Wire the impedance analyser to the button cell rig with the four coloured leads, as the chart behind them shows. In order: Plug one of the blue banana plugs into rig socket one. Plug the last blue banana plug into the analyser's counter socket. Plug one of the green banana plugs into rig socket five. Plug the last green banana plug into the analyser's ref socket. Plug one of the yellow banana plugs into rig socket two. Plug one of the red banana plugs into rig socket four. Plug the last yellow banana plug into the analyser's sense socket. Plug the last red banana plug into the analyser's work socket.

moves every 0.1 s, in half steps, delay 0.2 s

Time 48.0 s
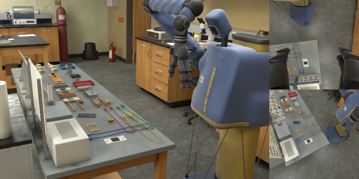C518 R555598581500600500527500404152t500408677i515590678m485590678e529511688

R503498499
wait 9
R502500501
Re494500500
Re493496497
Re489494496
Re484492496
Re483490495
R503500499e483488495
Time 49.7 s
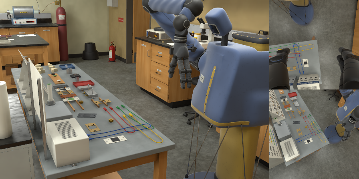C518 R555598581500600501527500404152t500408677i515590678m485590678e527510687

Re481486495
Re481486495
Re481486495
Re481486495
Re481486493
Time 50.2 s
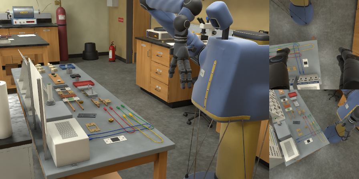C518 R555598581500600501527501404152t500408677i515590678m485590678e523505685

Re481486493
Re481484493
Re481482493
Re483486493
Re487488495
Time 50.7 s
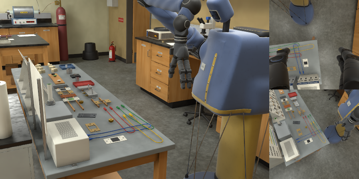C518 R555598581500600501527501404152t500408677i515590678m485590678e518500683

R502496501e489492496
Re491494496
hold
Re496498499
hold
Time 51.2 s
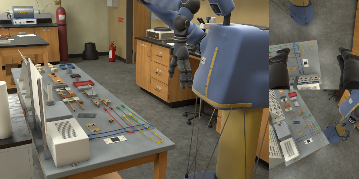C518 R555598581500600501527501404152t500408677i515590678m485590678e516497682

hold
hold
hold
B501501502
B504506512
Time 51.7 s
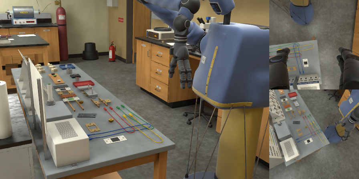C518 R555598581500600501527500404152t500408677i515590678m485590678e516497682

B510513529
B515519543
B516522549
B515521545
B511514531
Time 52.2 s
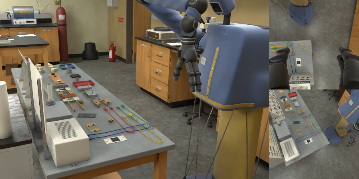C518 R564598561500600501538500408152t500408677i515590678m485590678e514497656

B505506514
hold
hold
hold
hold
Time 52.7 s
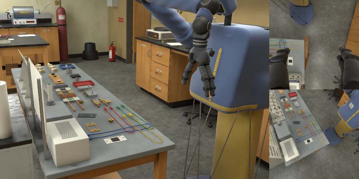C518 R570597553500600500543500410152t500408677i515590678m485590678e514497645

hold
hold
hold
hold
hold
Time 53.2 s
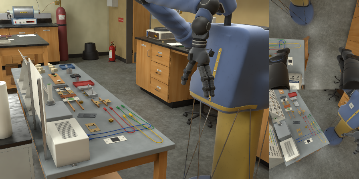C518 R570598552500600501543500410152t500408677i515590678m485590678e514497645

R481506505t500505500i500495500m500495500e497488517
R456512511t500512500i500488500m500488500e500470535
R430518518t500511500i500489500m500489500e499460551
R410522524t500510499i500490499m500490499e481480554
R397526526t500507499i500489499m500489499e459506552
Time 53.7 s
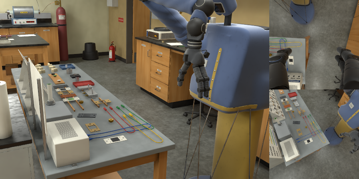C518 R561601554500600501543501410138t500419677i515580679m485580679e515491651

R393530526t500506500i500489500m500489500e453520546
R390532526500498500500t500506500i500488500m500488500e455522547
R394528527499498502500t500507500i500487500m500487500
R394528527t500508500i500488500m500488500
R394528527t500508500i500488500m500488500
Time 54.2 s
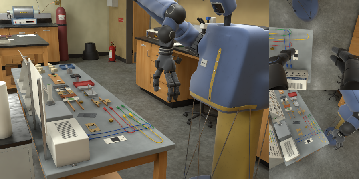C518 R530609562501600500544500410111t500429677i515563678m485563678e503495665

R395530525501498503500t500508500i500488500m500488500e471520532
R394530524t500509500i500488495m500488495e475516529
R394530524t500509500i500488490m500488490e473522528
R392530527t500510500i500487483m500487483e472526527
R392530527499498502500t500510500i500488487m500488487e474526524
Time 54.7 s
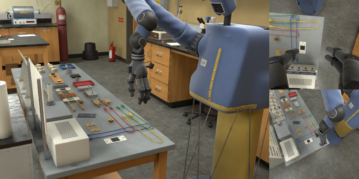C518 R500618569501600500545500411078t500442677i515543673m485543673e494501675

R391528525t500511493i500489492m500489492e476526520
R395532525t500512489i500490498m500490498e469542516
R395538525t500512484i500494499m500494499
R401548524501498503500t500512488i500495500m500495500
R408558521t500510493i500496500m500496500
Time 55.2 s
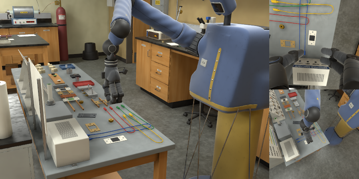C518 R469628577501600500546499411043t500461666i515526660m485526660e486510682

R416570519t500507497i500496500m500496500
R423578518t500506500e476556493
R437580515t500505500e477558491
R450578512t500503500e479558492
R467562508t500504498i500498499m500498499e485546491
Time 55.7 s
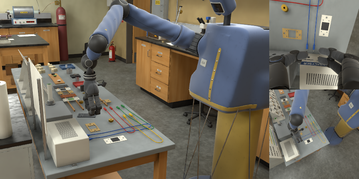C518 R445648583501600501547500412026t500473659i515522660m485522660e480523681

R482542503t500501500i500499500m500499500e489536491
R493518500t500503499i500498499m500498499e495520492
Rt500501501i500501501m500501501
Ri500501500
R504498498
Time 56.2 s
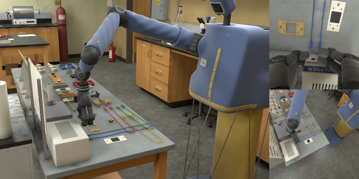C518 R439659584500600500547500412021t500476658i515520660m485520660e478530680

Ri500501500m500501500
hold
R504496498
R507494497
hold
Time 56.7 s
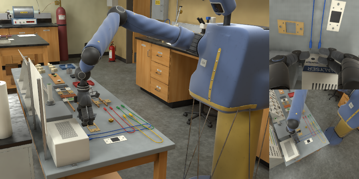C518 R440659584500600500547500412023t500476659i515522660m485522660e478530680

hold
hold
R505516510
R507534523
R507546528500502500500
R508550526500504500500
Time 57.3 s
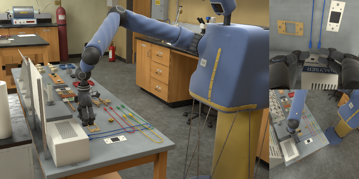C518 R440662586500600500547500412023t500476659i515522660m485522660e476532682

R508548517
R505542508e491532499
R503534502e495524492
R504526500
R501514503
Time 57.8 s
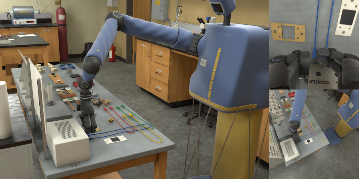C518 R441675591500600500545500411023t500476659i515522660m485522660e474539684

R499506506e491526511
R496504510e488534516
R496506510e491528511
R499506506
R500504504
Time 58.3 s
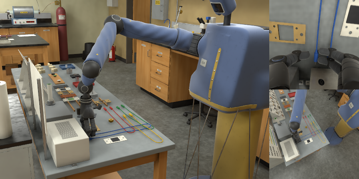C518 R441679592500600500545500411023t500476659i515522660m485522660e472545687

R501504503
R502506501
hold
hold
hold
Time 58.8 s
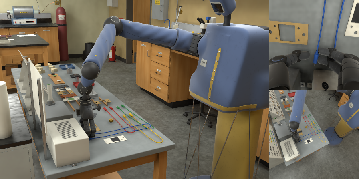C518 R440680593500600500545500411022t500477658i515522660m485521660e471546687

R504502500500500500500t500505500i500495500m500495500
hold
hold
R506502499t500503501i500496501m500496501
Ri500496501m500496501
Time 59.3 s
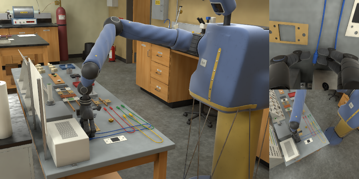C518 R440681593500600500545500411015t500481658i515518660m485518660e471546688

Rt500503500i500496500m500496500
Rt500504500i500495500m500495500
Rt500504500i500495500m500495500
Rt500499500i500499500m500501500
Rt500504498i500496498m500496498
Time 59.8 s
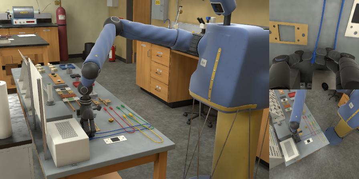C518 R440681593500600500545500411006t500484658i515513660m485513660e471546687

Rt500509495i500492496m500492496
Rt500514492i500489494m500488494
Rm500489495
Rt500512493i500490495
hold
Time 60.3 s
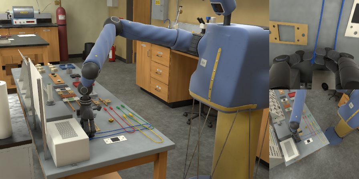C518 R440681593500600500545500411003t500486657i515512659m485512659e471546687

hold
R502490501
R503478502
R506462501
R510446504
R508428517500492500500
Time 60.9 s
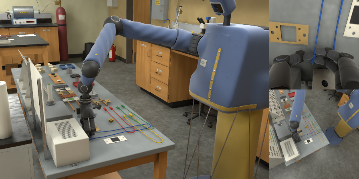C518 R440677594500600500545500411003t500486658i515511660m485512660e471543689

R502420534501484498500e509448531
R476446558501484498500e505462538
R455490566501488498500e496494537
R456520548502492497500
R475530518
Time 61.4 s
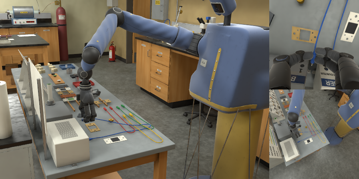C518 R436663605501600500555500416003t500486658i515511660m485511660e473533700

R492520502502500501500
R500504500
hold
hold
hold
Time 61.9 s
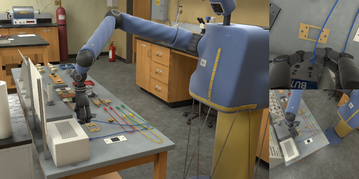C518 R432668608502600501556500417003t500486658i515511660m485511660e472536700

R503498499
hold
hold
hold
hold
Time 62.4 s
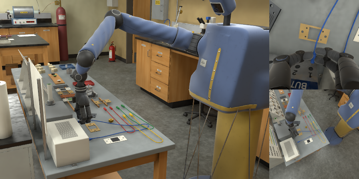C518 R432668608501600501556500417003t500486658i515511660m485511660e472536700

hold
hold
hold
R496498495
R491500492
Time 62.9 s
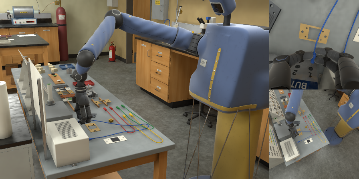C518 R432668608501600501556500417003t500486658i515511660m485511660e472536700

R491502492
R491502495e494524494
R491500495e492530498
R493502496e493528496
R498502496e495522492
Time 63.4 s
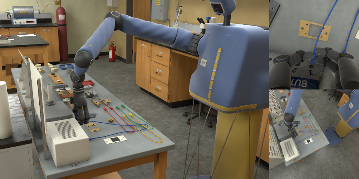C518 R429669606502600501556500417003t500486658i515511660m485511660e471539698

R498500496
R498496496
R496496495
hold
hold
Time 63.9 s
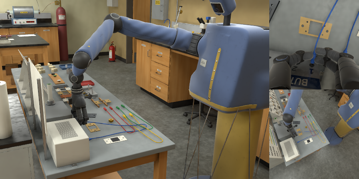C518 R428670606501600501556500417003t500486657i515512660m485511660e470542697

hold
hold
hold
R498496496t500512493i500489494m500489494
R493496496
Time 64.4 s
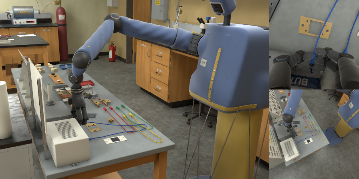C518 R428670606501600501556500417003t500486657i515512660m485511660e470542697

R491498495
R491498492
R491496492
R490496494
R491498495
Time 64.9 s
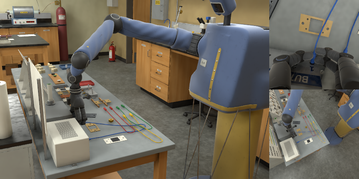C518 R426669605502600501556500417003t500486658i515511660m485511660e471542695

R491496495
hold
hold
R501496498t500513493i500488494m500488494
R506496501
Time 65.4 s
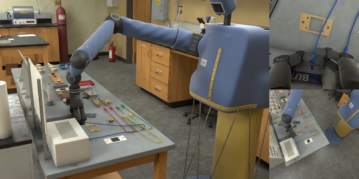C518 R425669604501600501556500417003t500486658i515511660m485511660e471543695

R506498501
hold
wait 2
R503494499t500508495i500494496m500493496
R508476502t500498499i500503498m500503498
R516454505t500491502i500510500m500510500
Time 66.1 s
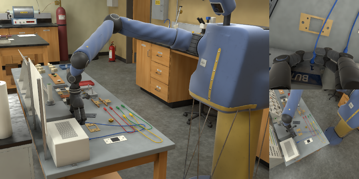C518 R425669604501600501556500417003t500486658i515511660m485511660e470542696

R531430507t500491502i500512501m500511500e507462519
R544422501t500493501i500509501m500508501e511454516
R554444462500506500500i500504500e511474478
R556474417500512500500e511500436
R551502395500512500500e511518410
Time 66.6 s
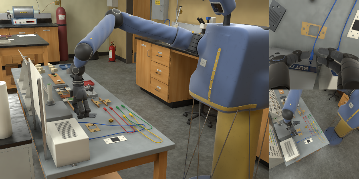C518 R433655605501600500555500417022t500477660i515522660m485521660e473532699

R540520400500512500500
R531524427
R520520456499502502500
R511510481
R506502494
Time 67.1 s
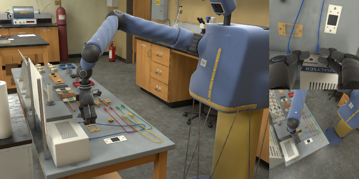C518 R443658581501600500547500412023t500476659i515522660m485522660e475537680

hold
hold
R504516498
R503536495500498500500
R503548495500496500500
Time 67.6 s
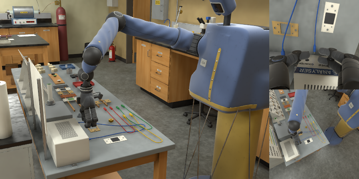C518 R444659579500600500547500412023t500476659i515522660m485522660e475539679

R504550498e496532488
R503546499499498502500
R503538499
R503532499500500500500
R503526499
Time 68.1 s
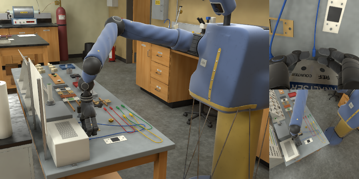C518 R444673579500600500550500413023t500476659i515522660m485522660e474546677

R503520499
R502516501
R502512501
R503508499
R503504499
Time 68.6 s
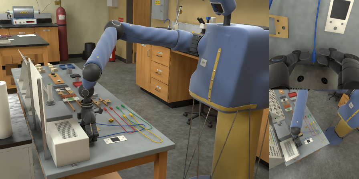C518 R444680579500600500549500413023t500476659i515522660m485522660e473551676

hold
hold
Rt500506500i500495500m500495500
R506502499
hold
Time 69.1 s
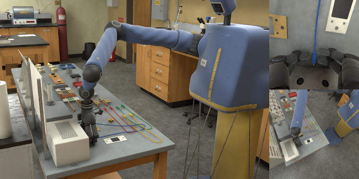C518 R444681579500600500549500413021t500477658i515522660m485521660e473551676

Rt500503501i500496501m500496501
Ri500496501m500496501
Rt500502501i500496501m500496501
Rt500503500i500495500m500495500
Rt500499500i500495500m500499500
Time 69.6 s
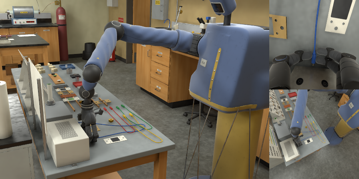C518 R444680579500600500549500413009t500483659i515515660m485515660e473551676

Ri500495500
Rt500502499i500498499m500498499
Rt500507496i500496497m500494497
Rt500512494i500492495m500490495
R502500501t500513493i500491495m500489495
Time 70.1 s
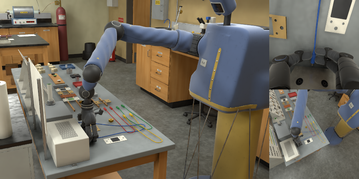C518 R444681579500600500549500413005t500484658i515511659m485513660e473551676

R502488501
R503476502
R511458505i500490495e504474500
R520446510
R517434522501496498500
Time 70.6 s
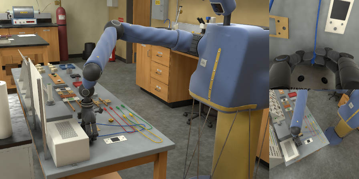C518 R445676579500600500549500413003t500486657i515511659m485512660e473548677

R505436534
R490472527501498498500
R482512515
R485520505
hold
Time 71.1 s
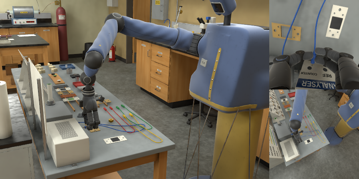C518 R445667586501600500551499414003t500486657i515511659m485512660e473542684

hold
hold
hold
hold
hold
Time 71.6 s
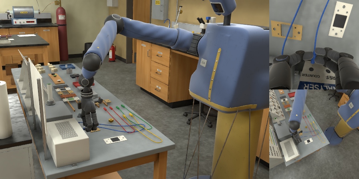C518 R444668586501600500551500414003t500486657i515511659m485512660e473542684

hold
R495498497502496501500
R488500493502494501500
R488500493500496500500
R491502495500498500500
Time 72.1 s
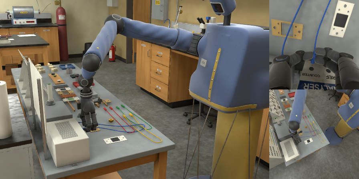C518 R442668585501600501553500415003t500486657i515511659m485512660e473542682

R492502498
R493502496
R496500495
R498500496
R498498496
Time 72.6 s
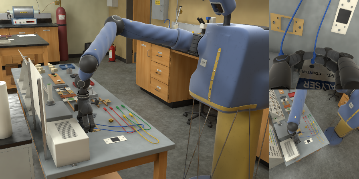C518 R439670584501600501554500416003t500486657i515511659m485512660e473544680

R498496496
R498496496
hold
R501498498
hold
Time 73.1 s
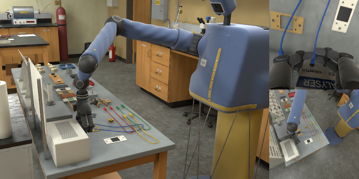C518 R438670584501600501554500416003t500486657i515511660m485512660e474544679

hold
hold
R498496496
R494496494t500513493i500489494m500488494
R493498493
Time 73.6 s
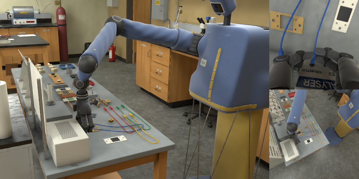C518 R438670583501600501554500416003t500486657i515511660m485512660e474544679

R491498495
R490496494e504504482
R488496493e504504482
R491498492e504504486
Re502508489
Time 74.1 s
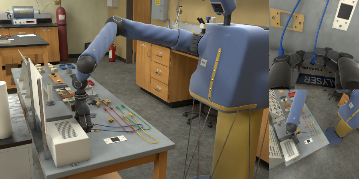C518 R436670582501600501554500416003t500486658i515511660m485512660e474544677

R493496496
hold
hold
hold
R501498498
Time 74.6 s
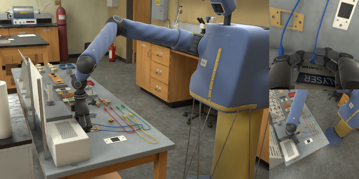C518 R436670582501600501554500416003t500486658i515511660m485512660e474544677

R506498501
R506496501
hold
hold
Rt500511493i500490494m500490494
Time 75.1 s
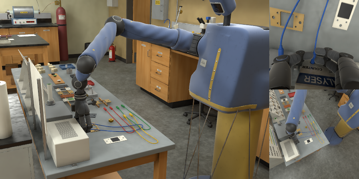C518 R436670583501600501554500416002t500486658i515511660m485512660e474544678

R506494499t500503497i500498497m500498497
R509478501t500494500i500507500m500507499
R516456505t500491501i500511500m500510500
R527434514t500491501i500512501m500510501
R537424527500504500500i500506501m500505501e502456534
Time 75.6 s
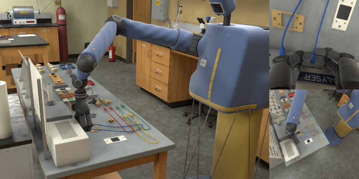C518 R438665583501600501554500416012t500482658i515516659m485517659e474541680

R542428554500512500500t500498500e498454564
R543438583501522498500e493464592
R538452606501534498500e489480613
R536466614501544498500e490492620
R533476614501550498500e497488616
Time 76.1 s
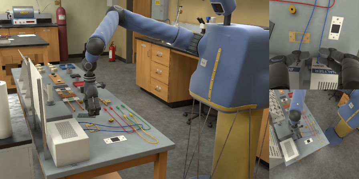C518 R448648601500600500539500408023t500476658i515522660m485522660e474529703

R533480614501554498500e509474611
R534488617501554498500e511484612
R534492620502554497500e509504618
R534496620502556497500e512516622
R533500621501556498500e517522621
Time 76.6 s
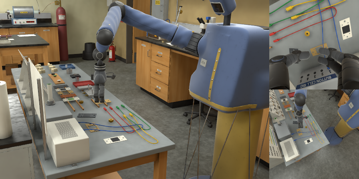C518 R457643633500600499490499400023t500476658i515522660m485522660e476525736

R534498620501554498500e523524620
R536498618501554498500e529524617
R534504617503554499500e533526614
R534510617503552499500e537534612
R533518614502550497500e541540609
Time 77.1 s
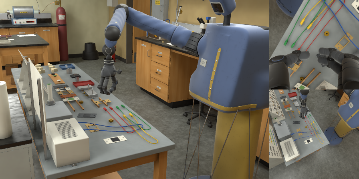C518 R466644667499600499441499419023t500476658i515522660m485522660e483530771

R532532611502546497500e545546607
R528544599503532499500
R524550583503518499500
R518544558503508499500
R513534536
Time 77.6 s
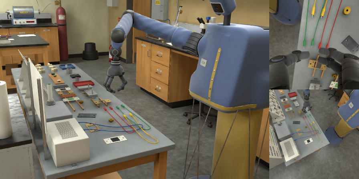C518 R474654696500600499417500444023t500476658i515522660m485522660e495543798

R508518517502500501500
hold
hold
R503496499
hold
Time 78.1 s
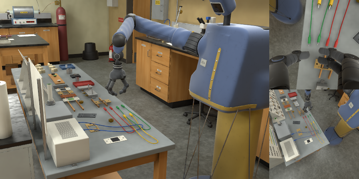C518 R475659701500600500416500445023t500476658i515522660m485522660e497547802

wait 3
R503496499
hold
hold
R520512491500502500500
R537530483500504500500
R544542478500504500500e484510483
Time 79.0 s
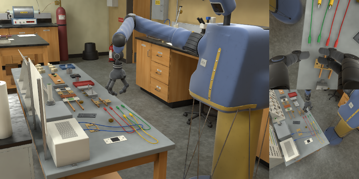C518 R477660700500600500416500446023t500476658i515522660m485522660e497547802

R546548479500504500500
R535550484
R520546494498502499500
R508536498
R504528500
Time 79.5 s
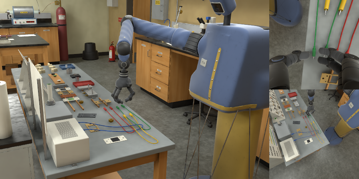C518 R486674696500600500414501448023t500476658i515522660m485522660e491551796

R506516501
R508506502
R510504504e505502508
R511504505
R510504504
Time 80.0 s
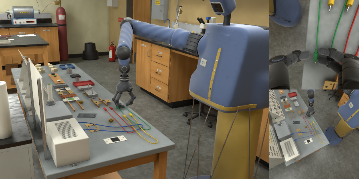C518 R487679697500600500414500449023t500476658i515522660m485522660e491554796

R508508502
R506508501
R503508499
R503508499
Rm500502502
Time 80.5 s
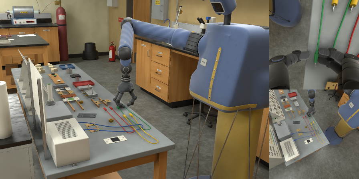C518 R488680697499600499414499449022t500476658i515522660m485520659e492554797

hold
Rm500503503
R500506500502500497500m500504503
Rt500504500i500496500m500499502
R503506499t500505500i500495500m500497501
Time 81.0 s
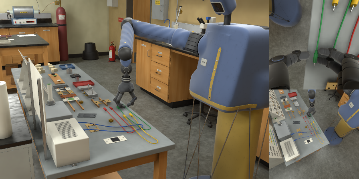C518 R488680697498600499414498449022t500476658i515522660m485520659e492554797

Ri500495500m500497501
Rt500504501i500495500m500497501
Ri500495500m500497501
Rt500503501i500495500m500496501
R502502497t500503500i500495500m500495500
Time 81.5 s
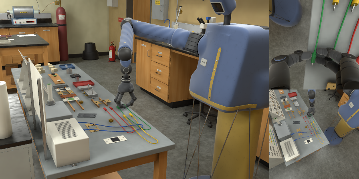C518 R488680697499600500414499449010t500482658i515515660m485514660e491554797

Rt500499500i500495500m500501500
Rt500502499i500498499m500498499
R503502499t500507496i500495497m500494497
Rt500512494i500492495m500490495
Rt500513493i500491495m500490495
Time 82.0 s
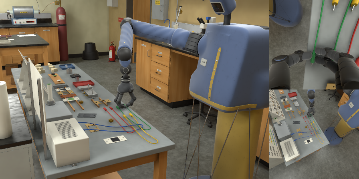C518 R488681697500600500414500449006t500484658i515511659m485512659e491554796

Ri500490495m500490495
hold
hold
hold
hold
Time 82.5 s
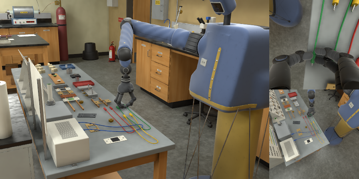C518 R488681697500600500414500449003t500485657i515511659m485511659e491554796

hold
hold
hold
hold
R503490499
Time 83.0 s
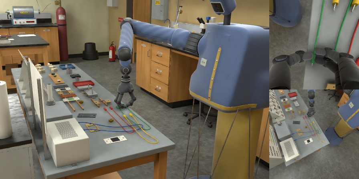C518 R488681697500600500414500449003t500485657i515511659m485511659e491554796

R503478499
R499462497
R494448494500498500500
R484426488500492500500e511466505
R477410484500484500500e511456497
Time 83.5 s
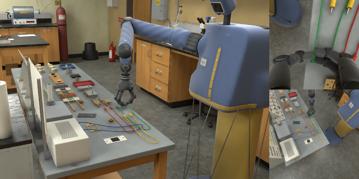C518 R487673697500600500414500448003t500485657i515511659m485511659e492552798

R464400471500466500500e504454486
R450404462503452499500e494450475
R432418451503442499500e483452455
R420440444500438500500e478460444
R408464436500436500500e469468432
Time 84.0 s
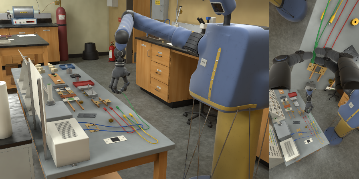C518 R475649688500600500438500421003t500485657i515511659m485511659e492538791

R404484434500436500500e464478421
R404500434500436500500e463488419
R403508436501436503500e464494417
R403516436500436504500e466496411
R403522436499436502500e468498407
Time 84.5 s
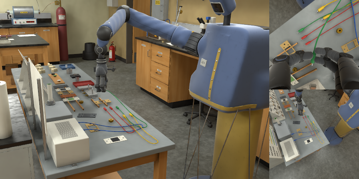C518 R448646671502600500496500400003t500485657i515511659m485511659e482531769

R404528439499438502500e467508405
R408532444500444504500e470512407
R420542451500458504500e474520416
R435546460498474503500e477530430
R455548475498486503500
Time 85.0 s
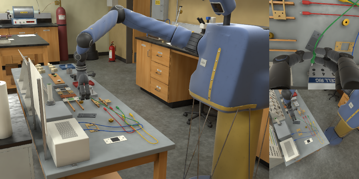C518 R422654654503600501548500412003t500485657i515511659m485511659e474532742

R470544484
R480540490
R485534491
R491518495501500503500
R499504497
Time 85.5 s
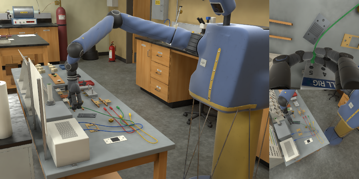C518 R412667649502600500553499415003t500485657i515511659m485511659e470539732

hold
hold
hold
hold
R498500496
R493504493
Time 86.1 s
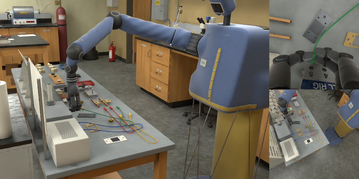C518 R412668649501600501553500415003t500485657i515511659m485511659e470540732

R491504492
R491502495
R493500496
R493500496e494522491
R496500495e493526496
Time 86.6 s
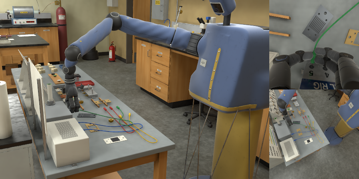C518 R409669648502600501553500415003t500485657i515511659m485511659e469541729

R498500496e495522497
R498498496e495518492
R496494495
hold
hold
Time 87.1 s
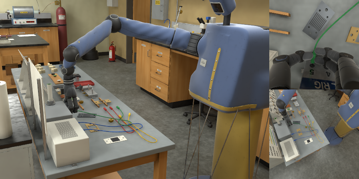C518 R407670647501600501553500415003t500485657i515511659m485511659e468545729

hold
R498496496t500513493i500490494m500488494
R494496494
R491496492
R490496494
R490496494
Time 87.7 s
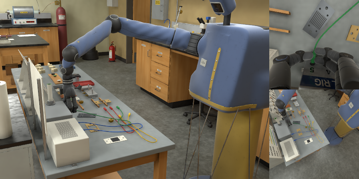C518 R406670646501600501553500415003t500486657i515511659m485511660e468545727

R491498492
R493498493i500489494m500487493
R491496495
hold
hold
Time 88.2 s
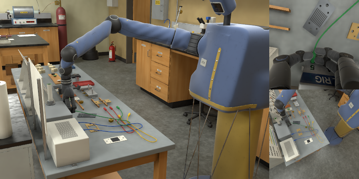C518 R405669645501600501553500415003t500486658i515511659m485511660e468546725

R501498498
R506498501
R508498502
R506496501
hold
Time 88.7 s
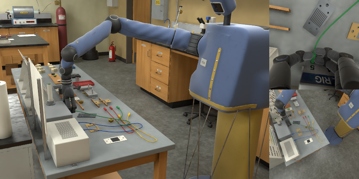C518 R405670646501600501553500415003t500486658i515511659m485511660e468546727

hold
Rt500511493i500491495m500489494
R503494499t500503497i500499498m500498497
R508478502t500494501i500508500m500507499
R516456505t500491502i500511501m500510500
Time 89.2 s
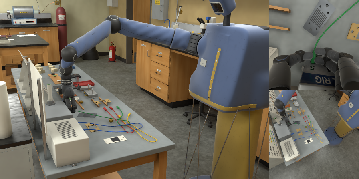C518 R405669646501600501553500415003t500485658i515511659m485512660e468545726

R528434512t500490502i500511501m500511500
R543424522500506500500t500495500i500506501m500506501e515458537
R564432541500528500500
R580446556501550498500
R586466567499566497500e520504601
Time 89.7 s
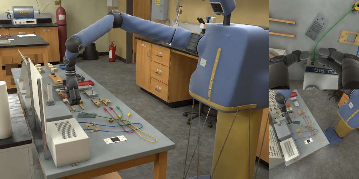C518 R415654651500600500545500411023t500476659i515522660m485522660e472536739

R587480568498576499500e523512601
R589490569501580498500e525520597
R591494570501582498500e527524594
R589498569499582497500e531522592
R589502569499582497500e533524588
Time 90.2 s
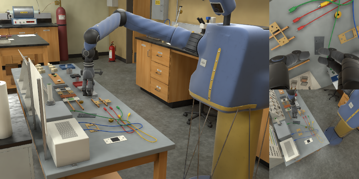C518 R438649670499600500476499403023t500476658i515522660m485522660e480538768

R588508571502580497500e536508579
R588516571502578497500e539504573
R583524563501566498500e539502566
R577532559501548498500e536506560
R562532548499528497500e530516551
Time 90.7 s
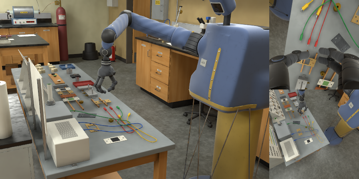C518 R462652689499600500417499444023t500476658i515522660m485522660e491540790

R546530533499512497500
R526520518
R510506506
R504498500
hold
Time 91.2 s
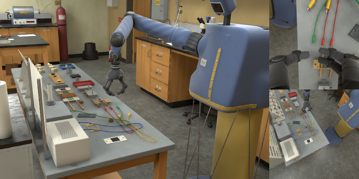C518 R472659698500600499411500455023t500476658i515522660m485522660e495544799

hold
R509508489
R517524475
R524538465502502501500
R528546458500504500500
R525548466e476516466
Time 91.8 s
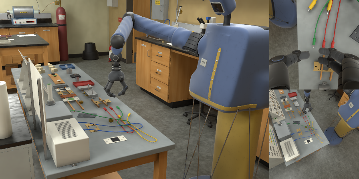C518 R474663694500600500410500456023t500476658i515522660m485522660e491544793

R515546483
R509540494
R506532499
R504520500
R508510502
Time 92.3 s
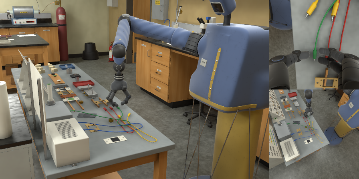C518 R478676688500600500410500457023t500476658i515522660m485522660e486549787

R510504504
R510504504
R511504502
R509504501
R506504501
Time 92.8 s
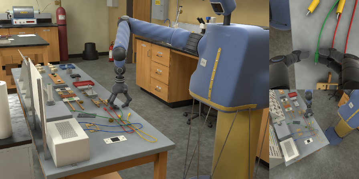C518 R480679689500600500410500457023t500476658i515522660m485522660e486551788

R504504500
hold
hold
hold
Rt500506500i500495500m500495500
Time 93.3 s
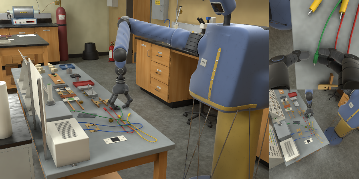C518 R481680690500600500410500457023t500476658i515522660m485522660e486551788

R504502498
hold
Rt500503501i500496501m500496501
Ri500496501m500496501
Rt500502501i500496501m500496501
Rt500503500i500495500m500495500
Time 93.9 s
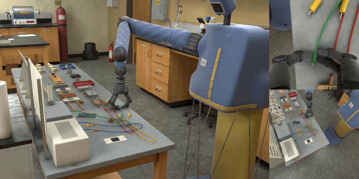C518 R481680689500600500410500457011t500483658i515516660m485516660e486551788

Rt500504500i500495500m500495500
R503502499t500499500i500499500m500499500
Rt500505497i500496498m500496498
Rt500510494i500492495m500492495
Rt500513492i500489494m500489494
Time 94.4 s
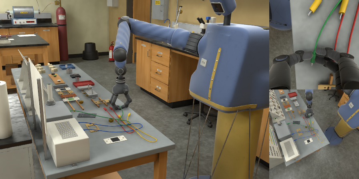C518 R481680689500600500410500457006t500484659i515513660m485513660e486551788

R504498500t500512493
R504490500m500490495
R504478498t500511494e504486500
R501462494m500490495
R498448487
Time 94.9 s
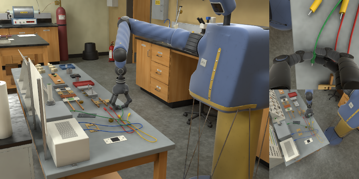C518 R481680689500600500410500457003t500486657i515512659m485512659e487550788

R497428477502496501500
R497408467501490498500e503452480
R495396459502480497500e501442472
R494392449502470497500e498440461
R491404434503462495500e488440439
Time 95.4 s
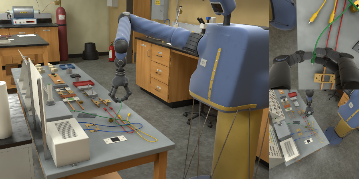C518 R480661684501600500412500452003t500486657i515511659m485512659e488538784

R490416417504454493500e481440416
R492436399506450494500e472448389
R495460386505450496500e470456376
R494480379505450496500e472464366
R495492382505450496500e476476363
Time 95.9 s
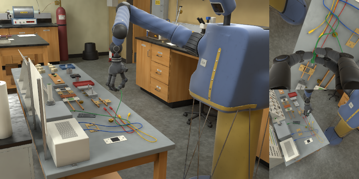C518 R477639662504600504439506421003t500486657i515511659m485512659e482522758

R495498382504450498500e481484362
R493502381504450498500e489486362
R489506383504452498500e496492361
R485510383504452500500e503496361
R480518384503450502500e510504358
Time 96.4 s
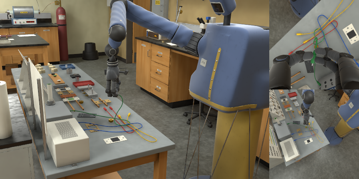C518 R474638629505599512484513402003t500486657i515511659m485512659e478515717

R475524388504450500500e515510364
R469532390503450502500e520516364
R463538395504452505500
R460540400504456505500
R455546405502462504500
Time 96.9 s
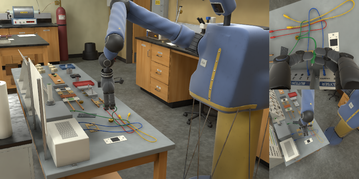C518 R466645597499598518531518406003t500486657i515511659m485512659e483518678

R458548420501474503500e521546405
R460552438500484504500e517548423
R466548463e506548448
R474546482498498503500
R478540489
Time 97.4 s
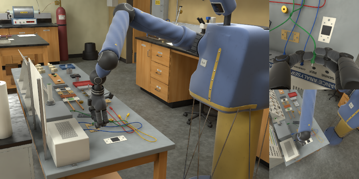C518 R455659575493598520554521419003t500486657i515511659m485512659e489529653

R482532491
R490518496
hold
R502496501
hold
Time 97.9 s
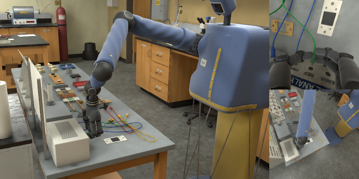C518 R449668572492598519555520419003t500486657i515511659m485512659e488535651

hold
hold
hold
hold
hold
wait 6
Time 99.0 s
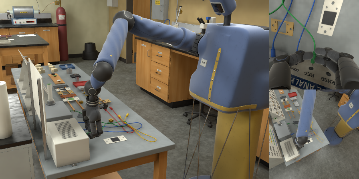C518 R449668572492598519554520419003t500486657i515511659m485512659e488535651

hold
hold
hold
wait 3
R497500498500502500500
R490500496500504500500
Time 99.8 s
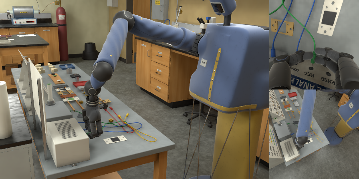C518 R449668572492598519554520419003t500486657i515511659m485512660e488535651

R490500494
R490500494
R494502494
R496504495
R496502495501500503500
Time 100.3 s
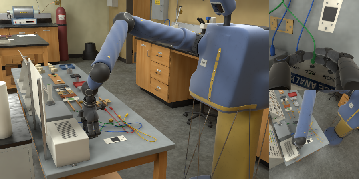C518 R446669571493598519553520418003t500486657i515511659m485512660e488538649

R498500496
R498498496
R497496498
hold
hold
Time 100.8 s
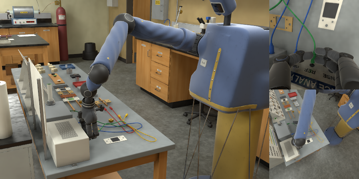C518 R445670570492598520553521418003t500486657i515511659m485512660e489539647

R496498495t500512493i500490495m500489494
R493496493
R490496494
R490496494
R490496494
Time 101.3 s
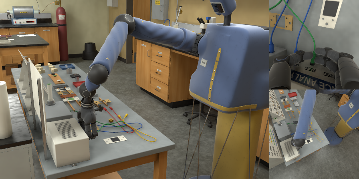C518 R443670570492598520553521418003t500486658i515511659m485512660e489539646

R488496493
R490496494
hold
R491496495t500513492i500489494m500488494
hold
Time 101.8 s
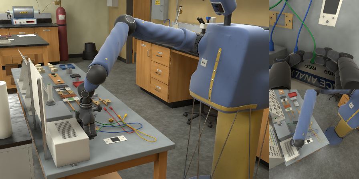C518 R442670569492598520553521418003t500486658i515511659m485511660e490540645

hold
R500496500
R505496503
R506496501
R506496501
hold
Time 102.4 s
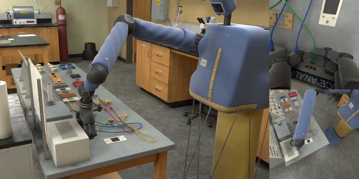C518 R442670569492598519553521418002t500486658i515510659m485511660e489540646

hold
R504496500t500512493i500491495m500490494
R504494500t500504497i500499498m500498497
R508478498t500494501i500508500m500507499e507492493
R517458499t500491502i500511501m500510500e508478498
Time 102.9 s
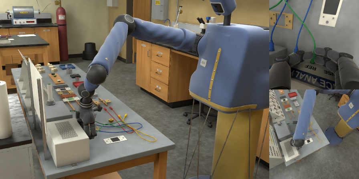C518 R442669569492598520553521418003t500486658i515510659m485512660e489540646

R530438504500498500500t500490502i500511502m500510501e506462513
R540430520500492500500t500495500i500506501m500506501e503448530
R547432543498470499500e496428561
R549440565498446496500e492416586
R543458571498430496500e483438597
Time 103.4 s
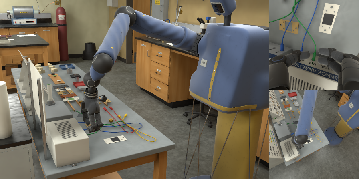C518 R451654574489598518562521424023t500476659i515522660m485522660e490524656

R535474566498422496500e472470603
R528484562499418494500
R525488558499420494500
R528490557500420496500e475496597
R527488559500420496500e474504599
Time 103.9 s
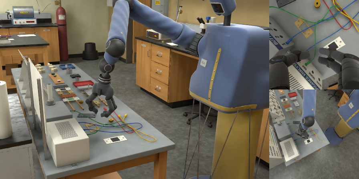C518 R459647592484599505597517485023t500476658i515522660m485522660e486510683

R526492561501418494500
R527494559501418494500e481510596
R527494556501418494500e481518592
R524496557503422495500
R525496558505420496500e490516578
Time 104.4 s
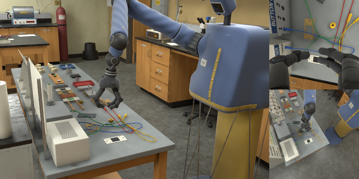C518 R467646608489599494580512559023t500476658i515522660m485522660e481510710

R528498557504418498500e488524577
R525498558504420498500e500508566
R525496555505420496500e498512560
R527498556507418497500e494524560
R527500556506418499500e500510549
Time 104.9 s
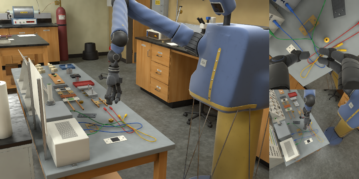C518 R473646624497600492515508599023t500476658i515522660m485522660e480512730

R525502555504420500500e503508544
R526502553506420501500e496522545
R527506556506420501500
R527508556506418501500
R531514561505418503500e497530547
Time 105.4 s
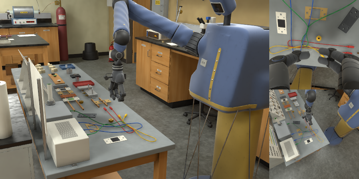C518 R480647641501600496441504581023t500477658i515522660m485522660e481515743

R532520567505424503500e496540556
R532532571503438502500e502530555
R530540565503456502500e503524549
R526536549502478501500e500528538
R518528532e495540535
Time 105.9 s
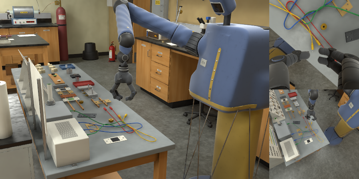C518 R488655659500600500404500529023t500477658i515522660m485522660e482522757

R511514516e495532523
R504504505500500500500
hold
hold
R503512483502504501500
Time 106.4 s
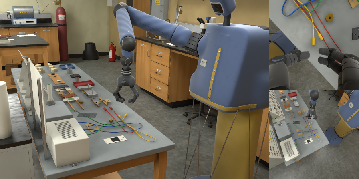C518 R490659664500600499403500526023t500477658i515522660m485522660e481527761

R501530468502510501500
R500544458500516500500
R502550459500518500500
R503550472
R502544485497504501500e486532480
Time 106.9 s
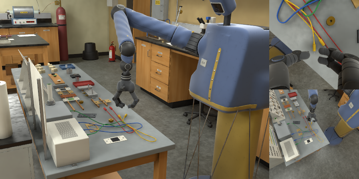C518 R490669656500600501407500536023t500477658i515522660m485522660e476532750

R503534495
R504526498
R511516497
R516506493
R521504492
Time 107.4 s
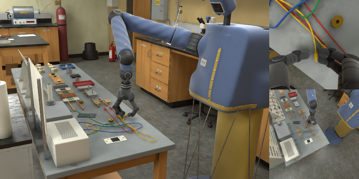C518 R491678654500600500407501538023t500477658i515522660m485522660e473538746

R522504490
R520506491
R518506494
R511508497m500499500
R504508498
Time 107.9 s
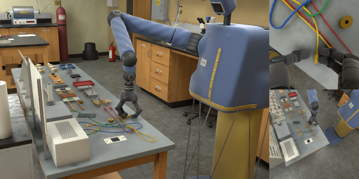C518 R495679652499600500408500538024t500477658i515523660m485522660e472539742

R501508498i500499501
hold
hold
Ri500499502
R503506499t500505500i500496501m500495500
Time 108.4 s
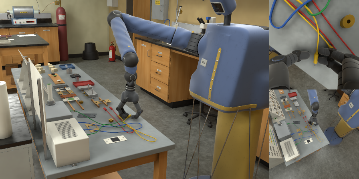C518 R496680652498600499408498538023t500476658i515522659m485522660e472539741

R503506502
Ri500496500m500495500
Rt500503500i500496501m500495500
Rt500503500i500497501m500495500
Rt500503500i500497501m500495500
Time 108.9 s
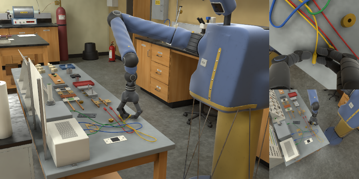C518 R496680652499600499408499538012t500481659i515516659m485516660e472540742

Rt500504500i500496501m500495500
Rt500499500i500496500m500501500
Ri500495500
Rt500502499i500498499m500498499
Rt500508497i500495498m500494498
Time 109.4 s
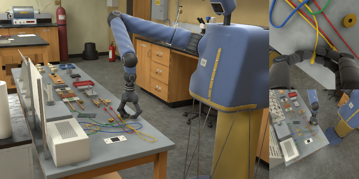C518 R496680652500600500407500538007t500483658i515512660m485513660e472540742

Rt500512494i500492496m500490496
Rt500513493i500491495m500489495
Ri500490495
Rm500489495
hold
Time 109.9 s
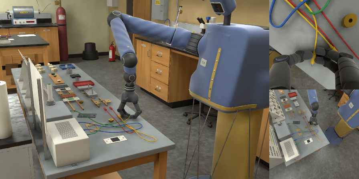C518 R496681652500600500407500538003t500486658i515511659m485511659e472540742

hold
hold
hold
hold
hold
hold
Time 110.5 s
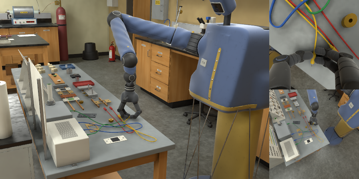C518 R496681652500600500407500538003t500486658i515510660m485511659e472540742

hold
R503490499
R503476499
R499458497t500511494i500491495m500490495e511472509
R495444497502504501500t500509495i500493496m500492496
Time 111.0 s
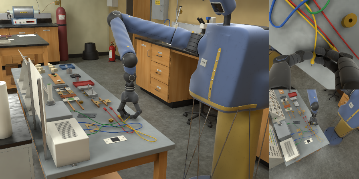C518 R496679652500600500407500538003t500486658i515510660m485511660e472539743

R490424494503522502500
R486412489502544504500m500491496
R484414488504564505500t500511494i500491495m500490495e518450497
R482422487509578505500t500512493m500489494e514452481
R477434484510584504500t500513493i500490494m500488494e510462473
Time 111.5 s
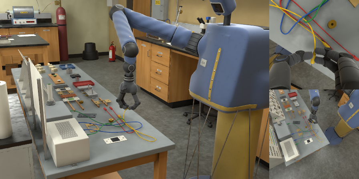C518 R493661650498600501419498559003t500486658i515510660m485511660e477525744

R474444482510586504500e505472468
R468450480510586504500e505476465
R461456479511586502500e513460452
R455466474512584500500e509466454
R450474471511584497500e497494458
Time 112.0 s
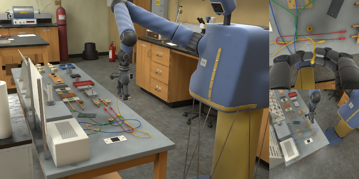C518 R485645646500599511487489599002t500486658i515510660m485511660e480515735

R447486472509584496500e491508464
R446494474509584496500e496502465
R447500472508584495500e491516473
R446502474506584494500e480540490
R445506475504584493500e476554501
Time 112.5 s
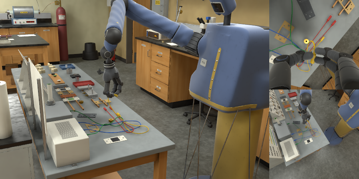C518 R470640639515598515563479575002t500486658i515510660m485511660e479515725

R445512475502584492500e476560513
R447514475501584491500e476566523
R449516476500584493500e478568536
R451520477498586492500
R453522478495584492500
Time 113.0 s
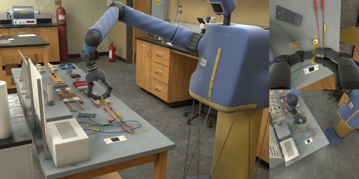C518 R454644631530595500595470505002t500486658i515510660m485511660e473530729

R453528478494584494500
R451530477493584493500e492578563
R449538476491574495500
R448546473492560498500
R456550476494538501500e491570511
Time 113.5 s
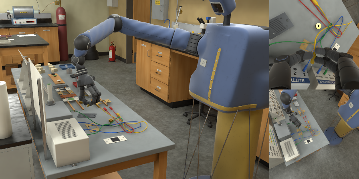C518 R440652624527592473567462437002t500486658i515510660m485511660e470550744

R469546481496516502500
R479542485
R484534488
R493518493t500511493i500491495m500489494
R499502497499502502500t500509495i500493496m500491495
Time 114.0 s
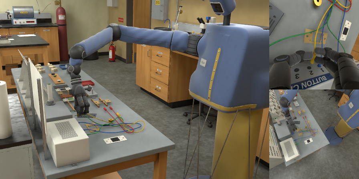C518 R429666619521591465550459423002t500486658i515510660m485511660e467562742

hold
hold
hold
hold
R495502492500492504500
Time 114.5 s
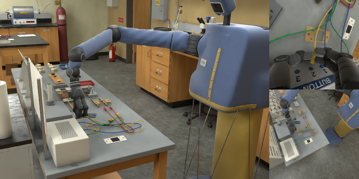C518 R428667619520591464549459423002t500486658i515510660m485511660e467563742

R490508487499484506500
R488506488
R493502493
R493502496
R495502497
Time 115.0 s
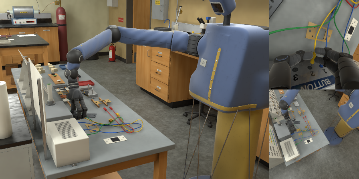C518 R425669617520591465556460427002t500486658i515510660m485511660e467563738

R496502495
R498500496
R497498498
R493494496t500510494i500491495m500490495
Rt500511494i500490495m500489495
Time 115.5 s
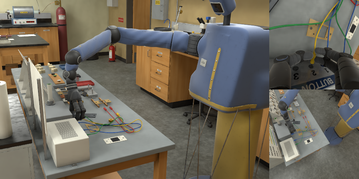C518 R424670616520591465556460427002t500486658i515510660m485511660e466564736

Rt500513493m500488494
hold
Ri500489494
Rt500514492
R498496496i500488493m500487493
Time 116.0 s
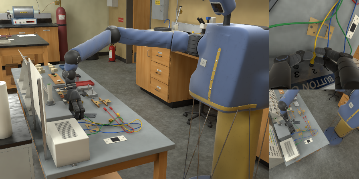C518 R423670616520591465556460427002t500486658i515510660m485511660e466564736

R494494494t500514491
R493494493
R491494492
R489496491
R489496491
R493496493
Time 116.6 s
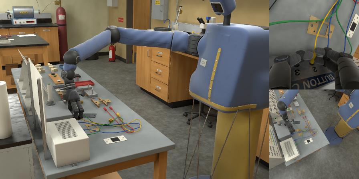C518 R421669615520591465556460427002t500486659i515510660m485511660e466564733

R493494493
hold
R493496493
hold
hold
R499496497
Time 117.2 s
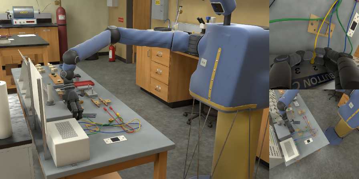C518 R421669615520592465556460427002t500486659i515510660m485511660e466564733

R507496500
R509496501500500500500
hold
hold
R506496499t500512492i500490494m500489493
R504492500t500504497i500499498m500498497
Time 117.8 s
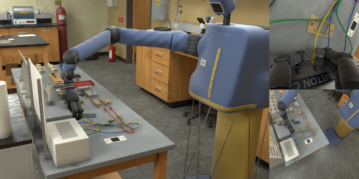C518 R421669615520591465555460427001t500486659i515510660m485511660e466564734

R505476508t500494500i500508499m500508499
R510456518t500490501i500511500m500511499e505478519
R524434529500502500500t500490501i500511500m500511500e509466539
R539422540502508501500t500495500i500507501m500506501
R551430562508530502500i500503501
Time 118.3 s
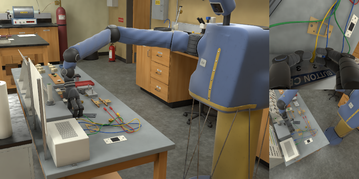C518 R422663618520591465555460427016t500479659i515518659m485518659e468559740

R558446585512554503500
R557464598517568503500e532490604
R553480601519576500500e530490584
R551488600521580496500i500499500e526494565
R551494604522584495500e523494554
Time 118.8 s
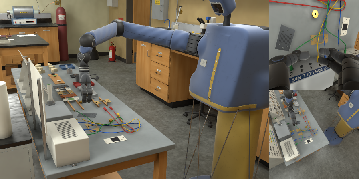C518 R436649639501595469519470407023t500476659i515522660m485522660e476554768

R553498605520586491500e522490544
R551502604519584488500e519492538
R547510604518580485500e522470530
R546516601516580482500e527444528
R545524595512564484500e532442532
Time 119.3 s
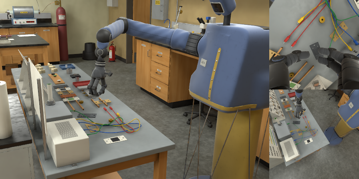C518 R449649669492599490443487419023t500476659i515522660m485522660e483549782

R540534588509546489500e533466541
R533534569504526493500e526502542
R522528549502510497500e519516535
R513516524
R506504506
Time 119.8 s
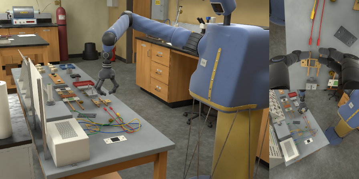C518 R460657692499600499412499452023t500476659i515521660m485522660e491543793

hold
hold
R514512485501504498500
R522530471500506500500
R527542463500508500500
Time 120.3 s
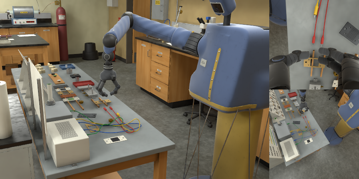C518 R461659694500600500412500453023t500476659i515521660m485522660e491544792

R529548461500510500500
R522550471e479520473
R513546487499502502500e487518483
R505536496
R503526499
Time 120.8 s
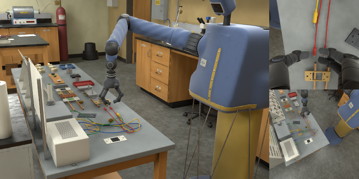C518 R466673686500600500409500459023t500476659i515521660m485522660e484548784

R508514502
R512508503500500500500
R514504504
R512502503
R511504505
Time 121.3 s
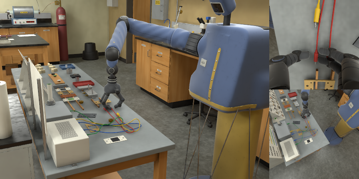C518 R468679686500600500409500459023t500476659i515521660m485522660e484551784

R510506504
R508508502
R504508500m500500501
hold
hold
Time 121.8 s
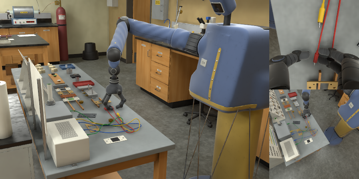C518 R470680687499600500409499459022t500476659i515522660m485521659e484552785

hold
Rm500503502
Rt500504500i500496500m500498502
Rt500505500i500495500m500497501
R502502497t500505500i500495500m500496501
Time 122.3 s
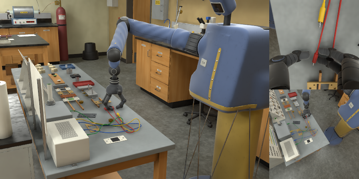C518 R470680687499600500409499459021t500477659i515521660m485519659e484552785

Rt500504500i500495500m500495500
Ri500495500m500495500
Rt500503500i500495500m500495500
Rt500503500i500495500m500495500
Rt500499500i500495500m500501500
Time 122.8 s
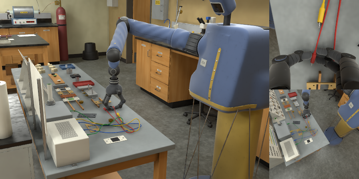C518 R470680687500600500409500459008t500483658i515514660m485513660e484552785

Rt500502499i500498499m500498499
Rt500507496i500494497m500494497
R504502500t500513494i500491495m500490495
Rt500513493i500490494m500489494
Rm500489495
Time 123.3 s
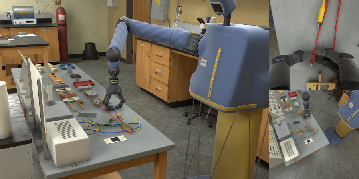C518 R470681686500600500409500459005t500484658i515511660m485511660e484552785

hold
R503498499i500490495
R504490500
R503478499
R501462498
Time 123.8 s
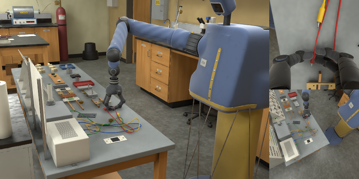C518 R470680687500600500409500459003t500486657i515511660m485511660e484552785

R499448494e507478507
R495424490501492498500e509462501
R490402487503480495500e508454495
R487388483505464491500e504444482
R482386480507448488500e498436461
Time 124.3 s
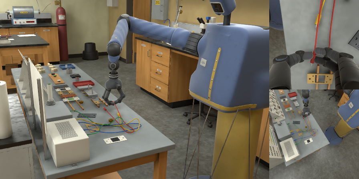C518 R469666685501600500411501455003t500486657i515511660m485511660e487543785

R472388469510436487500e490428433
R462398455513432487500e481424404
R452426440515436488500e473436383
R446456432512440491500e473448368
R440480430513442494500e476454359
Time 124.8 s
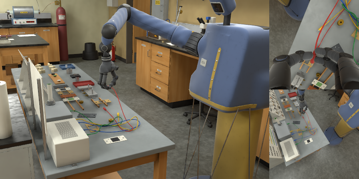C518 R460637677509599510448513416003t500486657i515511660m485511660e483524765

R436498428515442495500e479466351
R436516428515440498500e480486349
R432538428516436501500e483502349
R431556429516432501500e486516355
R432568435517432503500e487530368
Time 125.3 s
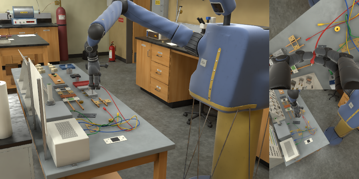C518 R442636658505596527502527404003t500486657i515511660m485511660e478516724

R437574442515438507500e491538389
R446574455509454508500e490544417
R454568465505470508500e490546440
R465558476501484506500
R475550483
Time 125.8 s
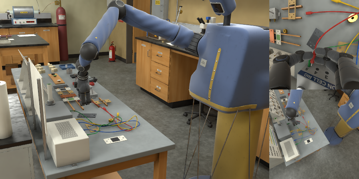C518 R424656643487592538549539422003t500486658i515511660m485511660e476525696

R481542488
R484532492499498502500
R493516496
hold
R503496499
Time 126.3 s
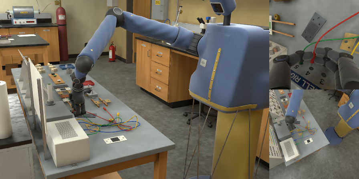C518 R417668639484591537553540425003t500486658i515511660m485511660e474534691

R503496499499500502500
hold
hold
hold
hold
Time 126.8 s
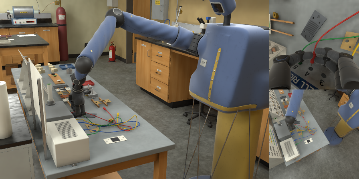C518 R417668639483591537553540425003t500486658i515511660m485511660e474533691

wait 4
R497498498
R490498496503498499500
R489500495
R491500492
R494502494
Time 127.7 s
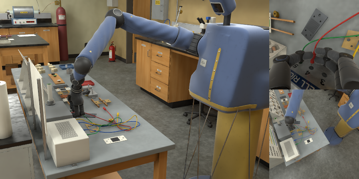C518 R415668638483591538554540426003t500486658i515511660m485511660e474534689

R495502497499500502500
R495500497
R498498496
R498498496
R498496496
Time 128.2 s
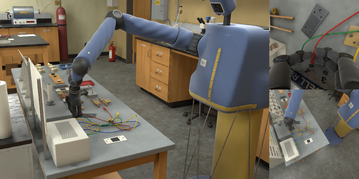C518 R413669637483591537553540426003t500486658i515511660m485511660e474536688

R498496496
hold
hold
R498496496t500513493i500489494m500488494
R493496496
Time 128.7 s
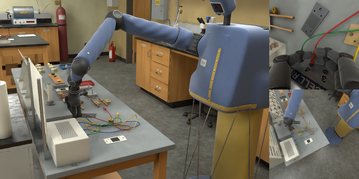C518 R412670637483591537553540426003t500486658i515511660m485511660e474536687

R490496494
R491496492
R491496492
R488496493
R490496494
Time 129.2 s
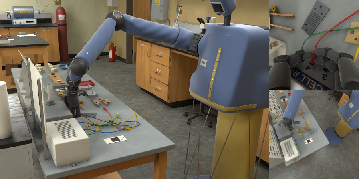C518 R410669636483591537553540426002t500486658i515511660m485511660e474537686

R493496493
hold
hold
R499496497e501504491
R506496501e502496497
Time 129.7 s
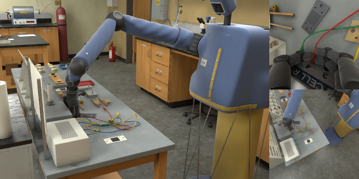C518 R410669636483591537553540426002t500486658i515511660m485511660e474538685

R508496502e499502497
R506496501
hold
hold
Rt500512493i500490495m500489494
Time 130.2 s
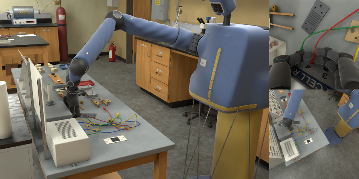C518 R410669636483591537553540426002t500486658i515511660m485511660e474536686

R506494499t500504497i500499498m500498497
R510478495t500495500i500508500m500508499
R521458492t500491501i500511501m500511500
R536436499500494500500t500491501i500511501m500511500
R548428510498484499500i500506500m500506500
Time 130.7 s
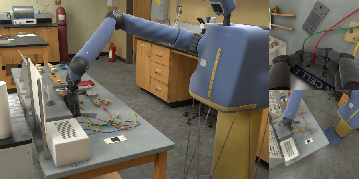C518 R412665635483591537553540426012t500482658i515516660m485516660e475533686

R555438522497458498500t500498500i500502500m500502500e512430576
R555456529494432494500e514430600
R550470529494418491500e513446613
R544482527495416492500e511466617
R541490525496416491500e510478617
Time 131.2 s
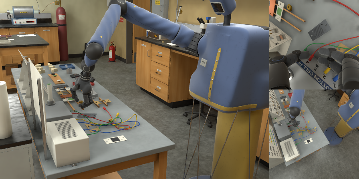C518 R425652640471593523583536457023t500476659i515522660m485522660e479514709

R540492522497416489500e511486615
R540492522497416489500e514494612
R540494522499416490500e514500607
R537494523499414490500e514504596
R537496523502414489500e514506584
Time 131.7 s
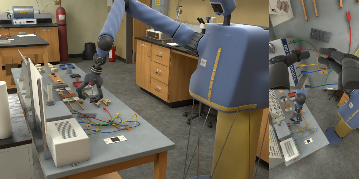C518 R436650646472596497591528532023t500476659i515522660m485522660e483509739

R536496522504418490500e512506564
R535496519505420491500e507518558
R535496519506420494500e493552564
R537498520506420494500e483580569
R536498522508420495500e481586558
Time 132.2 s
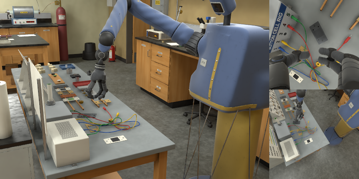C518 R446650652488598484541519589023t500476659i515522660m485522660e486513757

R537500520509416496500e478588543
R538502519511416497500e481570523
R541502518512416500500
R540502515511416502500
R539504517510416504500
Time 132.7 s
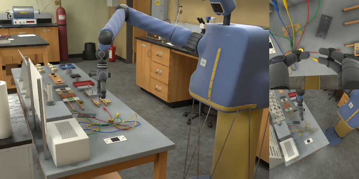C518 R457651658502599489465511593023t500476659i515522660m485522660e482530767

R542508519510416504500e502480482
R543510522509416505500e503476483
R547514522507424507500
R556524527506434506500
R552526527502458504500e499524521
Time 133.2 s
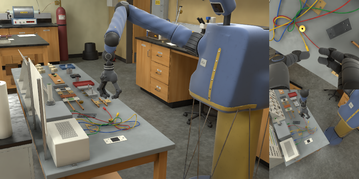C518 R468654664502600499408502540023t500476659i515522660m485522660e483524764

R542522523502484501500e495544532
R525512513e494538522
R511504502500500500500
hold
hold
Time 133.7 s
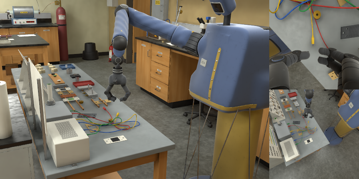C518 R477659669500600500402500521023t500476659i515522660m485522660e482530768

R503512483500498500500
R507530466500494500500
R506542456500492500500
R508548456500490500500
R506548471
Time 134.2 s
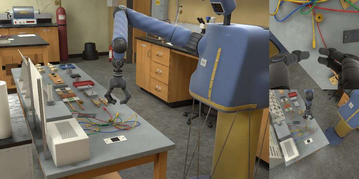C518 R477665663500600500402500517023t500476659i515522660m485522660e479533760

R504544486e486526480
R505536496
R503526499
R503522499
R503516499
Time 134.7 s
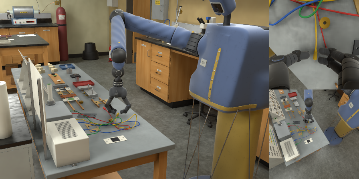C518 R478677659500600500401500515023t500476659i515522660m485522660e475539753

R503512499
R503508499
R503504499
hold
Rt500501500
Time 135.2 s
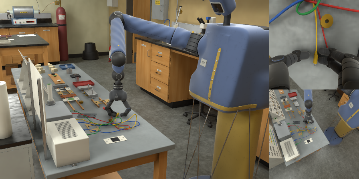C518 R478680659500600500401500514023t500476658i515522660m485522660e474541753

hold
Rt500505500i500496500m500496500
Ri500495500
Rm500496500
Rt500503500i500495500m500496500
Ri500496501m500496501
Rt500503501i500496501m500496501
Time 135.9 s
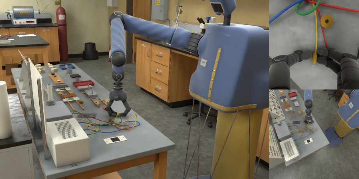C518 R478681659500600500401500515013t500481658i515517660m485518659e474541753

Rt500503501i500495501m500496501
Rt500504500i500495500m500495500
Rt500499500i500495500m500498500
Rt500502499i500498499m500498499
Rt500507496i500494497m500494497
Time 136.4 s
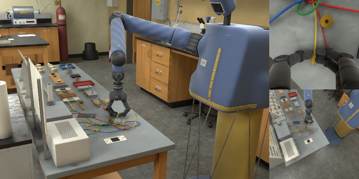C518 R478680659500600500401500515006t500484659i515512661m485513660e474541753

Rt500512493i500491494m500490495
Rt500513492i500489494m500489494
R504498500t500512493
R504488500m500490495
R503476499
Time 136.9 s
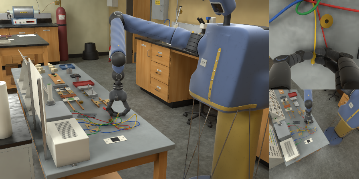C518 R478681659500600500401500515003t500486657i515511660m485512659e474541753

R501458494t500509496i500492496m500492497
R501442487500502500500t500508496m500493497e510468499
R499420476500518500500e512456496
R498406466499536497500m500492496e512458491
R497404458500558496500t500509495m500491496e509464489
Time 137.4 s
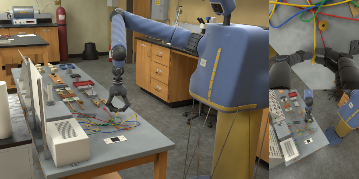C518 R478668656500600499402500520003t500486658i515511660m485512660e476533753

R498416454499576494500t500510494i500490495m500490495e507472485
R497430447498586496500t500512493i500489494m500489494e502480482
R499446445497586498500e497490477
R502460440497586498500e493498472
R503468434497586498500e490504463
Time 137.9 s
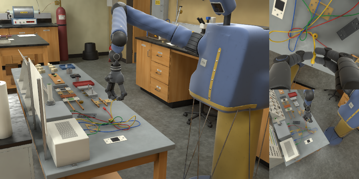C518 R476647643502600496439504579003t500486658i515510660m485512660e478525748

R502476428496586500500e488506455
R502484428494584501500e488508450
R505492428494586501500e487512445
R503498427494586501500e488514436
R501500426493586503500e490512428
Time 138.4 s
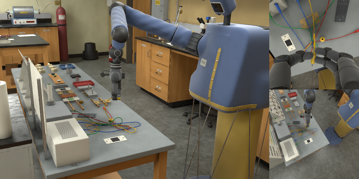C518 R476642624498600493518508598003t500486658i515510660m485512660e475526734

R501502426495586504500
R501502426497586505500
R498502426497584505500e500504408
R496506427497586505500e516476397
R496508427500586504500e531454385
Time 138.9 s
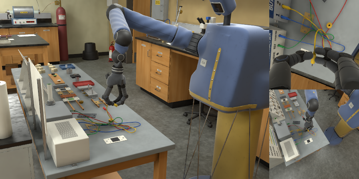C518 R475643603489599495584512553003t500486658i515510660m485512660e473528710

R493510428500584504500e534464383
R488510427499586506500e533482384
R484516431501586506500e531500388
R479520431501584506500e533512384
R474526428501584506500e528536386
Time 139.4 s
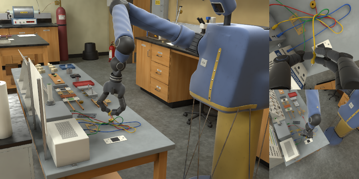C518 R471647583485599507595516473002t500486658i515510660m485512660e483520677

R472530427502582504500e530548387
R467540428502570504500e537550386
R465546434502550504500e532562402
R468546452501528503500e517566431
R472548473501512503500e509554459
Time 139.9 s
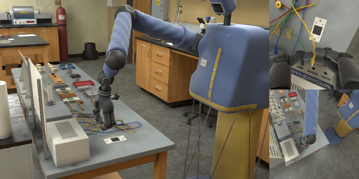C518 R462657564492598519555520419002t500486658i515510660m485512660e492531647

R477544488e502548473
R484534492e500542481
R491518495t500511494i500490495m500490495e502522489
Rt500509496i500492496m500492496
hold
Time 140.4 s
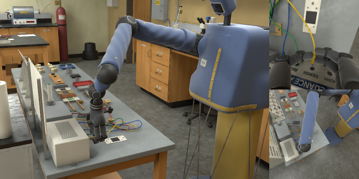C518 R456668559493598520550521416002t500486658i515510660m485512660e493542640

R503498499499500502500
Rt500509495
hold
R498498499500496500500
R493498496
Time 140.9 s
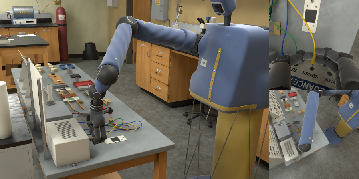C518 R456668559492598519550521416003t500486658i515510660m485512660e493541640

R491498495500498500500
R491500495
R494502494
R496502495
R495502497
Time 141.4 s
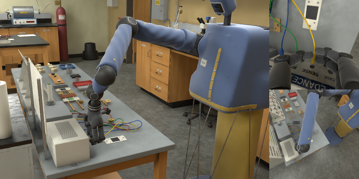C518 R453669558492598519552520417003t500486658i515510660m485512660e493543639

R495500497
R497498498
R497496498
hold
Rt500510494i500491495m500490495
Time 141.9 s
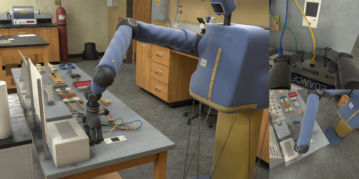C518 R452669557492598519552520417003t500486658i515510660m485512660e494544638

Rt500512493i500490494
Ri500489494m500488494
R499496497t500513492i500488493
R495496497m500488493
R493496496t500514492m500488493
R491496495i500488493
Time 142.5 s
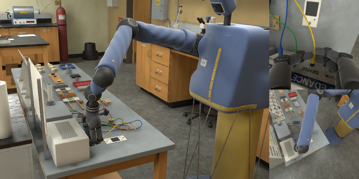C518 R451669557492598519552520417002t500486658i515510660m485512660e494544637

R490496494
R490498494
R490498494
R491498495
R491496495
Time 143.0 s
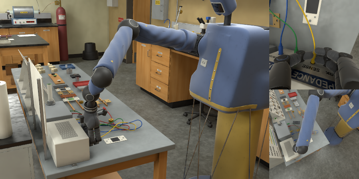C518 R449669556492598519552520417002t500487658i515510660m485512660e495546635

hold
R491498495
hold
hold
R498498499
R506498501
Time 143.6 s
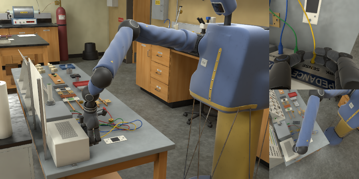C518 R449669556492598519552521417002t500487658i515510660m485512660e495546635

R506498501
R506496501
Rt500513492i500489494m500488494
Rt500510494i500491495m500491495
Rm500490495
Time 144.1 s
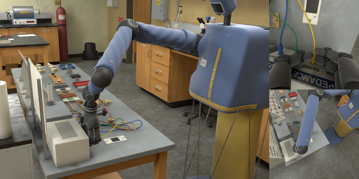C518 R450669556492598519552520417002t500486659i515510660m485512661e494545636

R504498500t500506496i500496497m500495496
R503494499t500497499i500505499m500503498
R508478498t500491501i500511499m500509499
R517458499t500490502i500511500m500509500
R530438509t500493501
R537426523500502500500e499444528
R530426558498510499500m500501500e492420556
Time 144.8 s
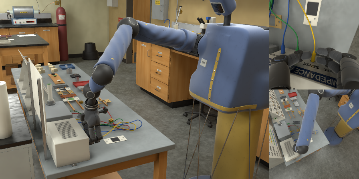C518 R452663556492598519552520417019t500478660i515520660m485520660e495539639

R519436591499518497500e477426584
R504450613498530496500e459452609
R495466619496540495500e449478626
R492474624495546497500e454480629
R492478624495550497500e468470628
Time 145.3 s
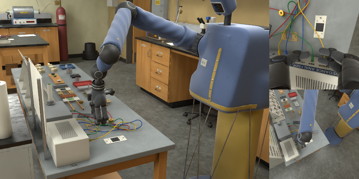C518 R457647577495598518537518409023t500476659i515522660m485522660e486521666

R496484624495550497500e470482632
R495488626494550499500e468502640
R494494625496550500500e471514642
R491496626496552500500e479518642
R493498622496550500500e488518643
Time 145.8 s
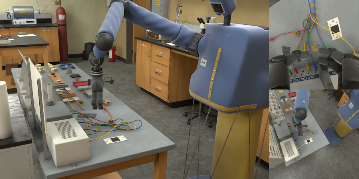C518 R455643612502599511492511401023t500476659i515522660m485522660e478517705

R495498623494548501500e495522642
R496498622496548502500e503524640
R496498622496548502500e512526637
R496502622498550503500e519528634
R497506620498548503500e525532628
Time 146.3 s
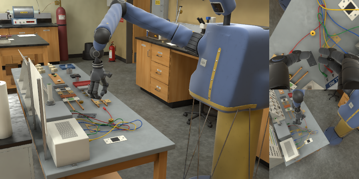C518 R453643646504600504447505416023t500476659i515522660m485522660e479522747

R496520617498542503500e528538623
R495532615500536504500e528546611
R496546603501526503500e525548593
R497554585501516503500e520546574
R499548563502508501500e513548555
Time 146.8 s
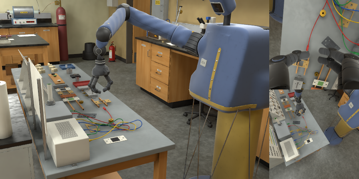C518 R451649679501600500418500443023t500476659i515522660m485522660e487533779

R500532538e507538535
R501516517
R502502504
hold
hold
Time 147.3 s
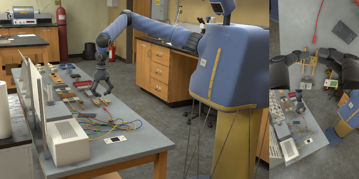C518 R450659692501600500415500448023t500476659i515522660m485522660e489540787

R512512484500504500500
R522530469500506500500
R527542463500508500500
R527548463499508502500
R520548475499506502500e483522478
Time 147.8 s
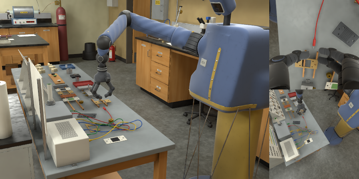C518 R453664688501600500413501450023t500476659i515522660m485522660e485542782

R513544487
R506534494
R503528499
R503522499
R503516499
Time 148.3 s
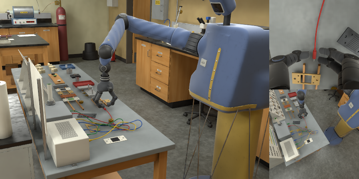C518 R456676683500600500411500454023t500476659i515522660m485522660e482547778

R503512499
R503508499
hold
hold
R502500497t500505500i500495500m500495500
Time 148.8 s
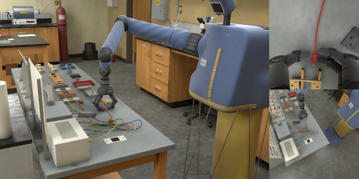C518 R456680683500600500411500454023t500477659i515522660m485522660e481549778

hold
hold
R503500499t500503500i500495500m500495500
hold
Rt500503500i500496500m500496500
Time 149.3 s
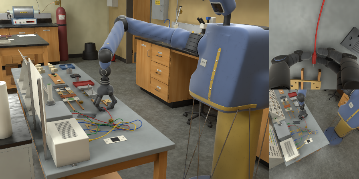C518 R456681682500600500411500454012t500482658i515517660m485517660e481549778

Rt500503501i500496501m500496501
Rt500503501i500496501m500496501
Rt500498500i500495500m500501500
Ri500495500
Rt500500499i500499499m500499499
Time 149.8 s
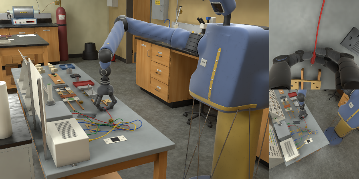C518 R456680682500600500411500454006t500484659i515512661m485513660e481549778

Rt500506498i500497498m500495498
R504498500t500511495i500494496m500491496
R503488499t500514493i500490495m500489495
R503476499e503488502
R503458499m500489495e507478504
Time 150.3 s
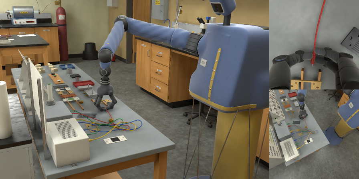C518 R456680682500600500411500454003t500486657i515510660m485512659e481549778

R503440499t500510494i500491495m500490495e510474506
R503414499500496500500t500508496i500493496m500492496e516466512
R504392498501492498500t500509495i500492496m500491496e519456512
R504378493502486497500e518448504
R508376484502478497500t500510494i500491495m500490495e515442491
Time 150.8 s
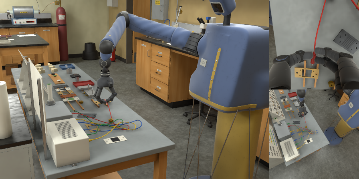C518 R457661683500600499413500451003t500486658i515510660m485512660e485539781

R517390457505470496500t500512493i500490494m500489494
R528410423505464496500i500489494
R538440396505462496500e477450404
R542462385505460496500t500512493m500488494e473456387
R543474381503460495500t500511494i500491495m500490495e475464377
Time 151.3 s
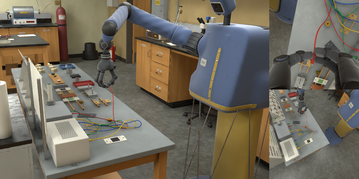C518 R462635667503600502430503428002t500486658i515510660m485512660e485523767

R540478381503460495500t500509496i500492496m500491496e480468375
R535478378503460495500e485472371
R531482376504460498500e490478367
R524486376504462498500t500510494i500491495m500490495e495482366
R518488375504462498500t500512493i500490494m500489494e502484363
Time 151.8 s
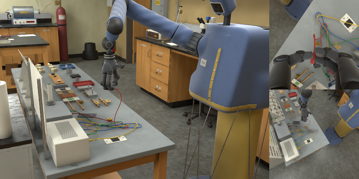C518 R471629634504600508463509408002t500486658i515510660m485512661e480513731

R512492374504460498500t500513492i500489493m500488493e510488361
R507494373503460499500e519492359
R502496374503460499500i500489494e525496360
R499502375504460500500e532502360
R499512372503460502500e538512357
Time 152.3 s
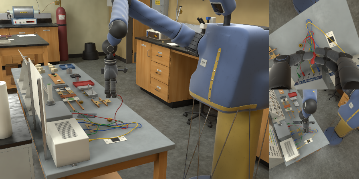C518 R473628599503599515501515401002t500486658i515510660m485512661e485508690

R498524374503460502500e542522359
R496538385503462502500e542532366
R494554391502462504500e542544374
R494574403502468504500e537560389
R492588418502474504500e531574399
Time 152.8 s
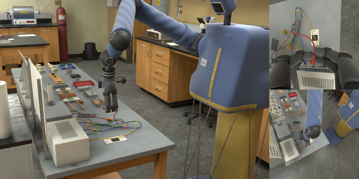C518 R472637565497598519537519409002t500486658i515510660m485511660e497515651

R487590433500480504500e522576418
R481582446498488503500e516574435
R477568465498494503500
R475556480
R476544490
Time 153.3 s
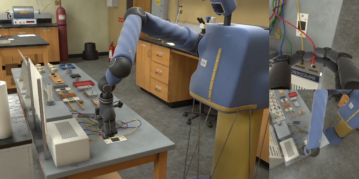C518 R468660547493598520551521417002t500486658i515509660m485511660e504533629

R480536495t500511493i500490494m500489494
R490520496t500510494i500491495m500490495
Rt500509495i500492496m500491496
hold
R501496503m500491495
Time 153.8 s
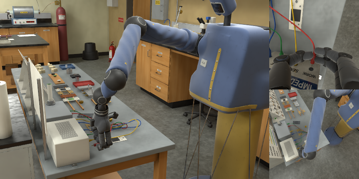C518 R463668545492598520551521417002t500486658i515509660m485512661e504541626

hold
hold
hold
R501498503
hold
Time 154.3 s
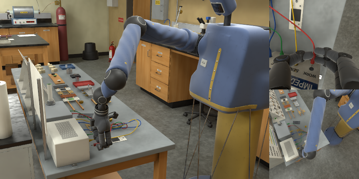C518 R463668546492598519551521417002t500486658i515509660m485512661e504540627

R502498501
hold
hold
hold
hold
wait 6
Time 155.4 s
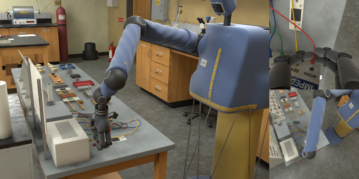C518 R463668546492598519551521417002t500486658i515509660m485512661e504541627

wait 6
R498498499500498500500
R495500497
R494500494501498498500
R493500496
R493502496
R493502496
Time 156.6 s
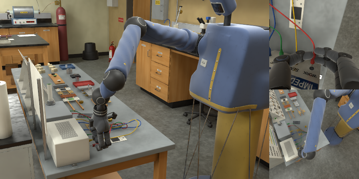C518 R461669545493598520553521418002t500486658i515509660m485512661e505542625

R495500497
R497500498
R497498498499500502500
R497496498
R498496499
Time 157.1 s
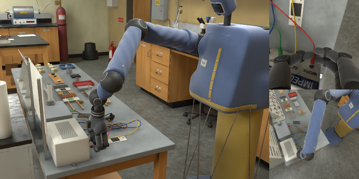C518 R459669544493598520553521417002t500486658i515509660m485512661e505544624

Rt500510494i500492495m500490495
Rt500512493i500491494m500489494
Rt500513492i500490494m500488493
Rt500514492i500489494m500487493
R497496498t500514491i500489493
R493494496i500488493
R491494495t500515491m500486493
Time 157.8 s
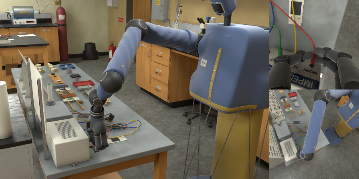C518 R459669544492598519553520417001t500486659i515509660m485511661e505544623

R491496495
R490496494
R487496494
R489496495
R490496496
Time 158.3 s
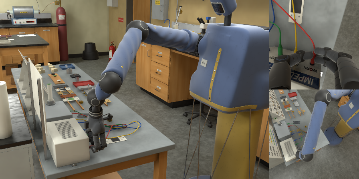C518 R457669543492598519553520417001t500486659i515509660m485511661e507546622

hold
hold
hold
hold
R500496500
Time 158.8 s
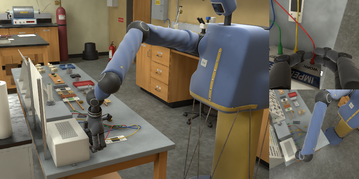C518 R456669542492598519553520417001t500486659i515509660m485511661e507546621

R505496503
R507496504
hold
Rt500514492i500489494m500487493
Rt500515491i500488493m500486492
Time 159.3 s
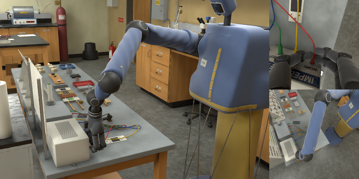C518 R456669543492598519553521417001t500486659i515509660m485511661e506545622

hold
Rt500509493i500494495m500492494
R504494500t500499498i500505498m500502497
R510478499t500491501i500511499m500509499
R519458500t500490501i500512500m500510499e510478495
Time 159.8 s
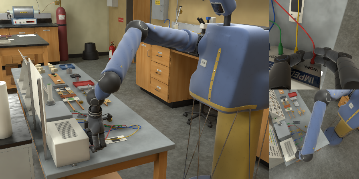C518 R456669543492598519553521417003t500486659i515510660m485512661e506545622

R528438508t500491500i500510501e506454509
R533428518499500502500t500497499i500505501
R526434537493500507500
R516446554485500512500t500501500
R511450563482502515500
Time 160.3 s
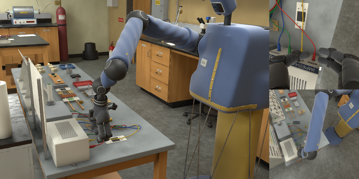C518 R463654547489598517552520417023t500476658i515522660m485522660e504529632

R508454568478502517500e452438621
R502456574475502522500
R499456582473502525500
R498454591469502528500
R499452598467502531500e475454647
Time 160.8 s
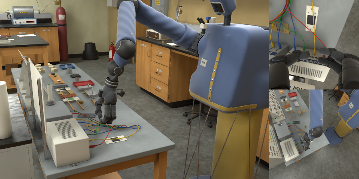C518 R463641566469595496548512413023t500477659i515522660m485522660e491511667

R499452598469502531500e487460633
R499454586475502525500e491474614
R497464566486500515500e493484587
R498478546494500506500e496492556
R500488523e498498529
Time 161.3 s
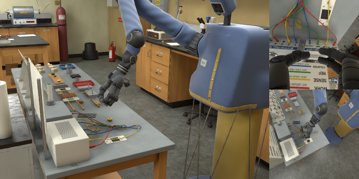C518 R462629590447581473545500411023t500477659i515522660m485522660e488500701

Re498504511
hold
hold
R503496499
hold
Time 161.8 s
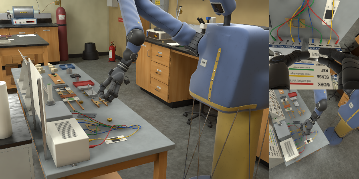C518 R461628593447580473545500411023t500477659i515522660m485522660e488499705

R504496498
hold
R504496498
hold
hold
hold
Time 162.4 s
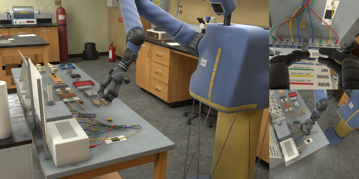C518 R461628593447580473545500411023t500477659i515522660m485522660e488499705

hold
hold
hold
hold
hold
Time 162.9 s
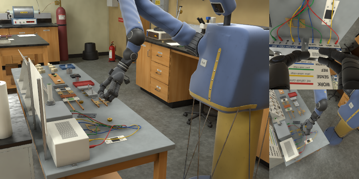C518 R461628593447580473545500411023t500477659i515522660m485522660e488499705

done
